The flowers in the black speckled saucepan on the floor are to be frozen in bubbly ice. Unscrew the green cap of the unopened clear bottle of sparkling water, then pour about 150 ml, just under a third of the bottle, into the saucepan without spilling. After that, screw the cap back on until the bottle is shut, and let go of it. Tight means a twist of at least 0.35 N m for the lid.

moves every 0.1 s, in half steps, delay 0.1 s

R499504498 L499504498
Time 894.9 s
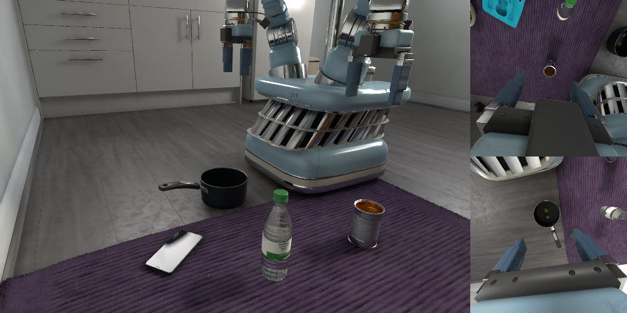C521 R504525484500600500548500412094e518428549 L575529407500600500452500588094e605421458

L495512498497498504500
R499502498 L489524501495496507500
L481540502488494512500
L475554503484492517500
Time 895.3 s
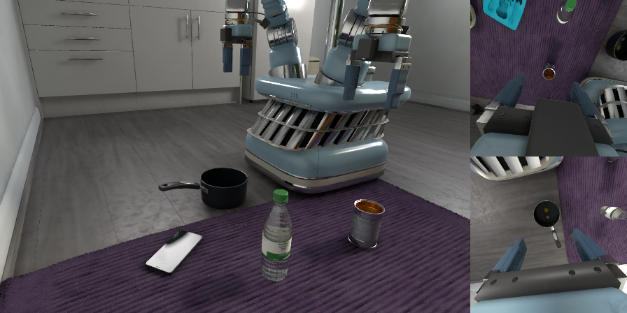C521 R504525484500600500548500412094e518428549 L573532408497600497450501587094e605421458

L469566504480490523500
L464572504479488526500
L462576505477488526500
L462576505475488527500
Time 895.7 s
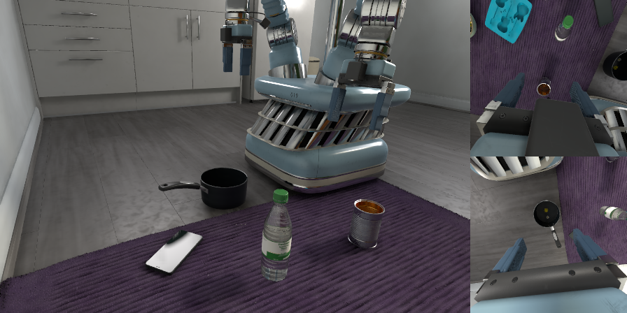C521 R504525484500600500548500412094e518428549 L567545409482597482444505582094e603423454

L462574505475488527500
L462574505475488527500
L464574504475488526500
L466574503475488526500
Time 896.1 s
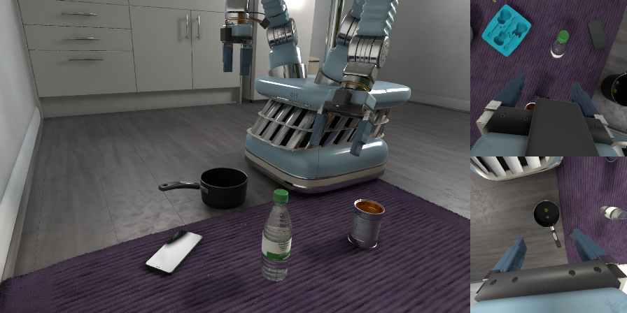C521 R504525484500600500548500412094e518428549 L559560410467587464436507576094e592431445

L467574505474488528500
L465574506474488528500
L465572506475488527500
L464572504475488527500
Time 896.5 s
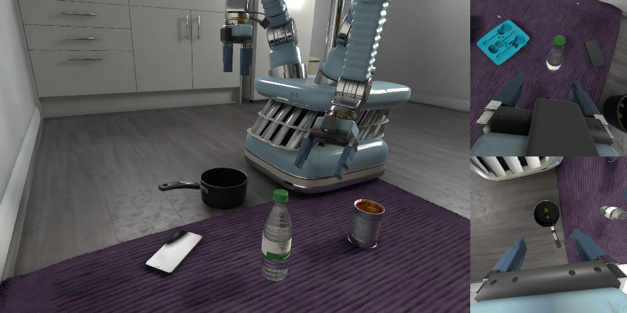C521 R504525484500600500548500412094e518428549 L552574411456572447428507569094e579451433

L466574503475486527500
L465574501475486527500
L468570498476488525500
L469566495476490525500
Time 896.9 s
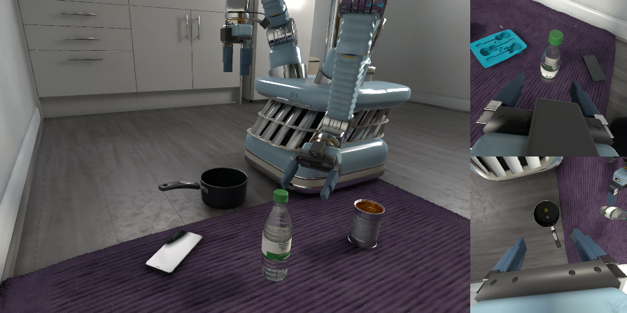C521 R504525484500600500548500412094e518428549 L545587412450553432421504561094e570479425

L472558493479490521500
L475550490484492519500
L480546485488494512500
L481542483
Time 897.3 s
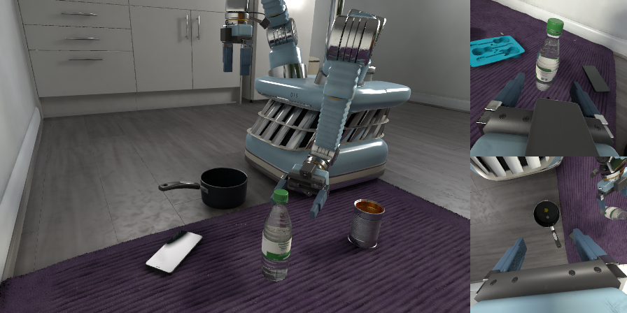C521 R504525484500600500548500412094e518428549 L540598410448536423417500556094e567503425

L483536484
L488528484
L492518488
hold
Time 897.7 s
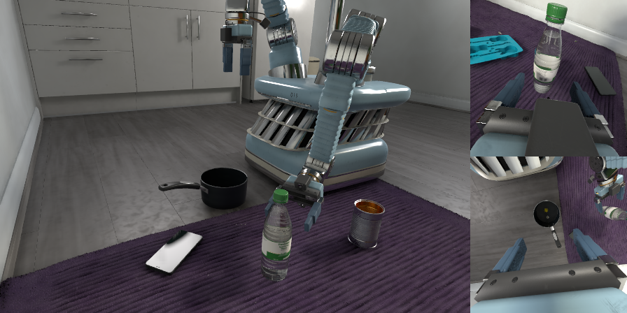C521 R504525484500600500548500412094e518428549 L537604407448534422417500555094e566510427

hold
hold
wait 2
L500506500
L500508500
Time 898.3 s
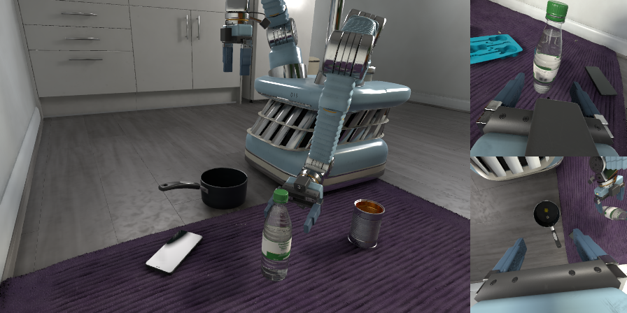C521 R504525484500600500548500412094e518428549 L536604406448534422417500555094e566510427

L499508498
hold
hold
L500506500
hold
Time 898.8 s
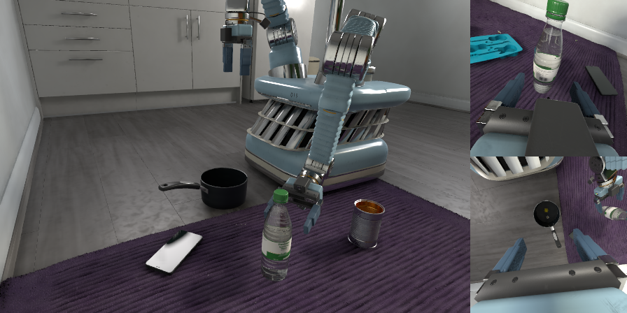C521 R504525484500600500548500412094e518428549 L536605406448534422417500555094e566511427

L497508490
L492512475
L485518459
L478520449
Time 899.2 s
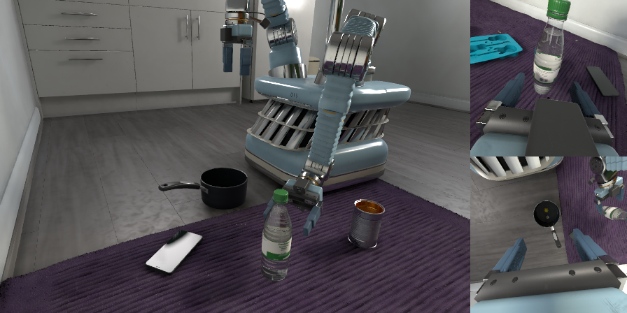C521 R504525484500600500548500412094e518428549 L536606404448534422417500555094e567511427

L474518446
L473514449
L475510457
L476508465
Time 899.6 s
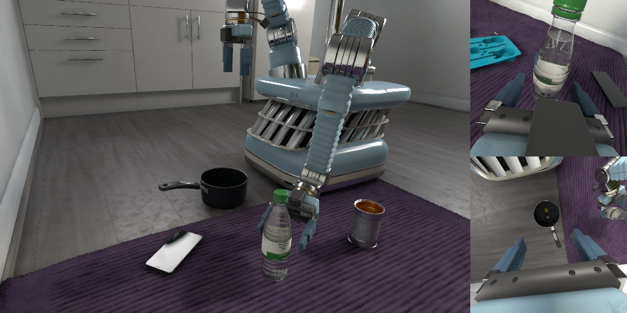C521 R504525484500600500548500412094e518428549 L531608394448534422417500555094e566512427

L483508473
L485508478
L490506485
hold
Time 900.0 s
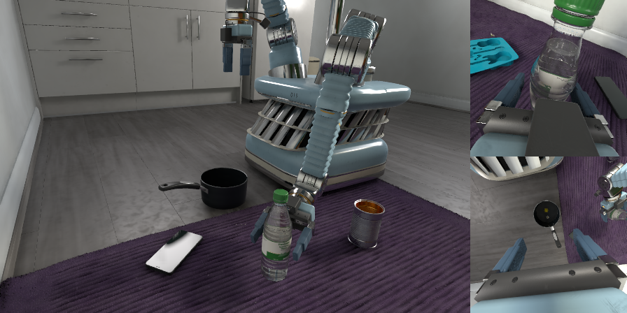C521 R504525484500600500548500412094e518428549 L527609387448534422417500555094e566512428

hold
hold
L500504500500500500460
L500504500500500500460
L499504498500500500460
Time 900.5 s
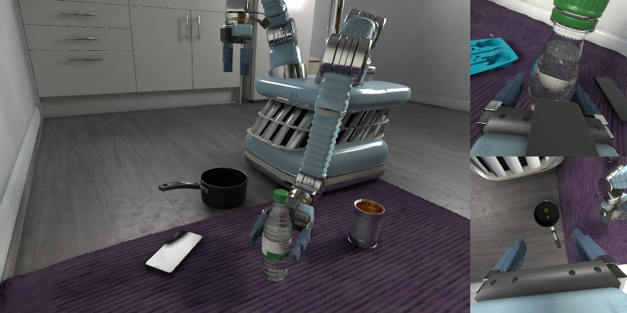C521 R504525484500600500548500412094e518428549 L526609387448534422417500555088e566512428

L499506498500500500460
L499506498500500500490
L499506498500500500490
R500504496500504500500 L499498498500500500490
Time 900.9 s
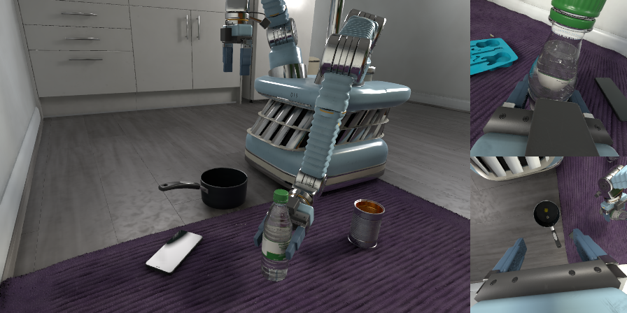C521 R504525484500600500548500412094e518428549 L526609387448534422417500555067e566512428

R500506491500510500500 L500482500
R503506488500518500468 L498460501501502502500
R503508483500524500500 L495442504501508502500
R506510480500530500500 L492428515500516500500
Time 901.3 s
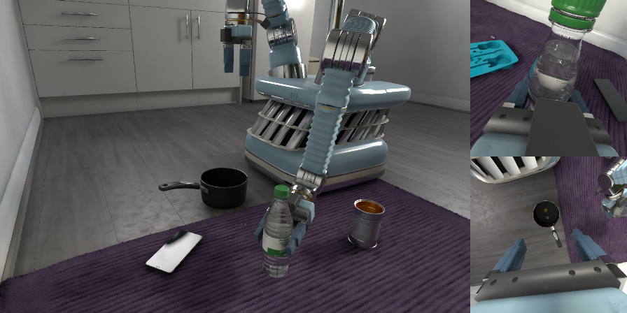C521 R505525482500600500542500409088e519428548 L526605387448534422417500556067e566508427

R507512477502534499500 L485418534500526500500
R506512475500538500500 L479420554500532500500
R505512473500538500500 L473430577498534501500
R506512475500538500500 L468448595498536501500
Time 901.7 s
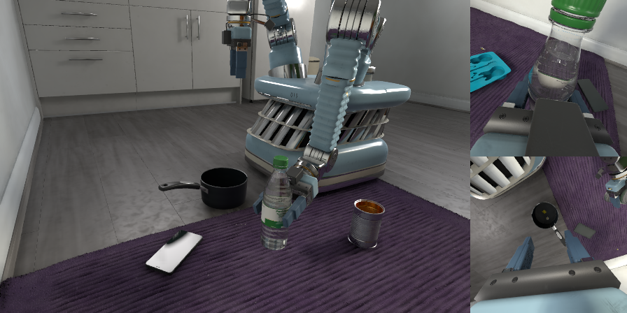C521 R506527478500600500520500402062e522430543 L524589394436535431427500568067e566491425

R508512474500538500500 L463466609501538502500
R508512474500538500500 L465480612501538502500
R506512475500538500500 L464486615500536500500
R506512475500538500500 L465488617500536500500
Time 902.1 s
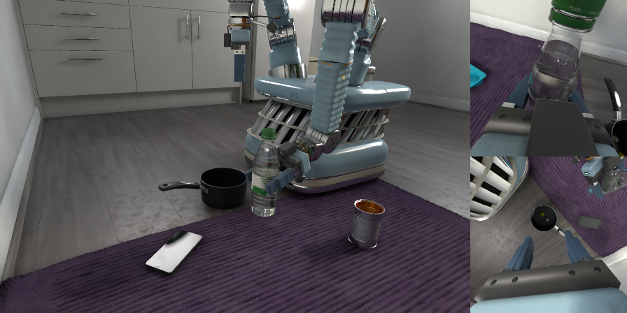C521 R507529473500600500492500400062e525433539 L517581415421535449446500584067e562484428

R506512475500538500500 L466488614501536502500
R508512474500536500500 L470490608501536502500
R506512475500536500500 L472490598501532502500
R506512475500536500500 L475492587500528500500
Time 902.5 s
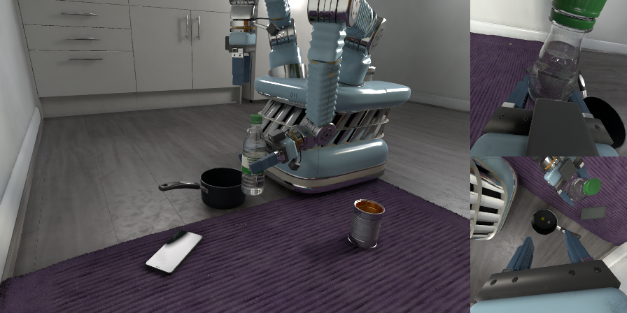C521 R509531469500600500466500406062e528436534 L511578437411535470468500595067e556483431

R506512475501536502500 L479494577500524500500
R505510478500534500500 L483494566500520500500
R506510480500528500500 L486494553501516502500e475492521
R503508483500524500500 L489496541501512502500
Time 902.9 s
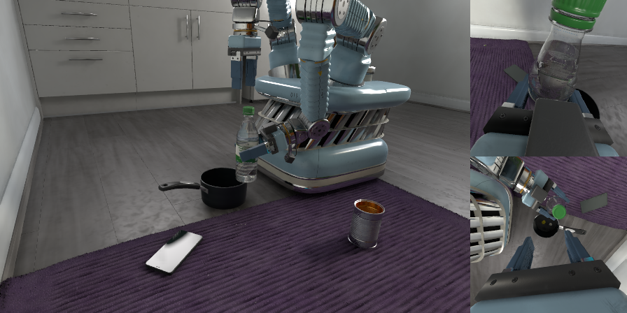C521 R510532464500600501444501417062e531439530 L507576453407535485484500599067e551483435

R504510485500520500500 L493500528
R501508488498516501500 L495500518
R500506491498510501500
R501504493500506500500
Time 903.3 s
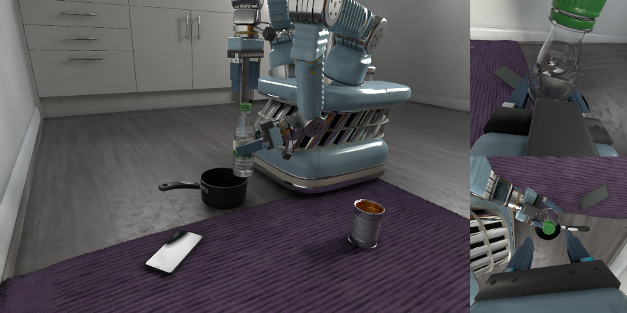C521 R511533462500600500432500427062e532441527 L505575460406534490489500599067e548483437

hold
hold
hold
hold
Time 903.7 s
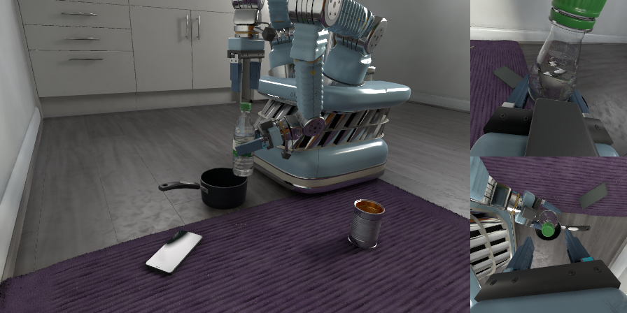C521 R511534461500600500430500429062e533442527 L505575460406534490489500599067e548483437

hold
hold
hold
hold
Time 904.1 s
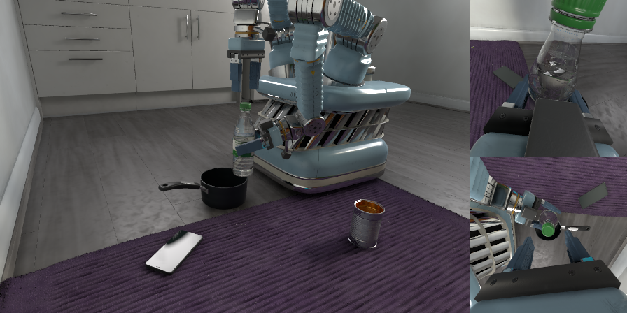C521 R511534461500600500430500429062e533442527 L505575460406534490489500599067e548483437

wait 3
R498506496
hold
hold
L500502500
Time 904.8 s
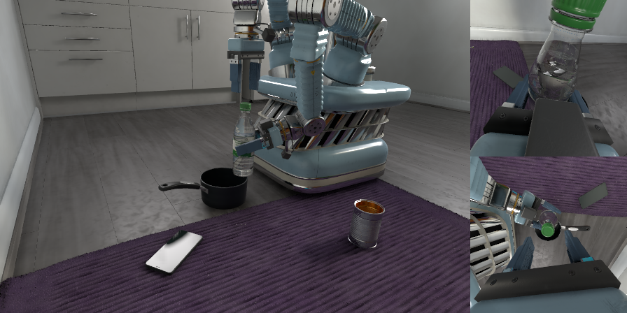C521 R511534461500600500430500429062e533442527 L505575460406534490489500599067e548483437

hold
R500504496
R500516496
R501528497
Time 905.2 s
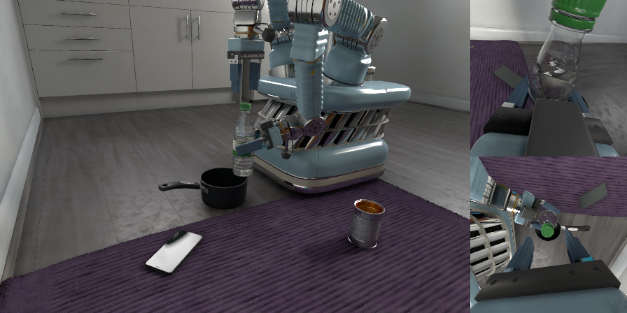C521 R511534461500600500430500429062e533442527 L505575460406534490489500599067e547483437

R501538497
R501538497
R501538497
R501532497
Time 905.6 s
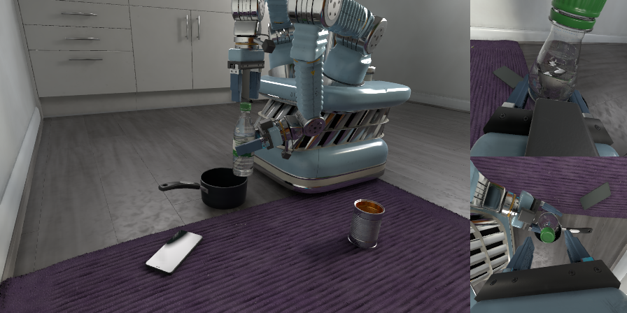C521 R511541461500600500430500429062e532445525 L505575460406534490489500599067e547483437

R500524496
R499518498
R499512498
hold
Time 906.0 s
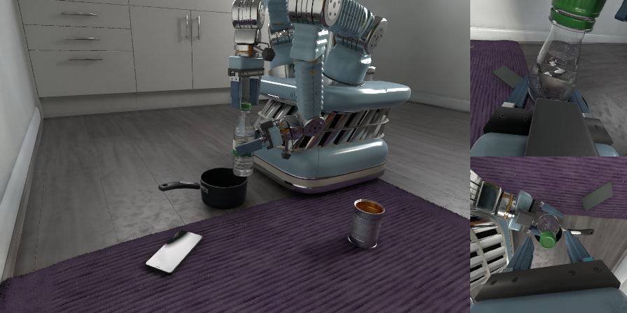C521 R512545461500600500430500429062e532447523 L505575460406534490489500599067e547483437

hold
R498502496500500500460
R498502496500500500460
R499502498500500500460
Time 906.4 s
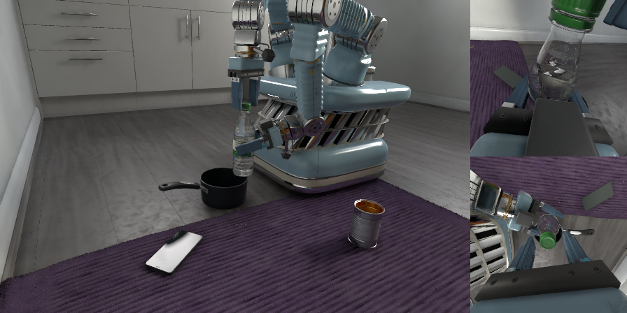C521 R511545460500600500430500429049e532447523 L505575460406534490489500599067e547483437

R499504498500500500460
R498502496501500502469 L500502500500500500500
hold
hold
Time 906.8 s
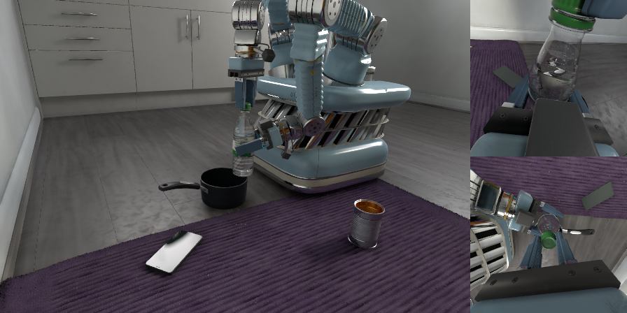C521 R512545461500600500430500429030e532447523 L505575460406534490489499599067e547483437

R499502498500492500500
R498502496500482500500
R499502498500466500500
R498502496500446500500
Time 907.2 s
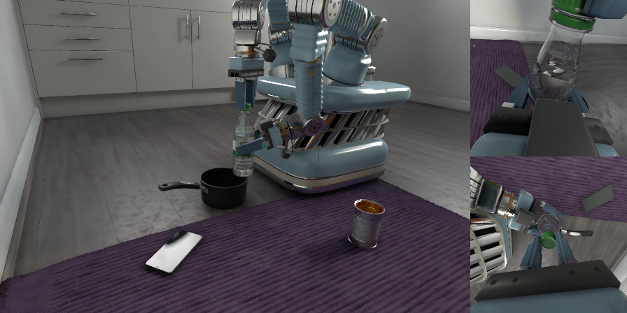C521 R512545460501600500435501424030e532447523 L505575460407534488487499599067e547483437

R499502498500422500500
R498500496500404500500
R498500496498392501500
R498500496498384501500
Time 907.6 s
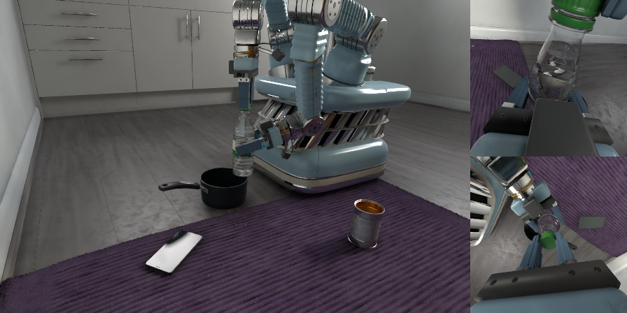C521 R512545461501600501485501401030e528447525 L505575460407534490489499599067e548483437

R498502496498382501500
R498502496498382501500
R497500495498384501500
R497500495498382501500
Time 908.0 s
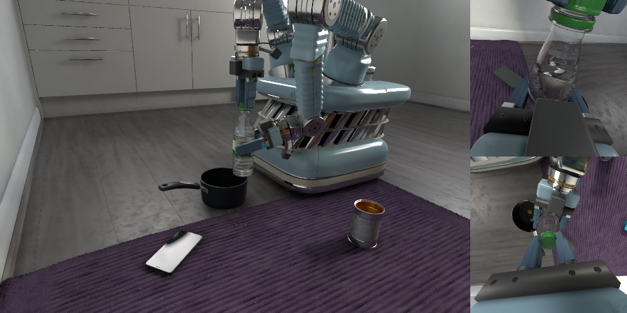C521 R512545461500600501563500422030e521448527 L505575460406534490489500599067e548483437

R499500494498382501500e461498525
R499500494497382499500
R499500494497384499500
R499500494497382499500
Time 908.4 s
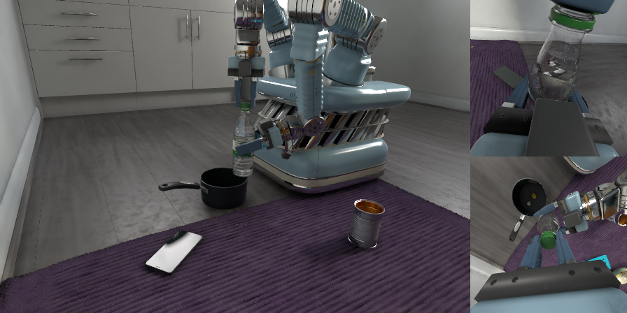C521 R511545461500600501600500493030e514452529 L505575460407534490489500599067e548483437

R500502496497382499500
R500502496497382499500
R500500496497382499500
R500500496497382499500
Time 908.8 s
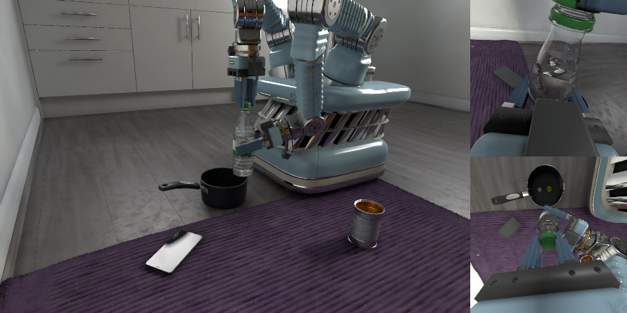C521 R511545461500600501572499569030e508455530 L505575460407534490489500599067e548483437

R500500496497384499500
R500500496499384498500
R500500496499382498500
R500500496498380496500
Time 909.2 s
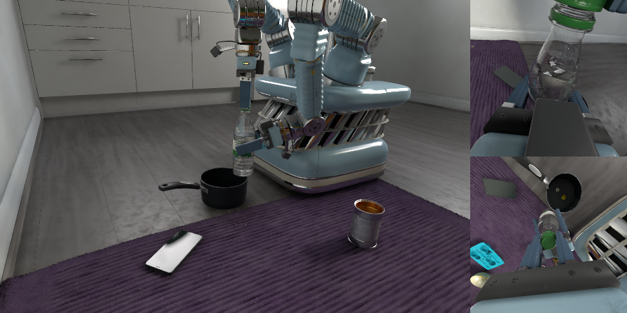C521 R511545461499600501498499600030e504458532 L505575460407534490489500599067e548483437

R500502496498382496500
R500500496499388498500
R500500496499408498500e477506518
R500500496499432498500
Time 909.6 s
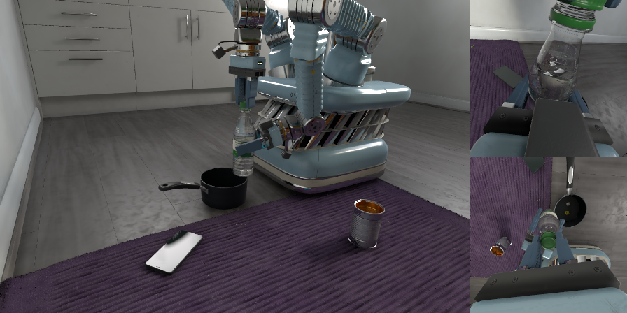C521 R511544461499600501426499568030e500462533 L505575460407534490489499599067e548483437

R499498498499464498500
R499492498500486500500
R499484498
R499480498
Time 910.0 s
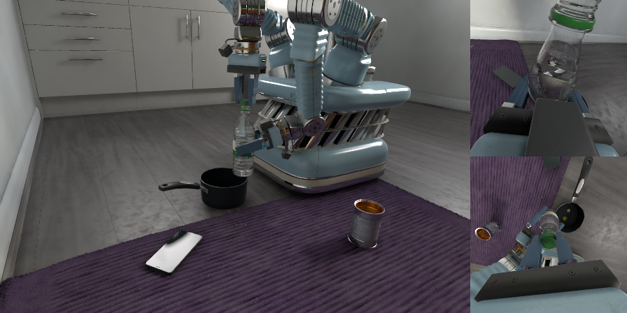C521 R511543460500600500413500549030e498463534 L505575460407534490489500599067e548483437

R499488498
hold
hold
R499482503 L499510494493500499500
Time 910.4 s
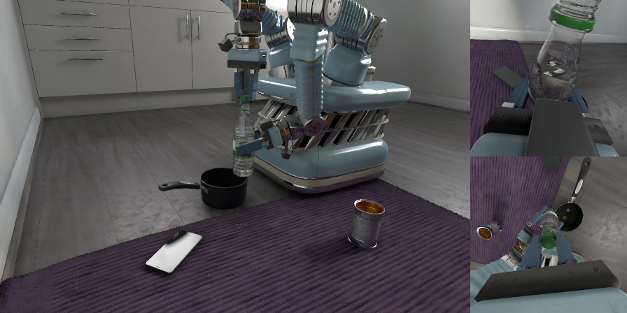C521 R511540460500600500413500549030e498462534 L505575460407534490489500599067e547483438

R497462512 L497520488486498498500
R490458534 L494530483479498497500
R484470554 L492538479475496494500
R483484566 L491544477470496492500
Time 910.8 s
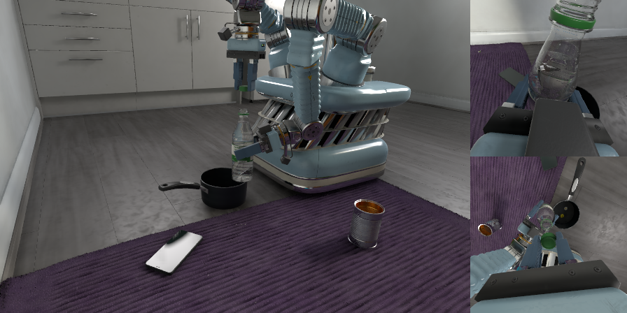C521 R510533465500600500413500549030e497457538 L504580458407534485489511599067e546486439

R483492566 L491546476466496494500
R485496561 L489546477464496495500
R486498553e477472562 L489546477463496493500
R489498545 L490542478463494493500
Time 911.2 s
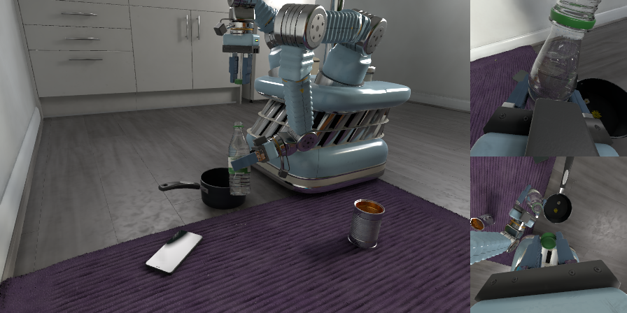C521 R507531479500600500413500549030e492450550 L502589453409533474487535593067e541495442

R490500538 L490542480463496493500
R493500528 L490544480464496495500
R494502520 L492546479464496495500
R496500511 L495544480464498495500
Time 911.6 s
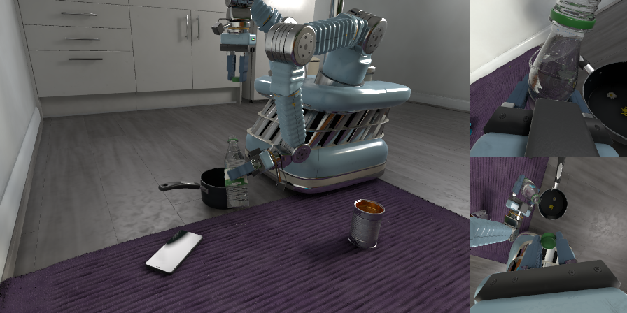C521 R505530486500600500413500549030e490447557 L500597449411528464486558580067e537505447

R497502504 L497540479463498493500
L499534479463498493500
L501530479463498493500
L504524480466500494500
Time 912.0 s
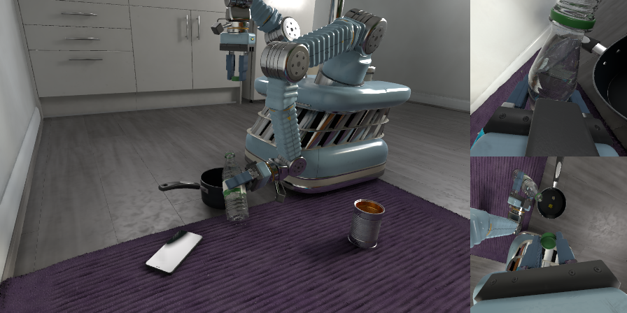C521 R505530487500600500413500549030e489447559 L499604445413522456488578562067e536516453

L503520483468500493500
L502516486472500493500
L502512490478500495500
L504508494483500497500
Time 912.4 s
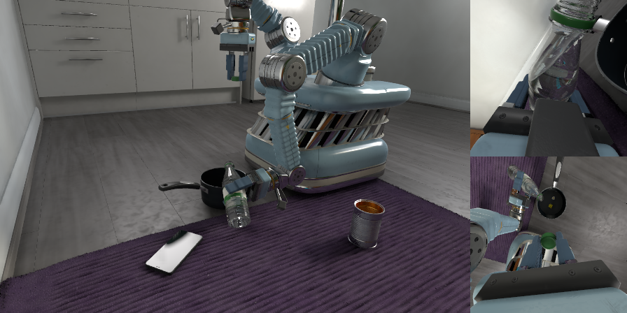C521 R505530487500600500413500549030e489447558 L499608441414515452492590544067e535523457

L502504495488500497500
L501504497493500499500
L499502498495498498500
L499502498496498500500
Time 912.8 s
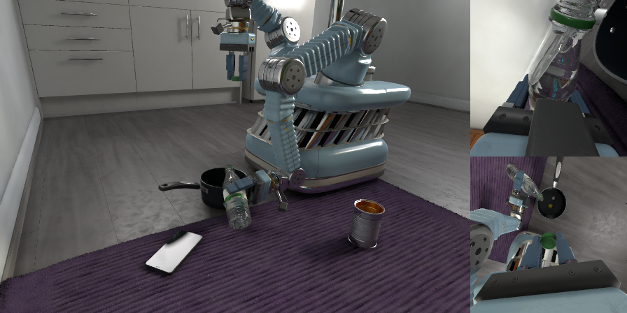C521 R505530487500600500413500549030e489447558 L500608441414513451493593536067e535525458

L499502498496500500500
L501502497496500500500
L501500497495500498500
hold
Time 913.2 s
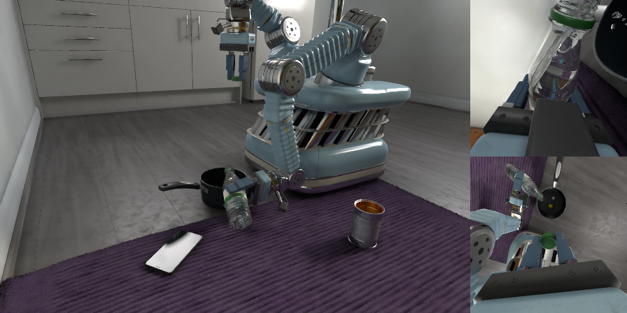C521 R505530487500600500413500549030e489447558 L500608440414511450493594533067e535526459

L500502500497500499500
L500502500497500499500
hold
L499500498497500499500
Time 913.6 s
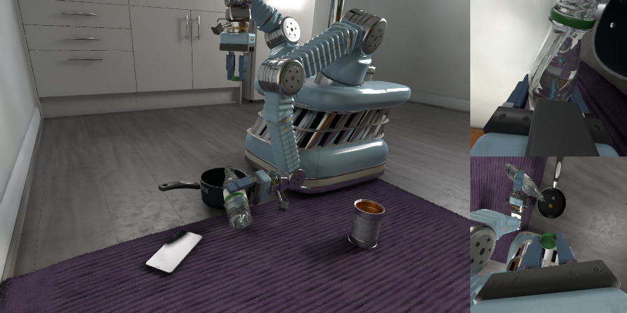C521 R505530487500600500413500549030e489447558 L500608440414511450494595531067e535526459

hold
L499500498497500499500
hold
L502500499498500501500
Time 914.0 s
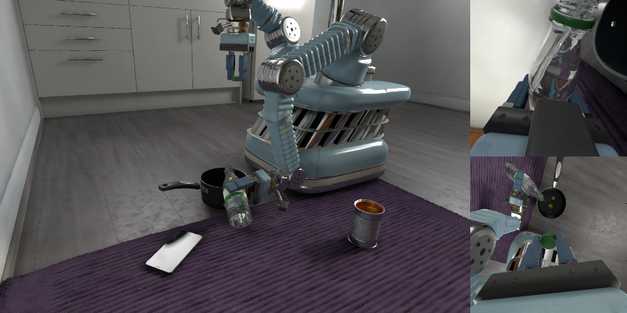C521 R505530487500600500413500549030e489447558 L500608440414511450495595530067e535525460

L502500499498500501500
L499502498497500499500
L499502498497500499500
hold
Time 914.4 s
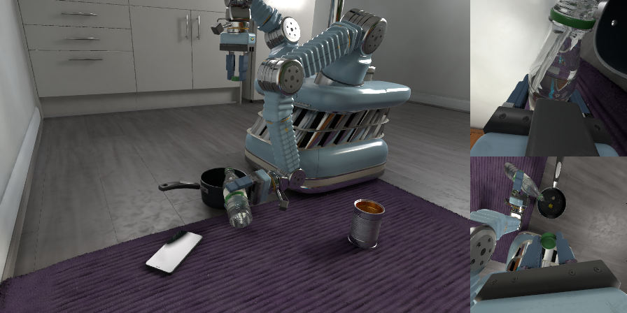C521 R505530487500600500413500549030e489447558 L500607440414510450495596528067e535525460

L500500500498500501500
hold
L500502500497500499500
L500502500
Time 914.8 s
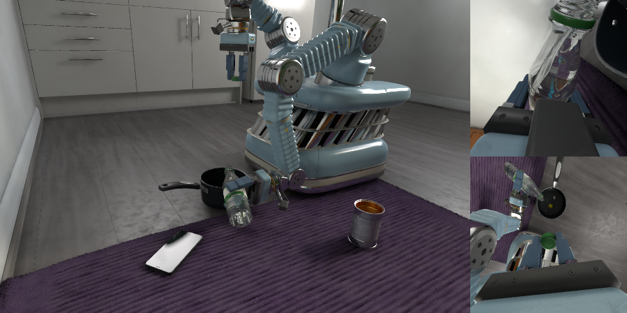C521 R505530487500600500413500549030e489447558 L500607440414509450494596527067e535526460

hold
L499500498498500501500
hold
L499502498497500499500
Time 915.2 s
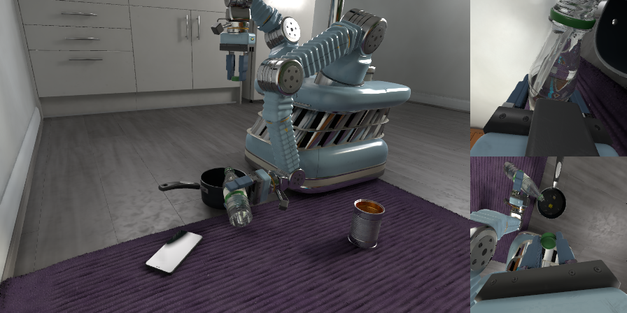C521 R505530487500600500413500549030e489447558 L500607440414509449495596526067e534526460

hold
L500502500
hold
L500502500497500499500
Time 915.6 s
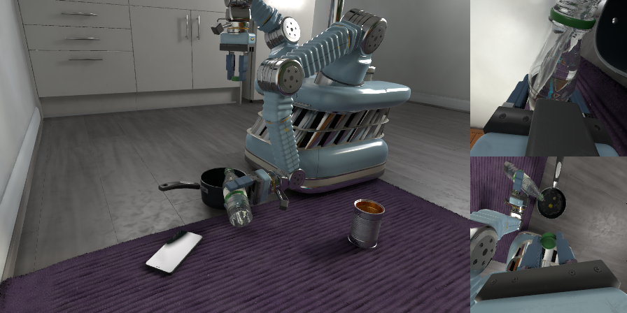C521 R505530487500600500413500549030e489447558 L500607440414509449495597525067e534526460

hold
hold
L499500498
L499500498498500501500
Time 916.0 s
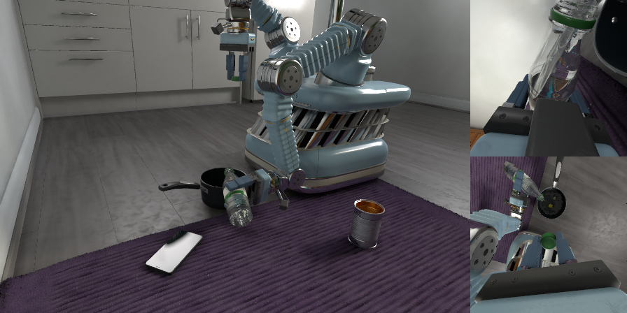C521 R505530487500600500413500549030e489447558 L500607440414509449495597524067e534526460

hold
L500502500497500499500
hold
hold
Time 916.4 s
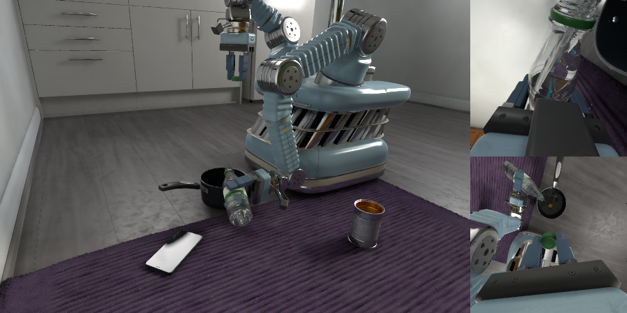C521 R505530487500600500413500549030e489447558 L500606440414508449496597523067e534526461

hold
hold
L501502497497500499500
hold
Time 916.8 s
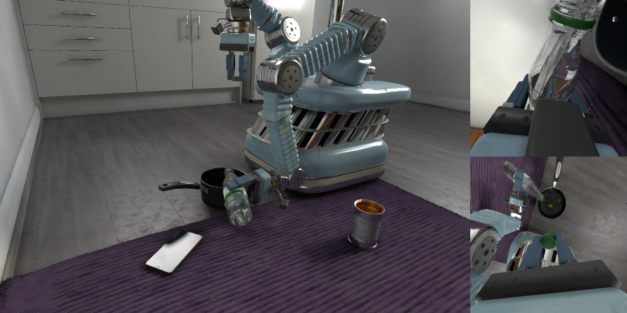C521 R505530487500600500413500549030e489447558 L500606440414508449496597523067e534526461

L500502500
hold
L500502500
L499502498498500501500
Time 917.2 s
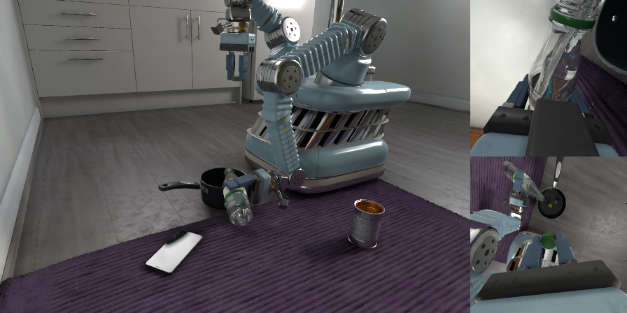C521 R505530487500600500413500549030e489447558 L500606440414508449496598522067e534526461

hold
L500504500503500501500
L501506502509500500500
L501506502507500501500
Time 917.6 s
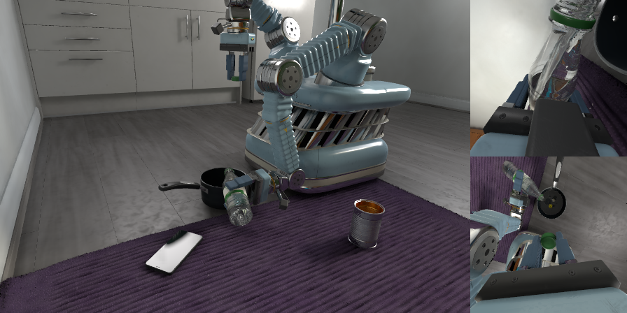C521 R505530487500600500413500549030e489447558 L500606440414508449495597523067e534526461

hold
hold
hold
hold
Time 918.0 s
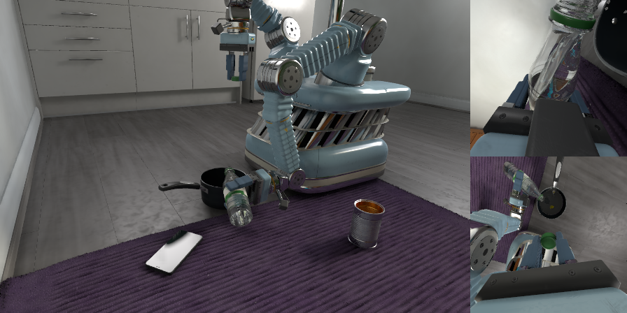C521 R505530487500600500413500549030e489447558 L500607440414509449495597525067e534526460

hold
hold
hold
hold
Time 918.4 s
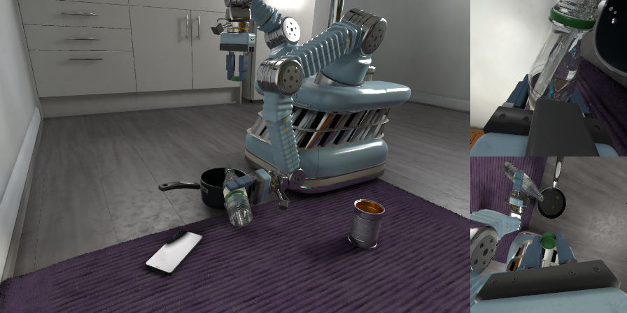C521 R505530487500600500413500549030e489447558 L500607440414509449495597525067e534526460

hold
hold
hold
hold
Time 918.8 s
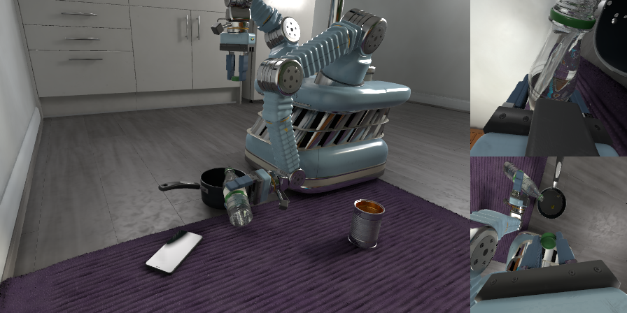C521 R505530487500600500413500549030e489447558 L500607440414509449495597525067e534526460

hold
hold
hold
hold
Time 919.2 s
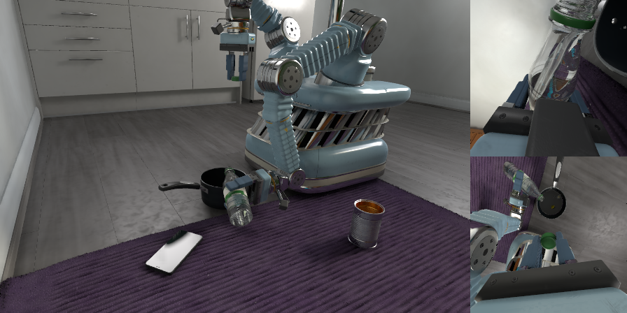C521 R505530487500600500413500549030e489447558 L500607440414509449495597525067e534526460

hold
hold
hold
hold
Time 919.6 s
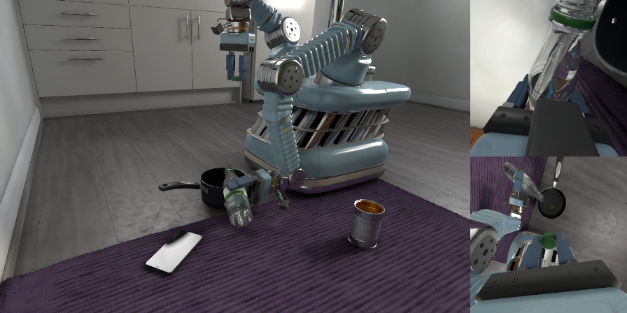C521 R505530487500600500413500549030e489447558 L500607440414509449495597525067e534526460

hold
hold
hold
hold
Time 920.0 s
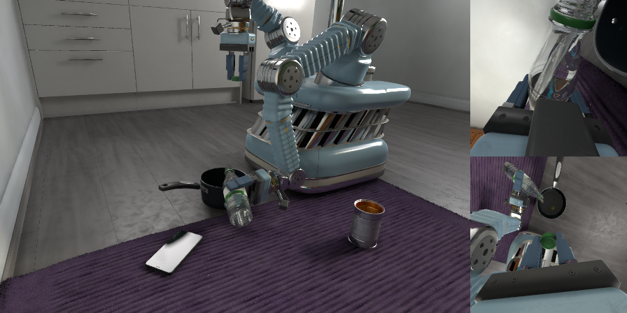C521 R505530487500600500413500549030e489447558 L500607440414509449495597525067e534526460

hold
hold
hold
hold
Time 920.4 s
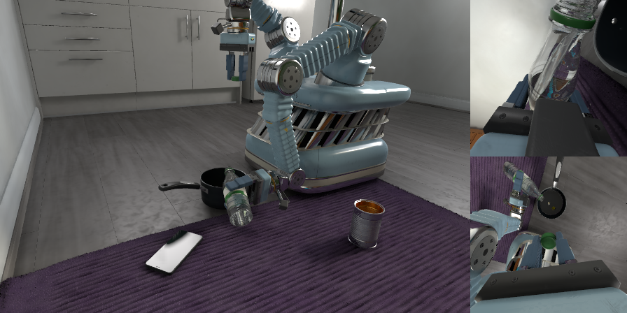C521 R505530487500600500413500549030e489447558 L500607440414509449495597525067e534526460

hold
L499502498497500499500
L499500498493500499500
L499498498493500499500
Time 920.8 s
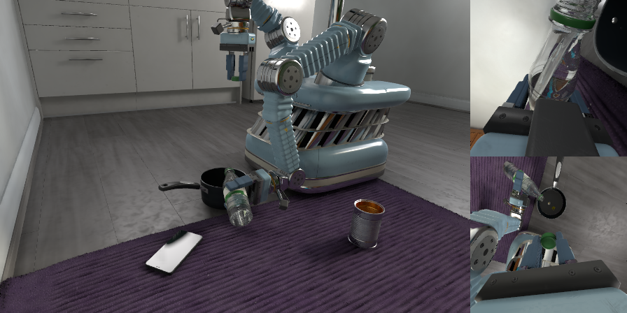C521 R505530487500600500413500549030e489447558 L500607440414508449495597524067e534526460

hold
L501500497497500499500
L501502497497500499500
L500502500497500499500
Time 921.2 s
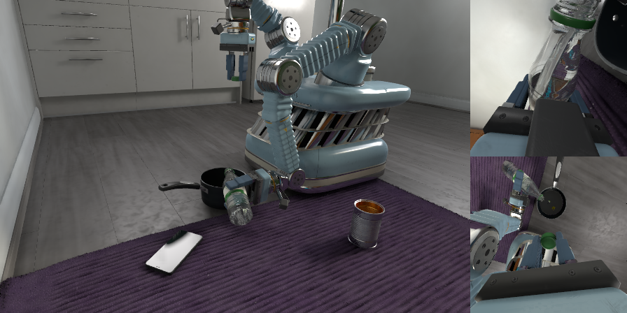C521 R505530487500600500413500549030e489447558 L500606440414507449496598521067e534526461

hold
L500502500
hold
L499500498497500499500
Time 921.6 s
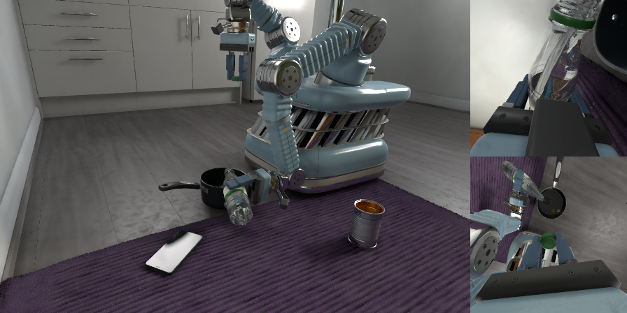C521 R505530487500600500413500549030e489447558 L500606440414507449496598520067e534526461

hold
hold
hold
hold
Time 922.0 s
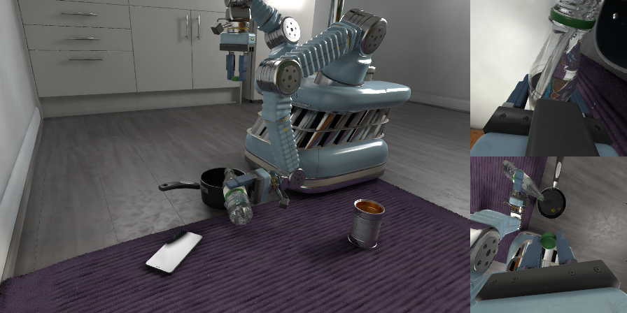C521 R505530487500600500413500549030e489447558 L500606440414507449497598519067e534526461

hold
L500502500498500501500
hold
hold
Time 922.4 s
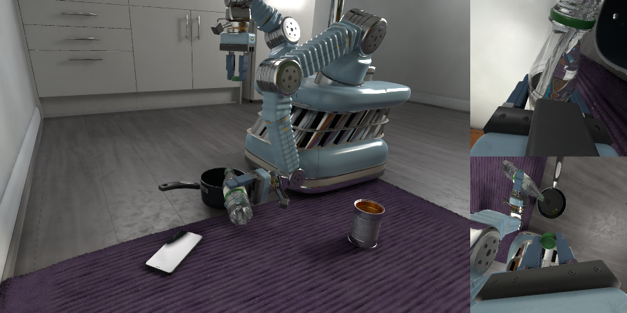C521 R505530487500600500413500549030e489447558 L500606440414506449496598518067e534526461

hold
L499502498499500498500
hold
hold
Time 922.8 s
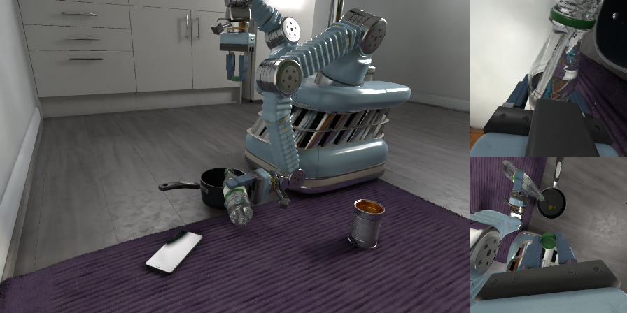C521 R505530487500600500413500549030e489447558 L500605439414506449497598518067e534526461

L500502500498500501500
hold
hold
hold
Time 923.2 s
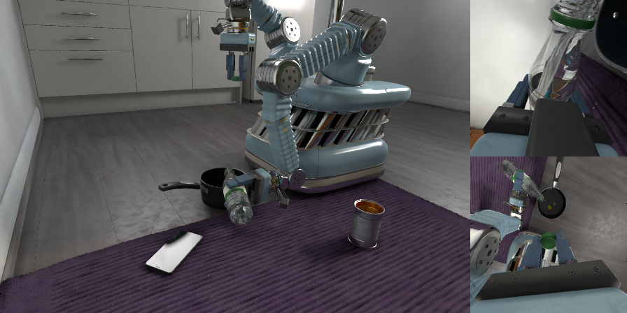C521 R505530487500600500413500549030e489447558 L500605440414506449496598517067e534526462

L500502500
hold
L500502500497500499500
hold
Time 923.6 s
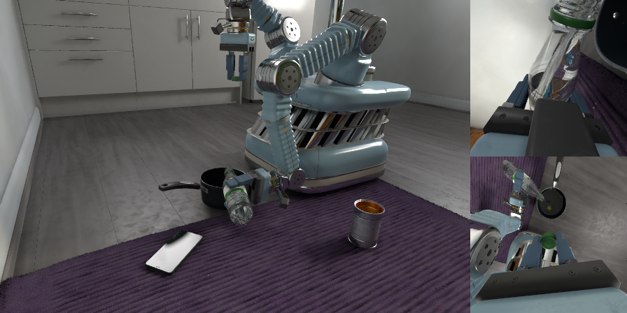C521 R505530487500600500413500549030e489447558 L500605440414506449496598517067e534526462

L499502498
hold
hold
L500502500
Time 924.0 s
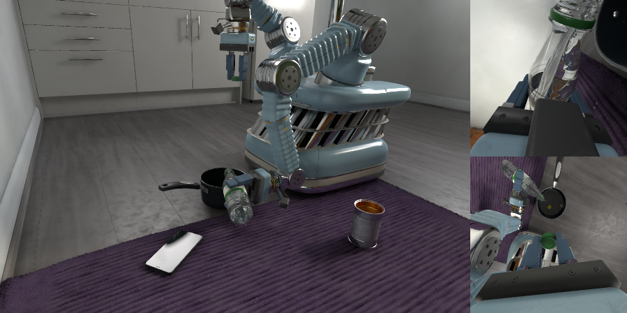C521 R505530487500600500413500549030e489447558 L500605439414506449497599516067e533526462

hold
hold
hold
hold
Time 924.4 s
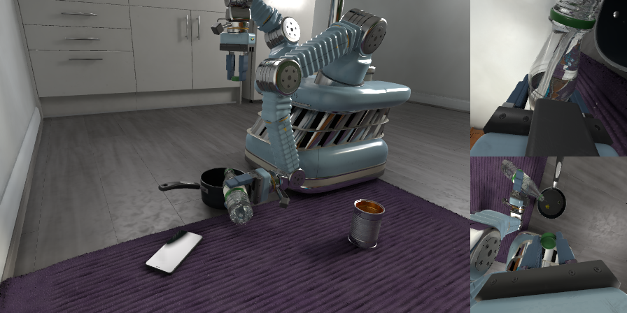C521 R505530487500600500413500549030e489447558 L500605440414506449497599516067e533526462

L500502500497500499500
hold
hold
L499502498
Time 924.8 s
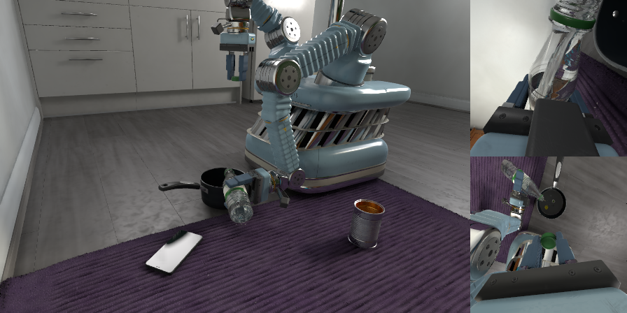C521 R505530487500600500413500549030e489447558 L500605440414505449497599515067e533526462

hold
L500504500505500502500
L500508500510500502500
L500508500
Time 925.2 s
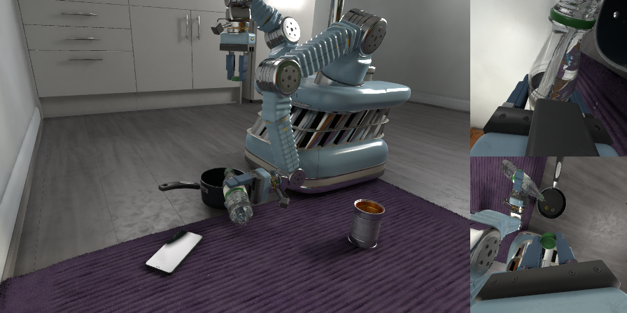C521 R505530487500600500413500549030e489447558 L500605440414506449496598517067e533526462

hold
hold
hold
hold
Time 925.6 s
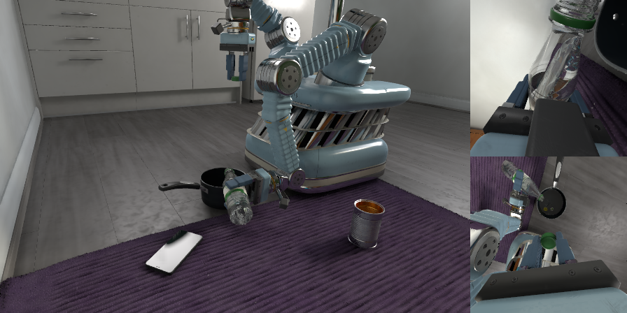C521 R505530487500600500413500549030e489447558 L500606440414507449496598519067e534526461

hold
hold
hold
hold
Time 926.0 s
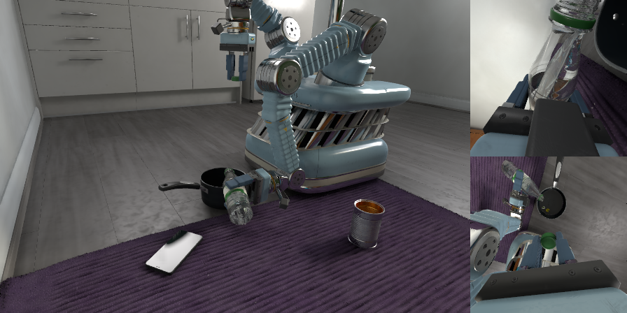C521 R505530487500600500413500549030e489447558 L500606440414507449496598519067e534526461

hold
hold
hold
hold
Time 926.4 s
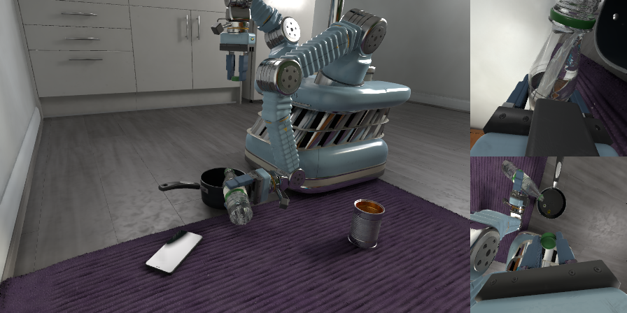C521 R505530487500600500413500549030e489447558 L500606440414507449496598519067e534526461

hold
hold
hold
hold
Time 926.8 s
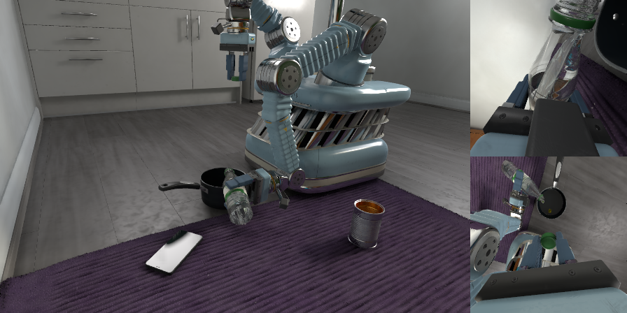C521 R505530487500600500413500549030e489447558 L500606440414507449496598519067e534526461

hold
hold
hold
hold
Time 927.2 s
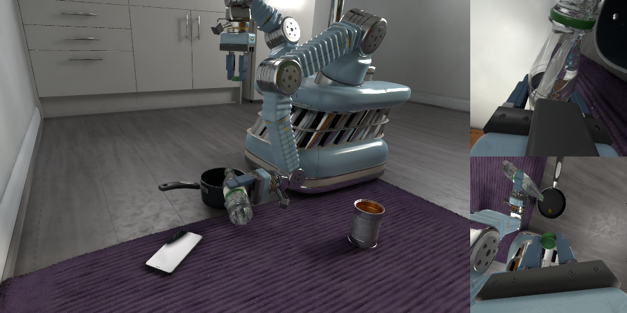C521 R505530487500600500413500549030e489447558 L500606440414507449496598519067e534526461

hold
hold
hold
hold
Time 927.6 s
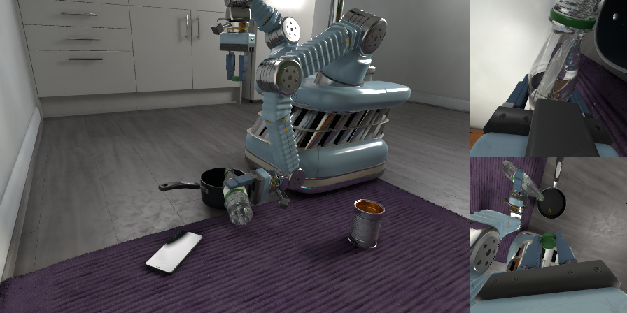C521 R505530487500600500413500549030e489447558 L500606440414507449496598519067e534526461

hold
hold
hold
hold
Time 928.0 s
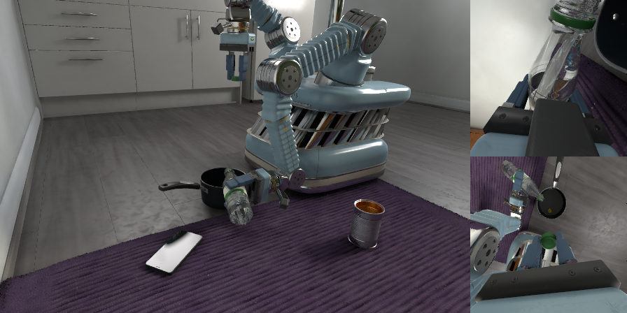C521 R505530487500600500413500549030e489447558 L500606440414507449496598519067e534526461

hold
L500500500496500500500
L499498498493500499500
L499498498493500499500
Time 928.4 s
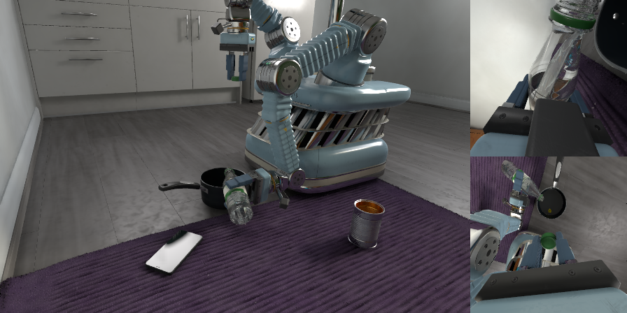C521 R505530487500600500413500549030e489447558 L500605440414506449496598518067e534526461

hold
L500500500497500499500
L500500500497500499500
L500500500497500499500
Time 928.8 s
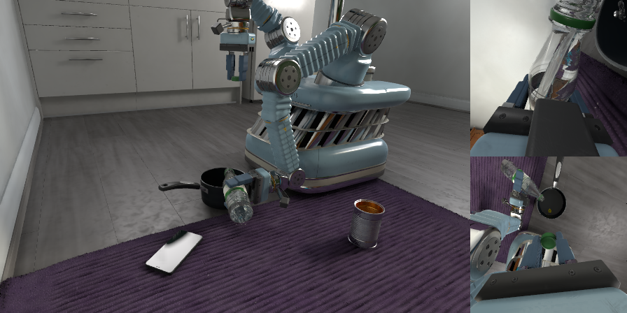C521 R505530487500600500413500549030e489447558 L500605439414505449497599515067e533526462

L500502500497500499500
L499502498497500499500
L499502498
L499500498497500499500
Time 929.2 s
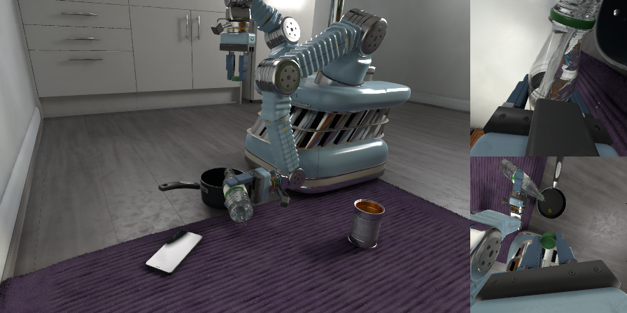C521 R505530487500600500413500549030e489447558 L500604439414505449498599513067e533526462

L500500500
L500500500497500499500
hold
L500502500498500501500
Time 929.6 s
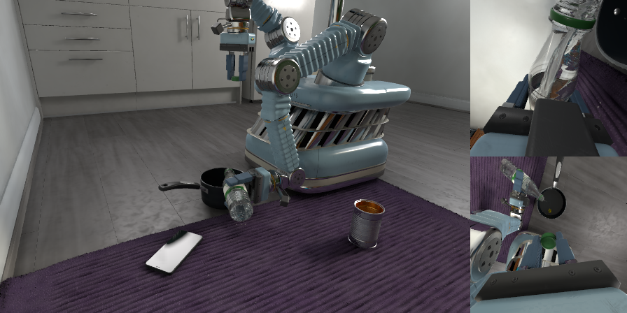C521 R505530487500600500413500549030e489447558 L500604439414504449498599511067e533525462

L499502498498500501500
L499502498497500499500
hold
L500500500
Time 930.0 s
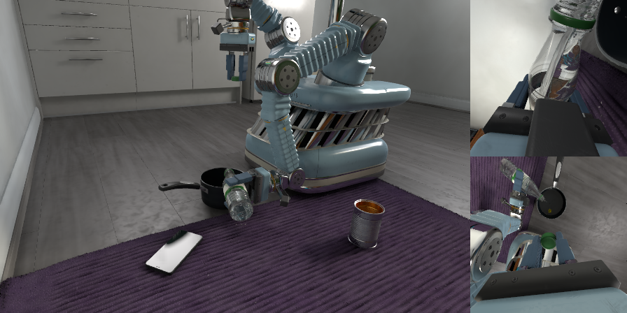C521 R505530487500600500413500549030e489447558 L500604439414504449498599510067e533526463

L500500500498500501500
hold
hold
hold
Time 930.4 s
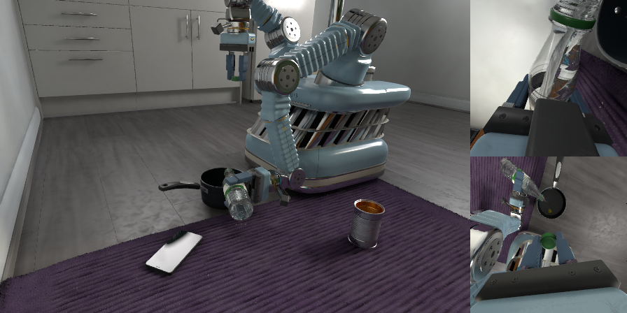C521 R505530487500600500413500549030e489447558 L500603439414503448498600509067e533526463

L500502500499500498500
hold
L499502498
L499502498498500501500
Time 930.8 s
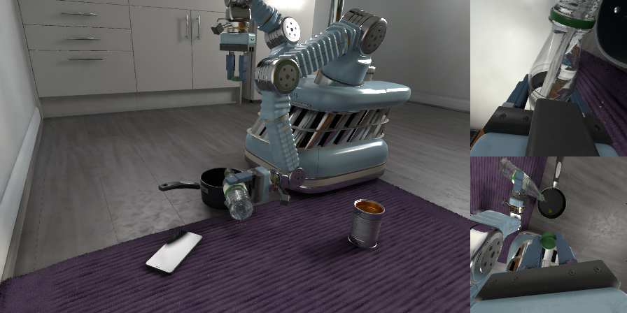C521 R505530487500600500413500549030e489447558 L500603439414503448499600509067e533525463

hold
hold
L500502500497500499500
hold
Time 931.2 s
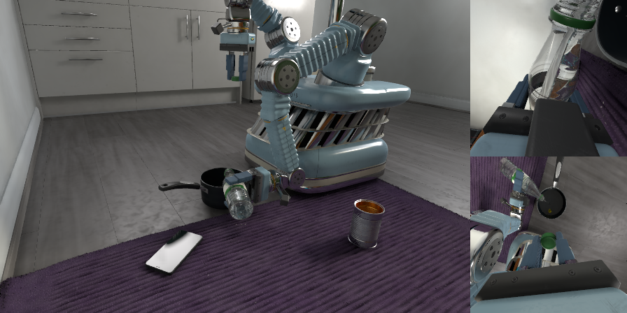C521 R505530487500600500413500549030e489447558 L500603439414503448498600508067e533526463

L500500500
L499502498
L499506498504500500500
L500514500512500501500
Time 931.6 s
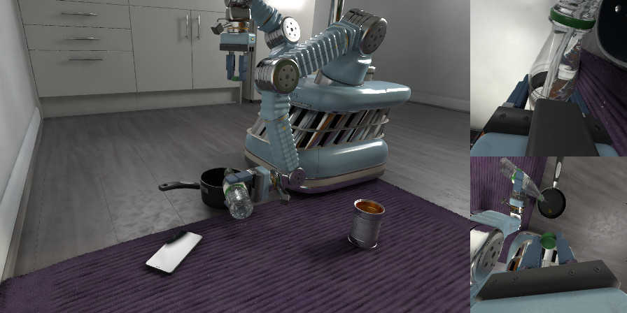C521 R505530487500600500413500549030e489447558 L500603439414502448499600507067e532525463

L500518500520500504500
L499522503527500505500
L498524505532500507500
L499520507537500507500
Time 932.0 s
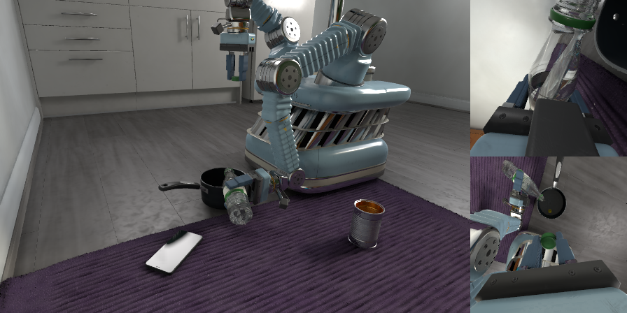C521 R505530487500600500413500549030e489447558 L500606440414508449496597522067e534526461

L498510510537500507500
L497498512537500507500
L496490515537500507500
L497484517537500507500
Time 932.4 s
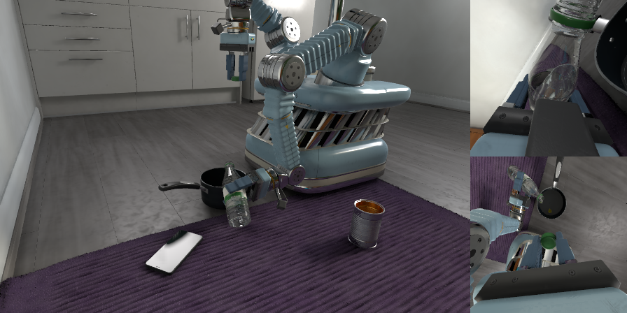C521 R505530487500600500413500549030e489447558 L499607442414517452491588547067e535523458

L496480520537500507500
L498476519537502507500
L501470520537502507500
R501504493 L502464519534502506500
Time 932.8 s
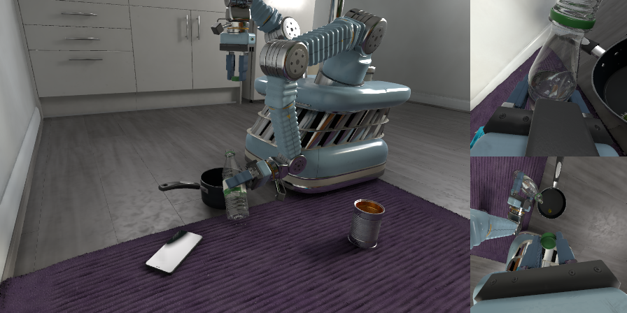C521 R505530487500600500413500549030e489447558 L499602446413525458487572569067e535514453

R504504480 L505462520536502505500
R507506468 L507460519537504507500
R510508455 L510460520537504507500
R511510444 L510462517536504505500
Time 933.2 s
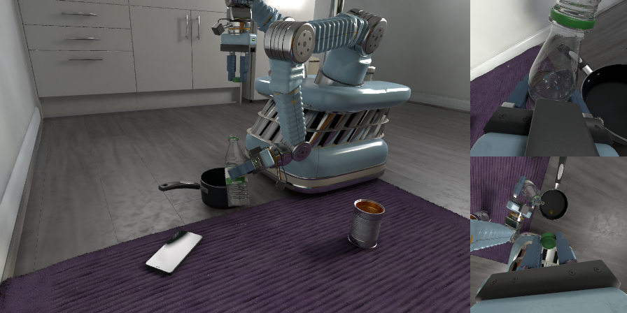C521 R506530483500600501413500549030e490448556 L500594450411531467486551585067e537504448

R514510436 L510462520536504505500
R515510433 L510462520534504506500
R514512436 L510460522534504506500
R513514443 L510462520532504507500
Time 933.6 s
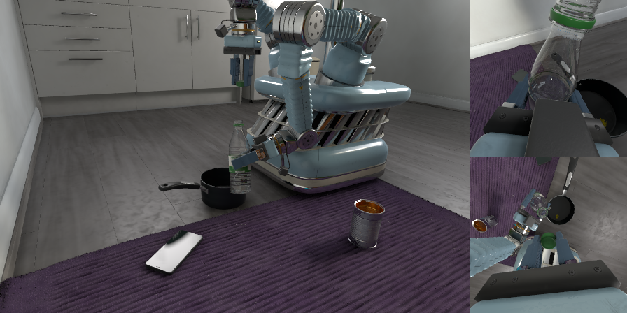C521 R509532471500600501413500549030e494453545 L503586455409535477487528595067e540494443

R510516451 L509464518529504506500
R508520461 L505470515525504506500
R504526471 L504474513520502504500
R503526483 L503482510515502504500
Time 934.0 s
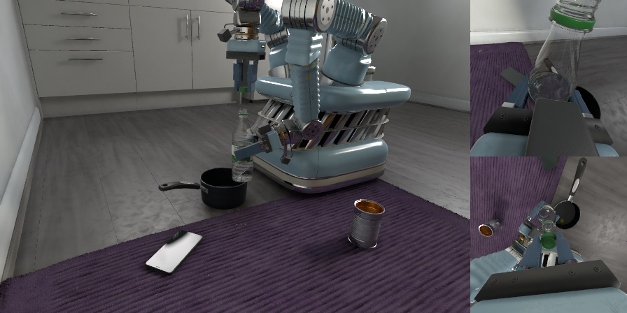C521 R511535462500600501413500549030e498459536 L504578459407535487489508599067e545486439

R500524491 L502484508512502503500
R500516496 L500490504
L499496503503500501500
L500502500
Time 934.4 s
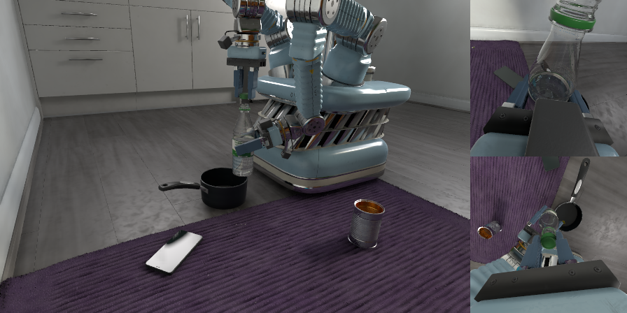C521 R511539460500600500413500549030e499461534 L505575460407534490489501599067e547482438

hold
hold
hold
hold
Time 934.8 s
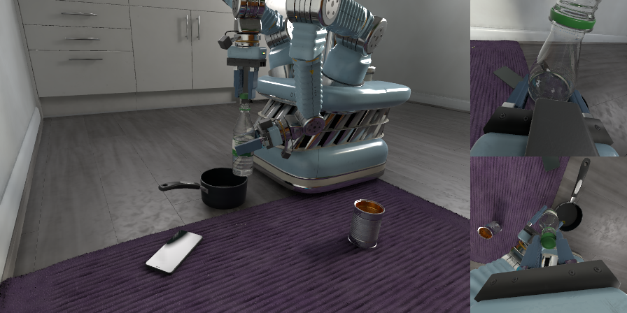C521 R511539461500600500413500549030e499461534 L505575460407534490489500599067e547483438

hold
hold
hold
R499514498500500500505
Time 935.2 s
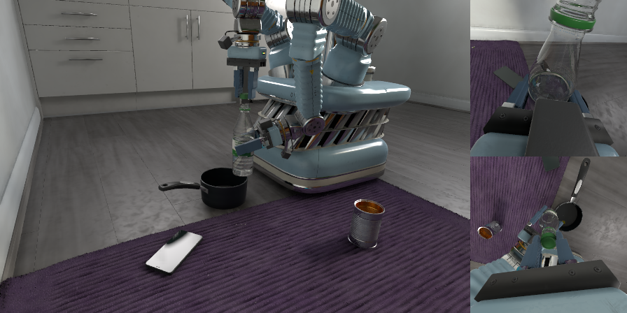C521 R511539461500600500413500549030e499461534 L505575460407534490489500599067e547483438

R500524500
R500528500
R499526498
R499526498
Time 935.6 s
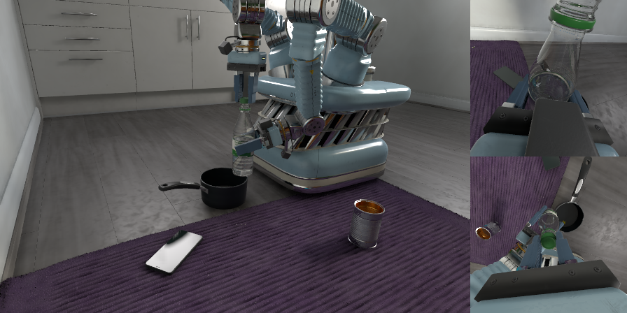C521 R511542461500600500413500549031e498462534 L505575460407534490489500599067e547483438

R499522498500504500500
R499514498500522500500
R499510498500546500500
R499508498500578500500e500482509
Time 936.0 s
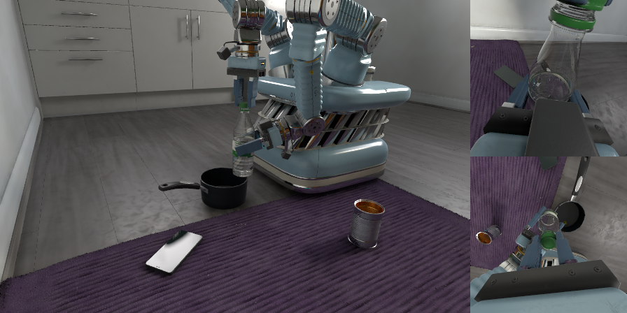C521 R511545461500600500418500557031e498463533 L505576460407535490489500599067e547483438

R499508498500602500500e506476508
R501510497499616498500
R501510497500618500500
R501510497500620500500
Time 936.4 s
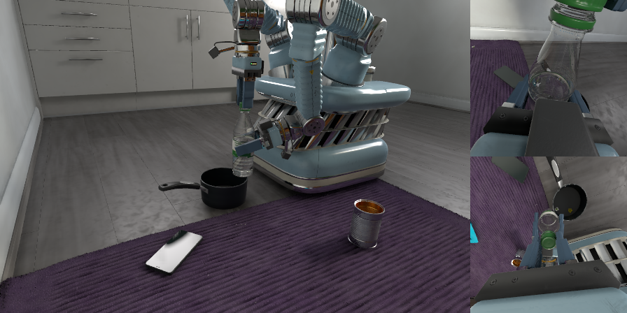C521 R511545461500600500475500597031e501461533 L505576460407535490489501599067e547483438

R501510497500618500500
R501510497499620498500
R500510496499618498500
R500510496500618500500
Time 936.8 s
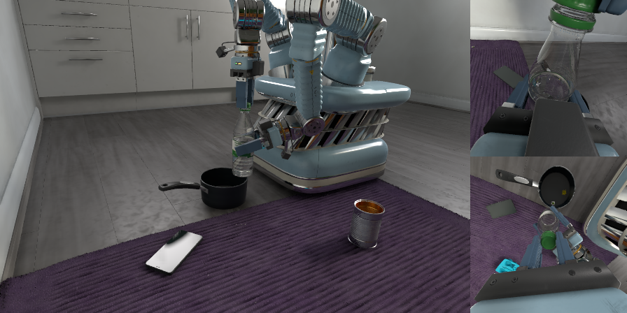C521 R511545461500600501555500584031e505456531 L505575460407535490489500599067e547483438

R500510496500618500500
R501510497498620501500e520470506
R499510498498620501500
R499510498500620500500
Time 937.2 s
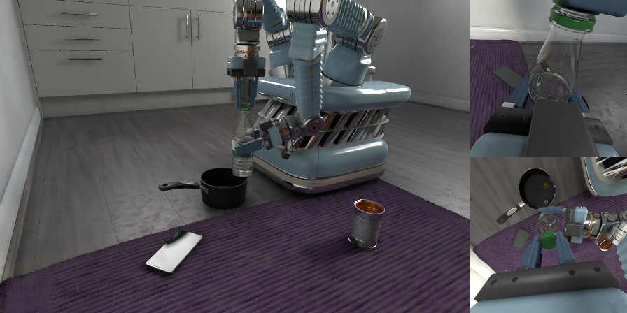C521 R511545461500600500599500516031e510453530 L505575460407534490489500599067e547483438

R498510496500620500500
R498510496500618500500
R501510497501618502500
R499510498501618502500
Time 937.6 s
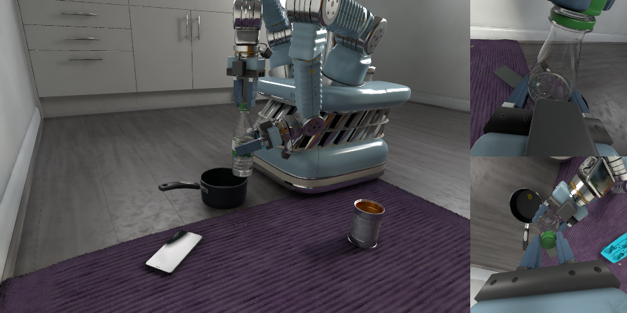C521 R511545461501600500579500438031e516450528 L505575460407535490489500599067e547483438

R499510498500618500500
R499510498500620500500
R499510498501618502500
R499510498501610502500
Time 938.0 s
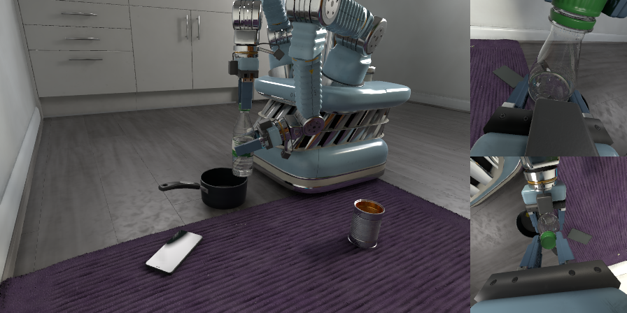C521 R511545461500600500507500400031e523448526 L505575460407535490489500599067e547482438

R499510498500598500500
R499510498500588500500
R499510498500576500500
R499510498500564500500
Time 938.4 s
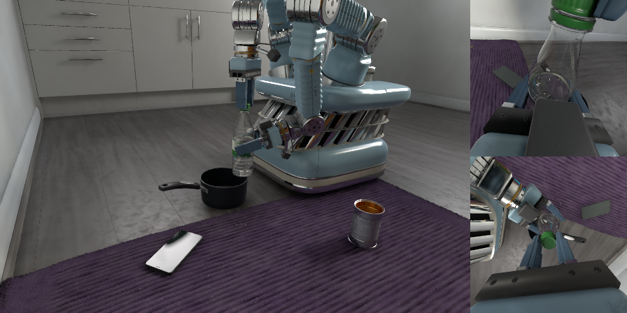C521 R511545461500600500445500416031e530447524 L505575460407535491490500600067e547482438

R500510496500552500505
R500510496500534500500
hold
R499508498
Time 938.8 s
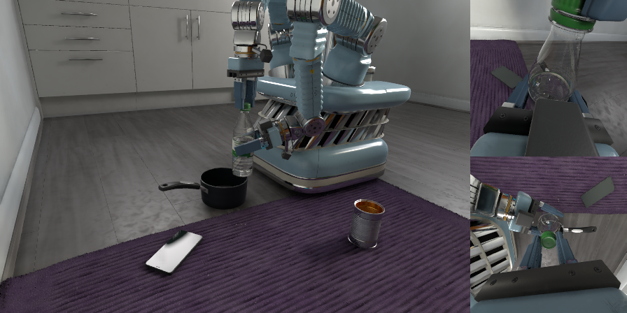C521 R511546461500600500425500434031e533447523 L505575460407535492492500600067e547482438

hold
hold
hold
R498508496500506500529
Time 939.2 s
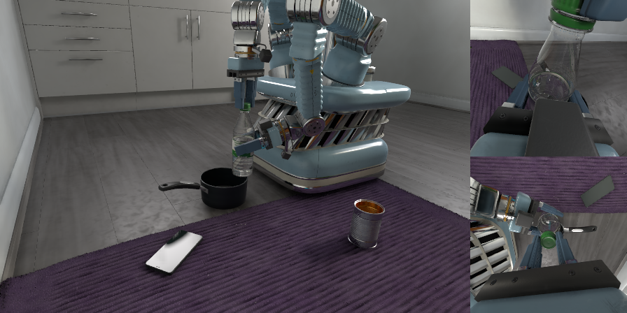C521 R511546461500600500425500434031e533447523 L505575460407535492491500600067e547482438

hold
R500506496
hold
hold
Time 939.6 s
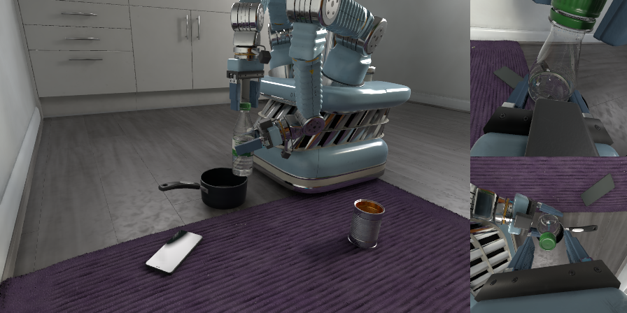C521 R511546461500600500423500436060e533448523 L505575460407534489489500599067e547483438

hold
R499488498e497476517
R499464498e499466525
R495440509e500450538 L502502495
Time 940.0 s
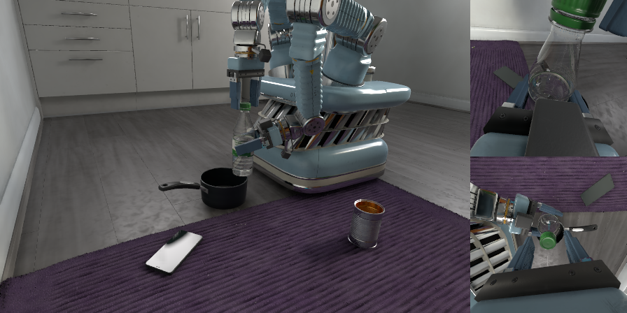C521 R511544461500600500423500436060e533447523 L505575460407534490489500599067e547483438

R493430528e503434552 L504504485
R487438551 L508506470500496500500
R484460568 L511508455500490500500
R483478570 L515510439500484500500
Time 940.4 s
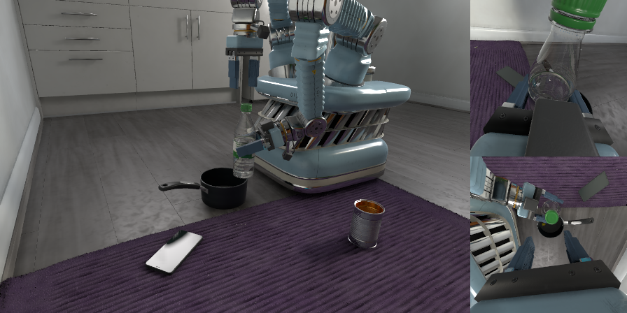C521 R509531468500600499423500436060e533438531 L506575456407534488487500599067e548482437

R486488562 L519512424502478499500
R487492551 L523514409502472499500
R490494538 L529516398500468500500
R493496523 L532516387500464500500
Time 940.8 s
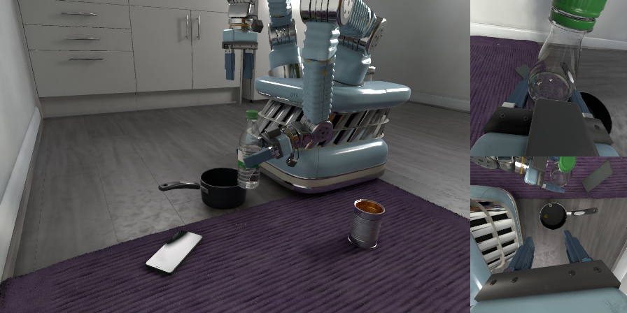C521 R507528480500600499423500436060e532429540 L510578440410535473471500596067e553483433

R496500511 L533516384500464500500
L534516382500464500500
R499504498 L534518382500462500500
L533522384500462500500
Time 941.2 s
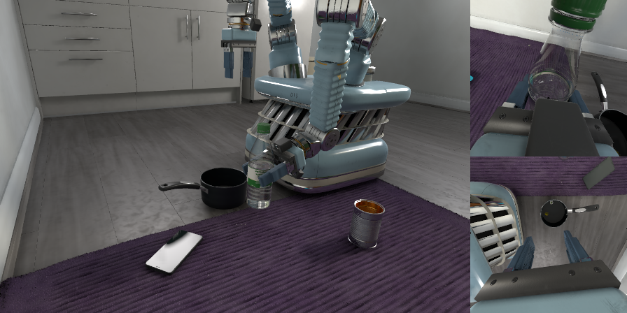C521 R506527483500600500423500436060e531427543 L517580417419534452448500586067e561484429

L532532391500464500500
L529544404500466500500
L525556419502468499500
L521564441501472497500
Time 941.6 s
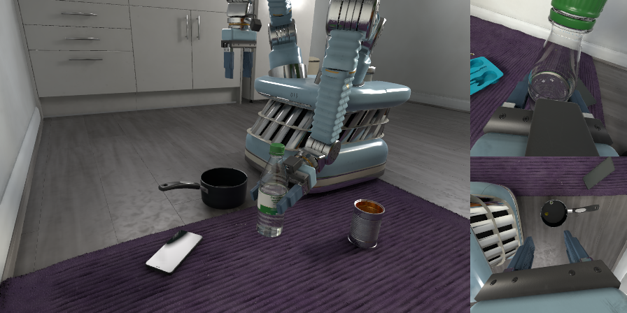C521 R506528483500600500423500436060e531427543 L523587395434533433429500570067e565489426

L516568459501476497500
L511566472500478500500
L506560484500484500500
L504554494500490500500
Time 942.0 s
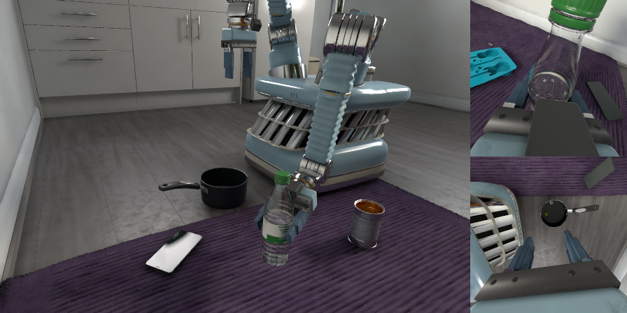C521 R506528483500600500423500436060e531427543 L526600387446534423418500558067e566501426

L502546499
L500536500
L498528501502500499500
L498520501502500499527
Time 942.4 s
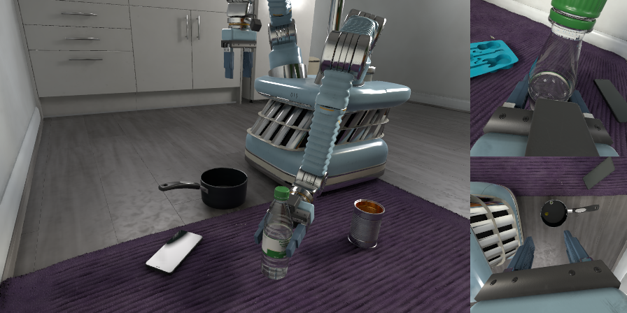C521 R506528483500600500423500436060e531427543 L526608386448534421417500555067e565510427

hold
hold
L501506502
hold
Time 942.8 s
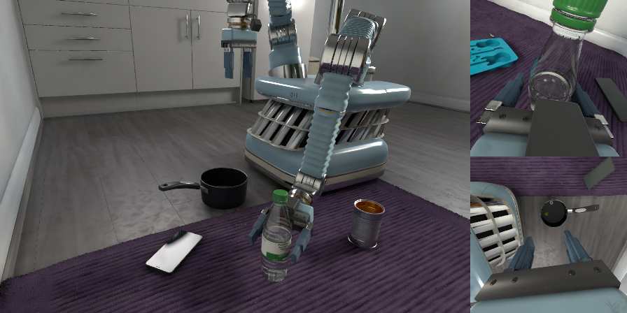C521 R506528483500600500423500436060e531427543 L526609387448534422417500555094e565512428

hold
hold
hold
L504504505
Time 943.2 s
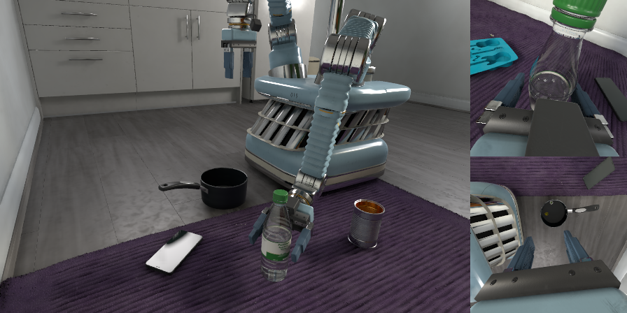C521 R506528483500600500423500436060e531427542 L526609387448534422417500555094e565512428

L512502516
L522498532
L531494547
L539486559
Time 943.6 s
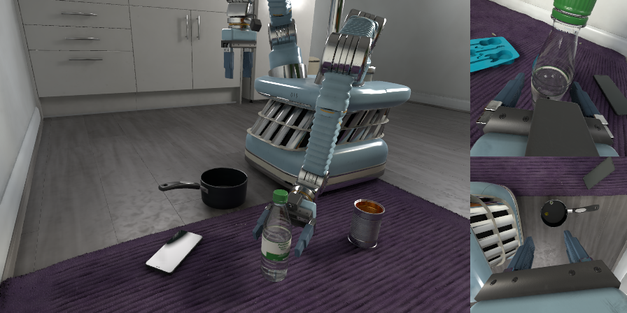C521 R506528483500600500423500436060e531427542 L529608392448534422417500555094e566511427

L542478564
L541470562
L538466555
L531466545
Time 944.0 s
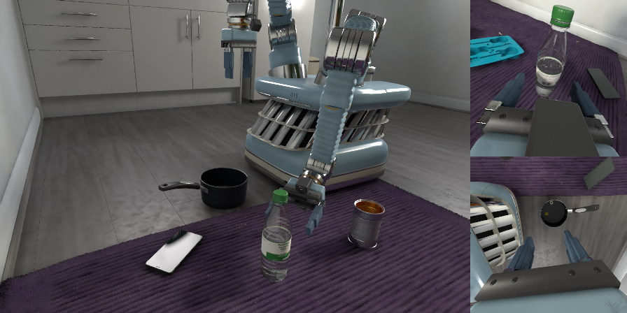C521 R506528483500600500423500436060e531427542 L538602404448535422417500555094e567508426

L524468535
L517474527
L514478520
L508488512
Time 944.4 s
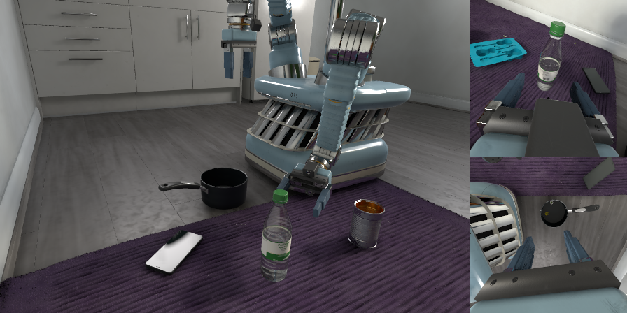C521 R506528483500600500423500436060e531427542 L543595412448535422417500555094e567504425

hold
hold
hold
R498512496502506499500 L500504500
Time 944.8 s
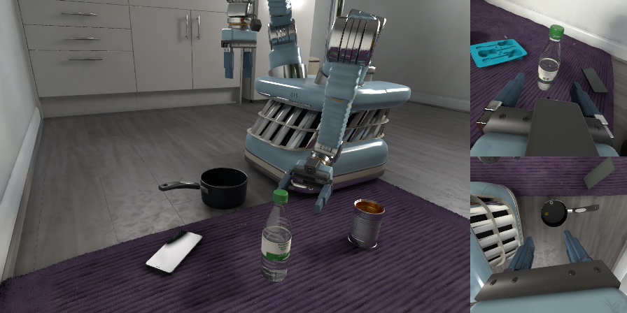C521 R506528483500600500423500436060e531427542 L543594413448534422417500555094e567503425

R499524494502514499500
R500538491501522497500
R501546488499528498500
R498554487499534498500
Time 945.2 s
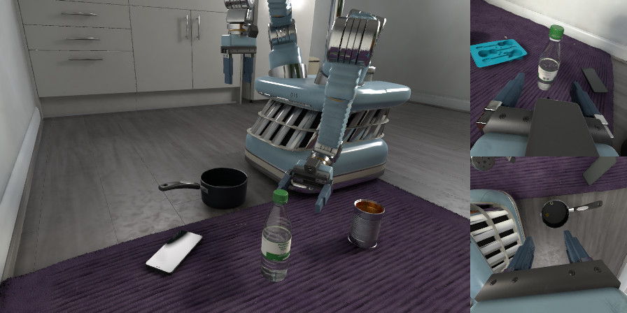C521 R506533482501600500416501445060e531429540 L543594413448534422417500555094e567503425

R500558487499538498500
R500560487500540496500
R501560484500538496500
R499560485499538498500
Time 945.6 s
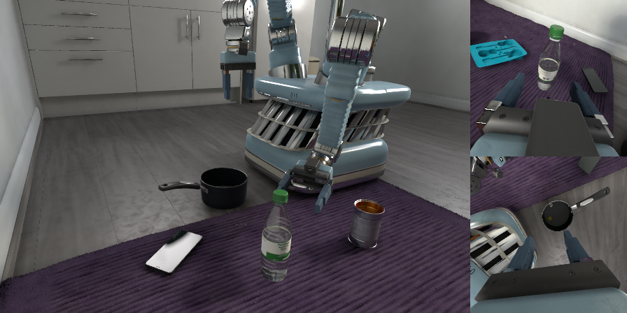C521 R506544479504600500405503470060e531435533 L543594413448534422417500555094e567503425

R500562487499538498500
R500560487499538498500
R502560486500538496500
R501560484498538496500
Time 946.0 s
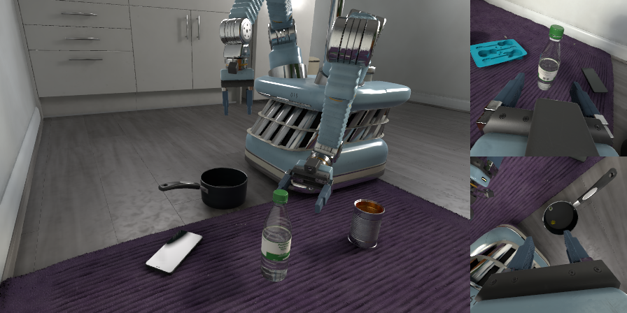C521 R507556477505600498400505496060e531443527 L543594413448534422417500555094e567503425

R500562487499538498500
R500560487499538498500
R500560487501538497500
R498560487500538496500
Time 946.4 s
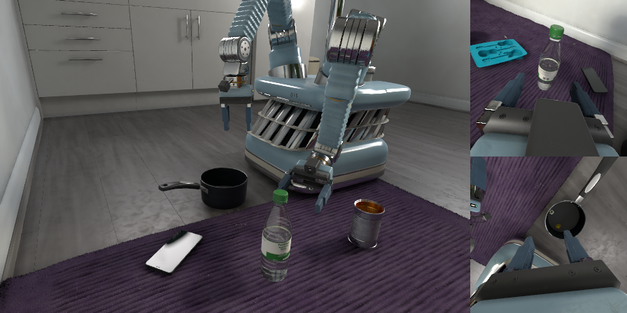C521 R507568474506600496403507523060e531451521 L543594413448534422417500555094e567503425

R500562487498538496500e505532482
R500562487499538498500e515534480
R501560488499538498500e519534480
R500560491498538496500e516536481
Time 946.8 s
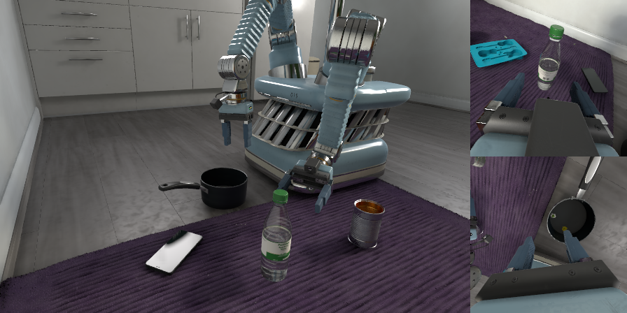C521 R507580472507600494413509549060e533461516 L543594413448534422417500555094e567503425

R498562492498538496500e515538484
R499564494501538497500e513540485
R500566496501536497500e513544485
R500580496499524498500e513556485
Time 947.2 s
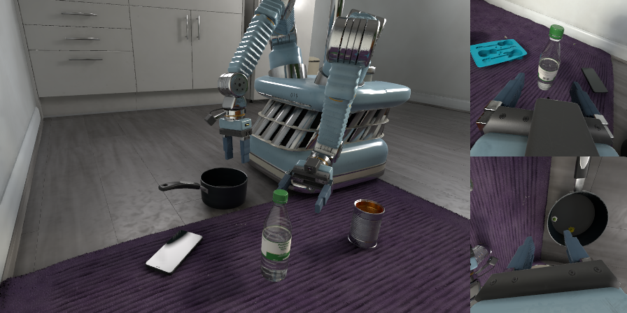C521 R507592471508599492430511570060e536472511 L543594413448534422417500555094e567503425

R500596496e503570488
R499596498
R499590498
R499580498
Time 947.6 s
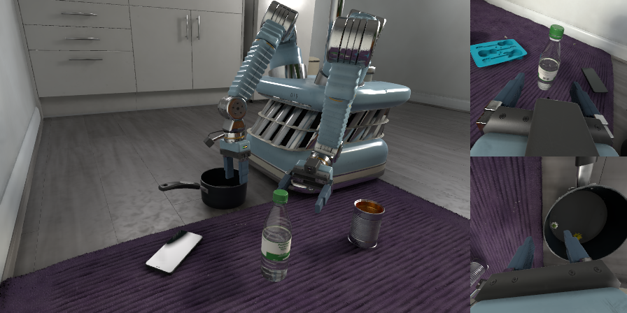C521 R507609470508599492435512575060e537488508 L543594413448534422417500555094e567503425

R499570498
R499558498
R499548498
R499536498
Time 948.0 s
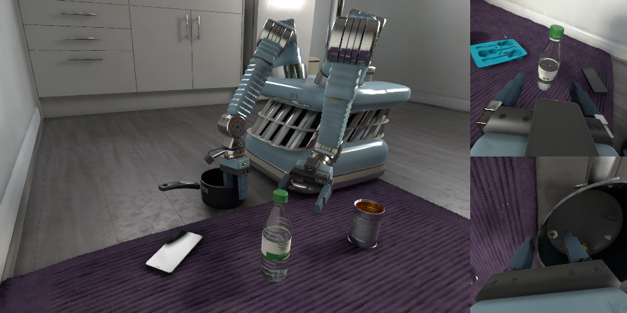C521 R507622470508599492435512575060e535500509 L543594413448534422417500555094e567503425

R499526498
R498516496
R499510498
hold
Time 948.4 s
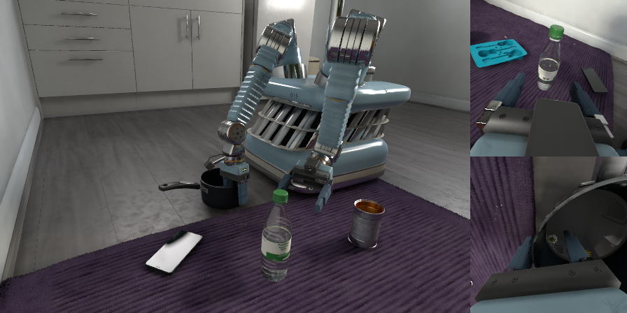C521 R507626470508599491435512575060e534505509 L543594413448534422417500555094e567503425

hold
hold
hold
hold
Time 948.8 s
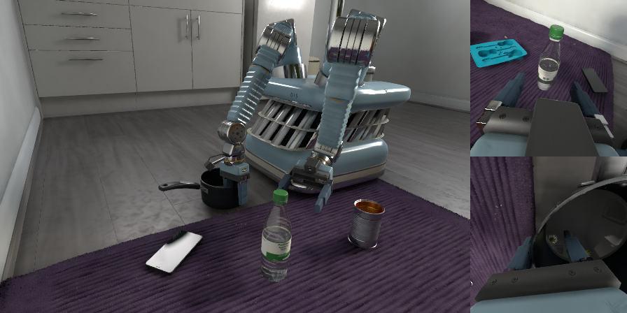C521 R507626470508599491435512575060e534505509 L543594413448534422417500555094e567503425

hold
hold
R504510498500496500500
R509516496500494500500
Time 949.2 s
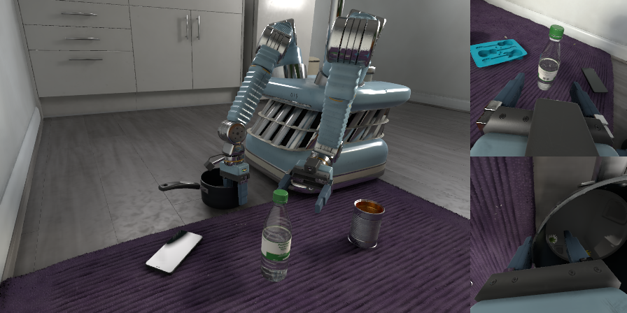C521 R507626470508599491435512575060e534505509 L543594413448534422417500555094e567503425

R510518493
R508514489
R508512489
R506508490
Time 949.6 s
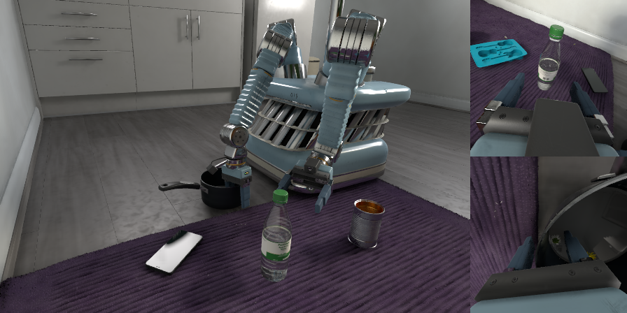C521 R509629469508599491433512573060e535508510 L543594413448534422417500555094e567503425

R506504490
R505502491
R504500494
R502496495
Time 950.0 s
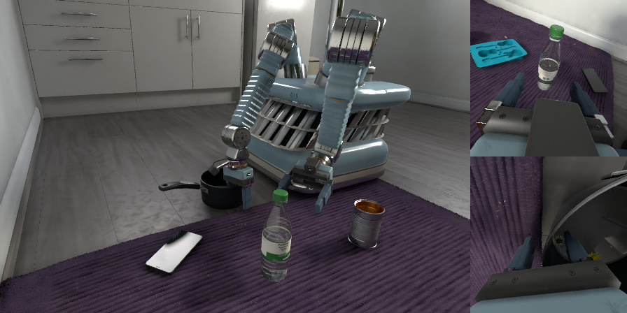C521 R510629468508599491433512573060e536509510 L543594413448534422417500555094e567503425

R502494495
R504494494
R504496494
R505496493
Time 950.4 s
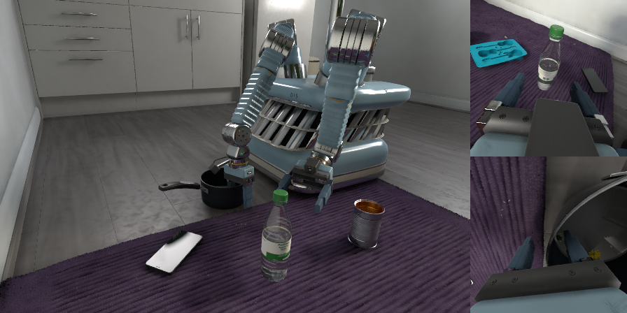C521 R511627467508599491433512573060e537507509 L543594413448534422417500555094e567503425

R505496493
R505496491
R505498491
R505500491
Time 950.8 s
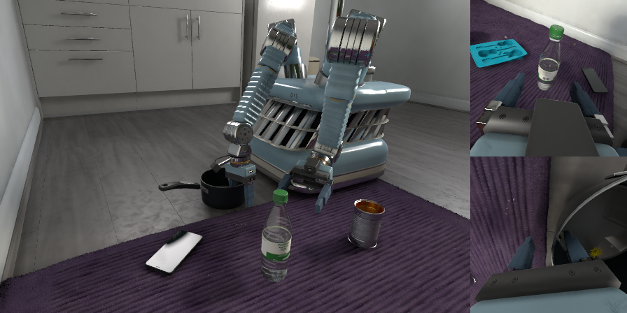C521 R512625466508599491433512573060e538506509 L543594413448534422417500555094e567503425

R505500491
hold
R504502494
R502502495
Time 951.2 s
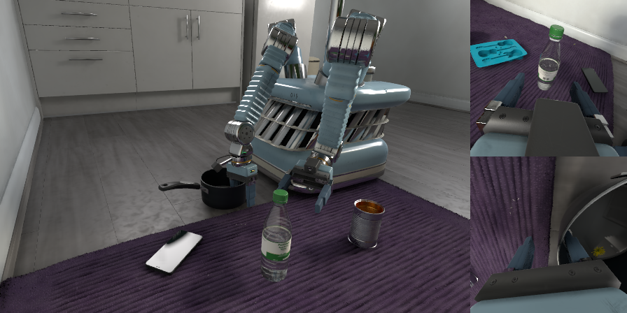C521 R513625465508599491433512573060e539506509 L543594413448534422417500555094e567503425

R502498495
R499496498
R498492501
R496488502
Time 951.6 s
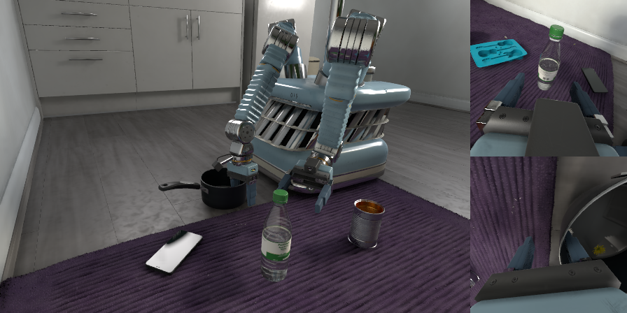C521 R514624465508599491433512573060e539505508 L543594413448534422417500555094e567503425

R492486506
R488486512
R483488515
R481492516
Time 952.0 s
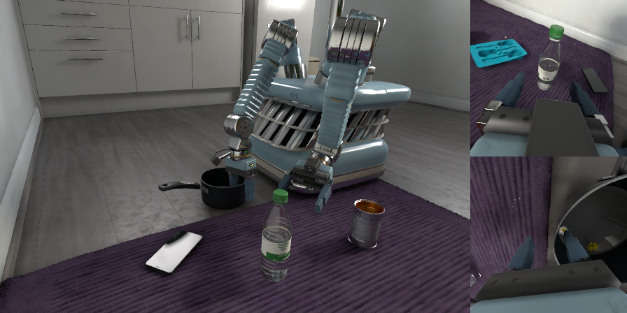C521 R512620467508599491433512573060e539501508 L543594413448534422417500555094e567503425

R484498512
R491502509
hold
hold
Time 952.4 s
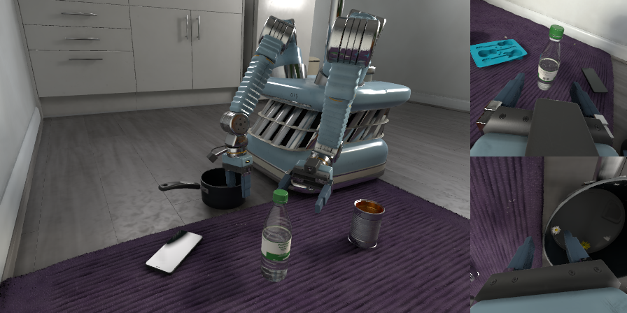C521 R509619469508599491433512573060e536498508 L543594413448534422417500555094e567503425

hold
hold
hold
hold
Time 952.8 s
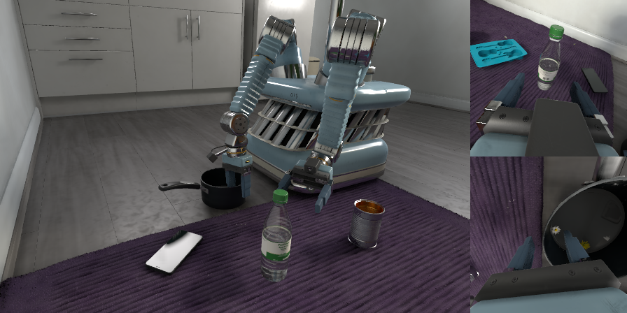C521 R509619469508599491433512573060e536498508 L543594413448534422417500555094e567503425

hold
R499484498
R499462498
R498438496
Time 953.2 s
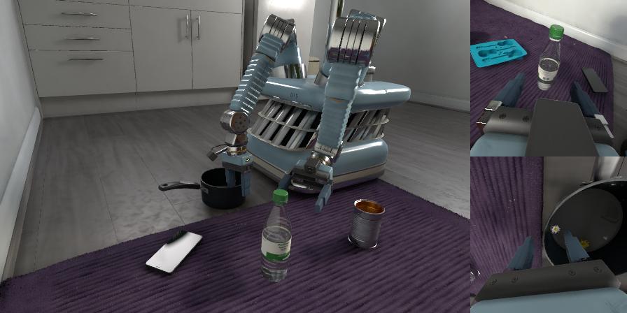C521 R509616469508599491433512573060e536497508 L543594413448534422417500555094e567503425

R499426498
R496412502504500503500
R494408510506500504500
R487408519509500505500
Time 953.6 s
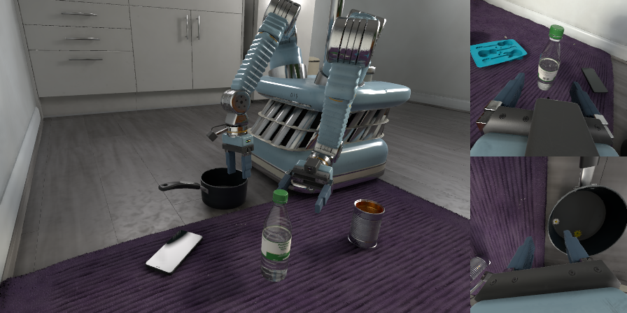C521 R509600470507599492433511573060e539483509 L543594413448534422417500555094e567503425

R482416531509500505534e532420516
R477428535508500507500e527430516
R478442537507500505500
R479454535507500505500
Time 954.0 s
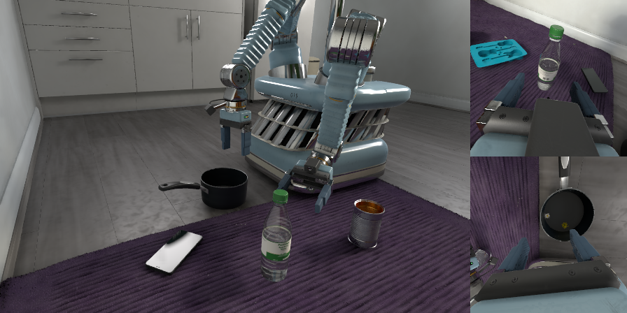C521 R505583476503600496433505574089e545469511 L543594413448534422417500555094e567503425

R482462531506500504500e518460514
R484470523506500504500e522472509
R488480517e519480507
hold
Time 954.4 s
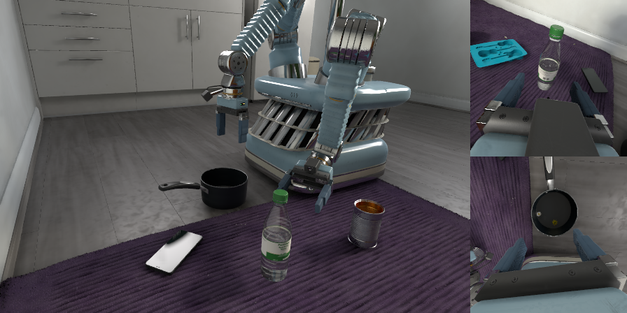C521 R502575482500600500433500574094e548462513 L543594413448534422417500555094e567503425

hold
R499504498
hold
hold
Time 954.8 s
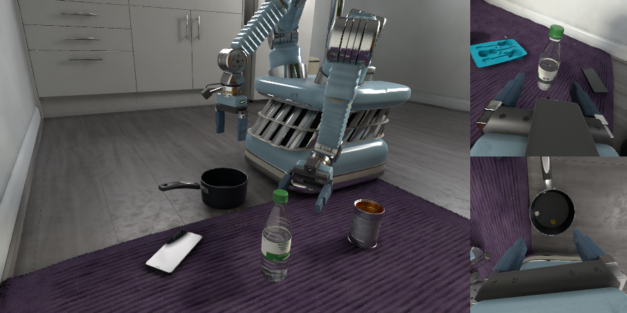C521 R501574483500600500433500574094e549462513 L543594413448534422417500555094e567503425

R499502498
hold
hold
hold
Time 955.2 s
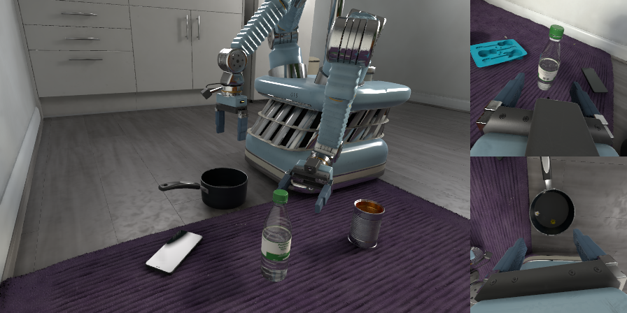C521 R501574483500600500433500574094e549462513 L543594413448534422417500555094e567503425

hold
hold
hold
hold
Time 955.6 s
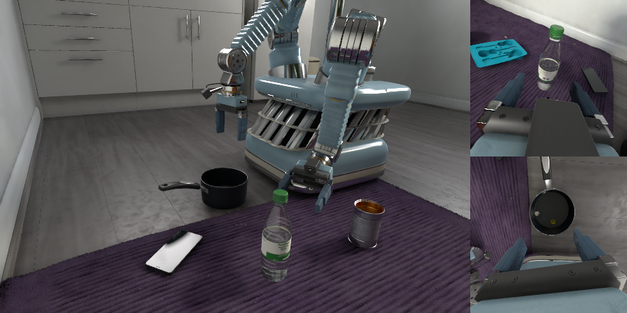C521 R501574483500600500433500574094e549462513 L543594413448534422417500555094e567503425

hold
hold
hold
hold
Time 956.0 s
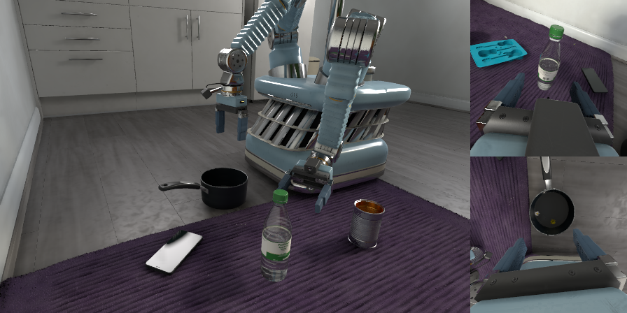C521 R501574483500600500433500574094e549462513 L543594413448534422417500555094e567503425

done
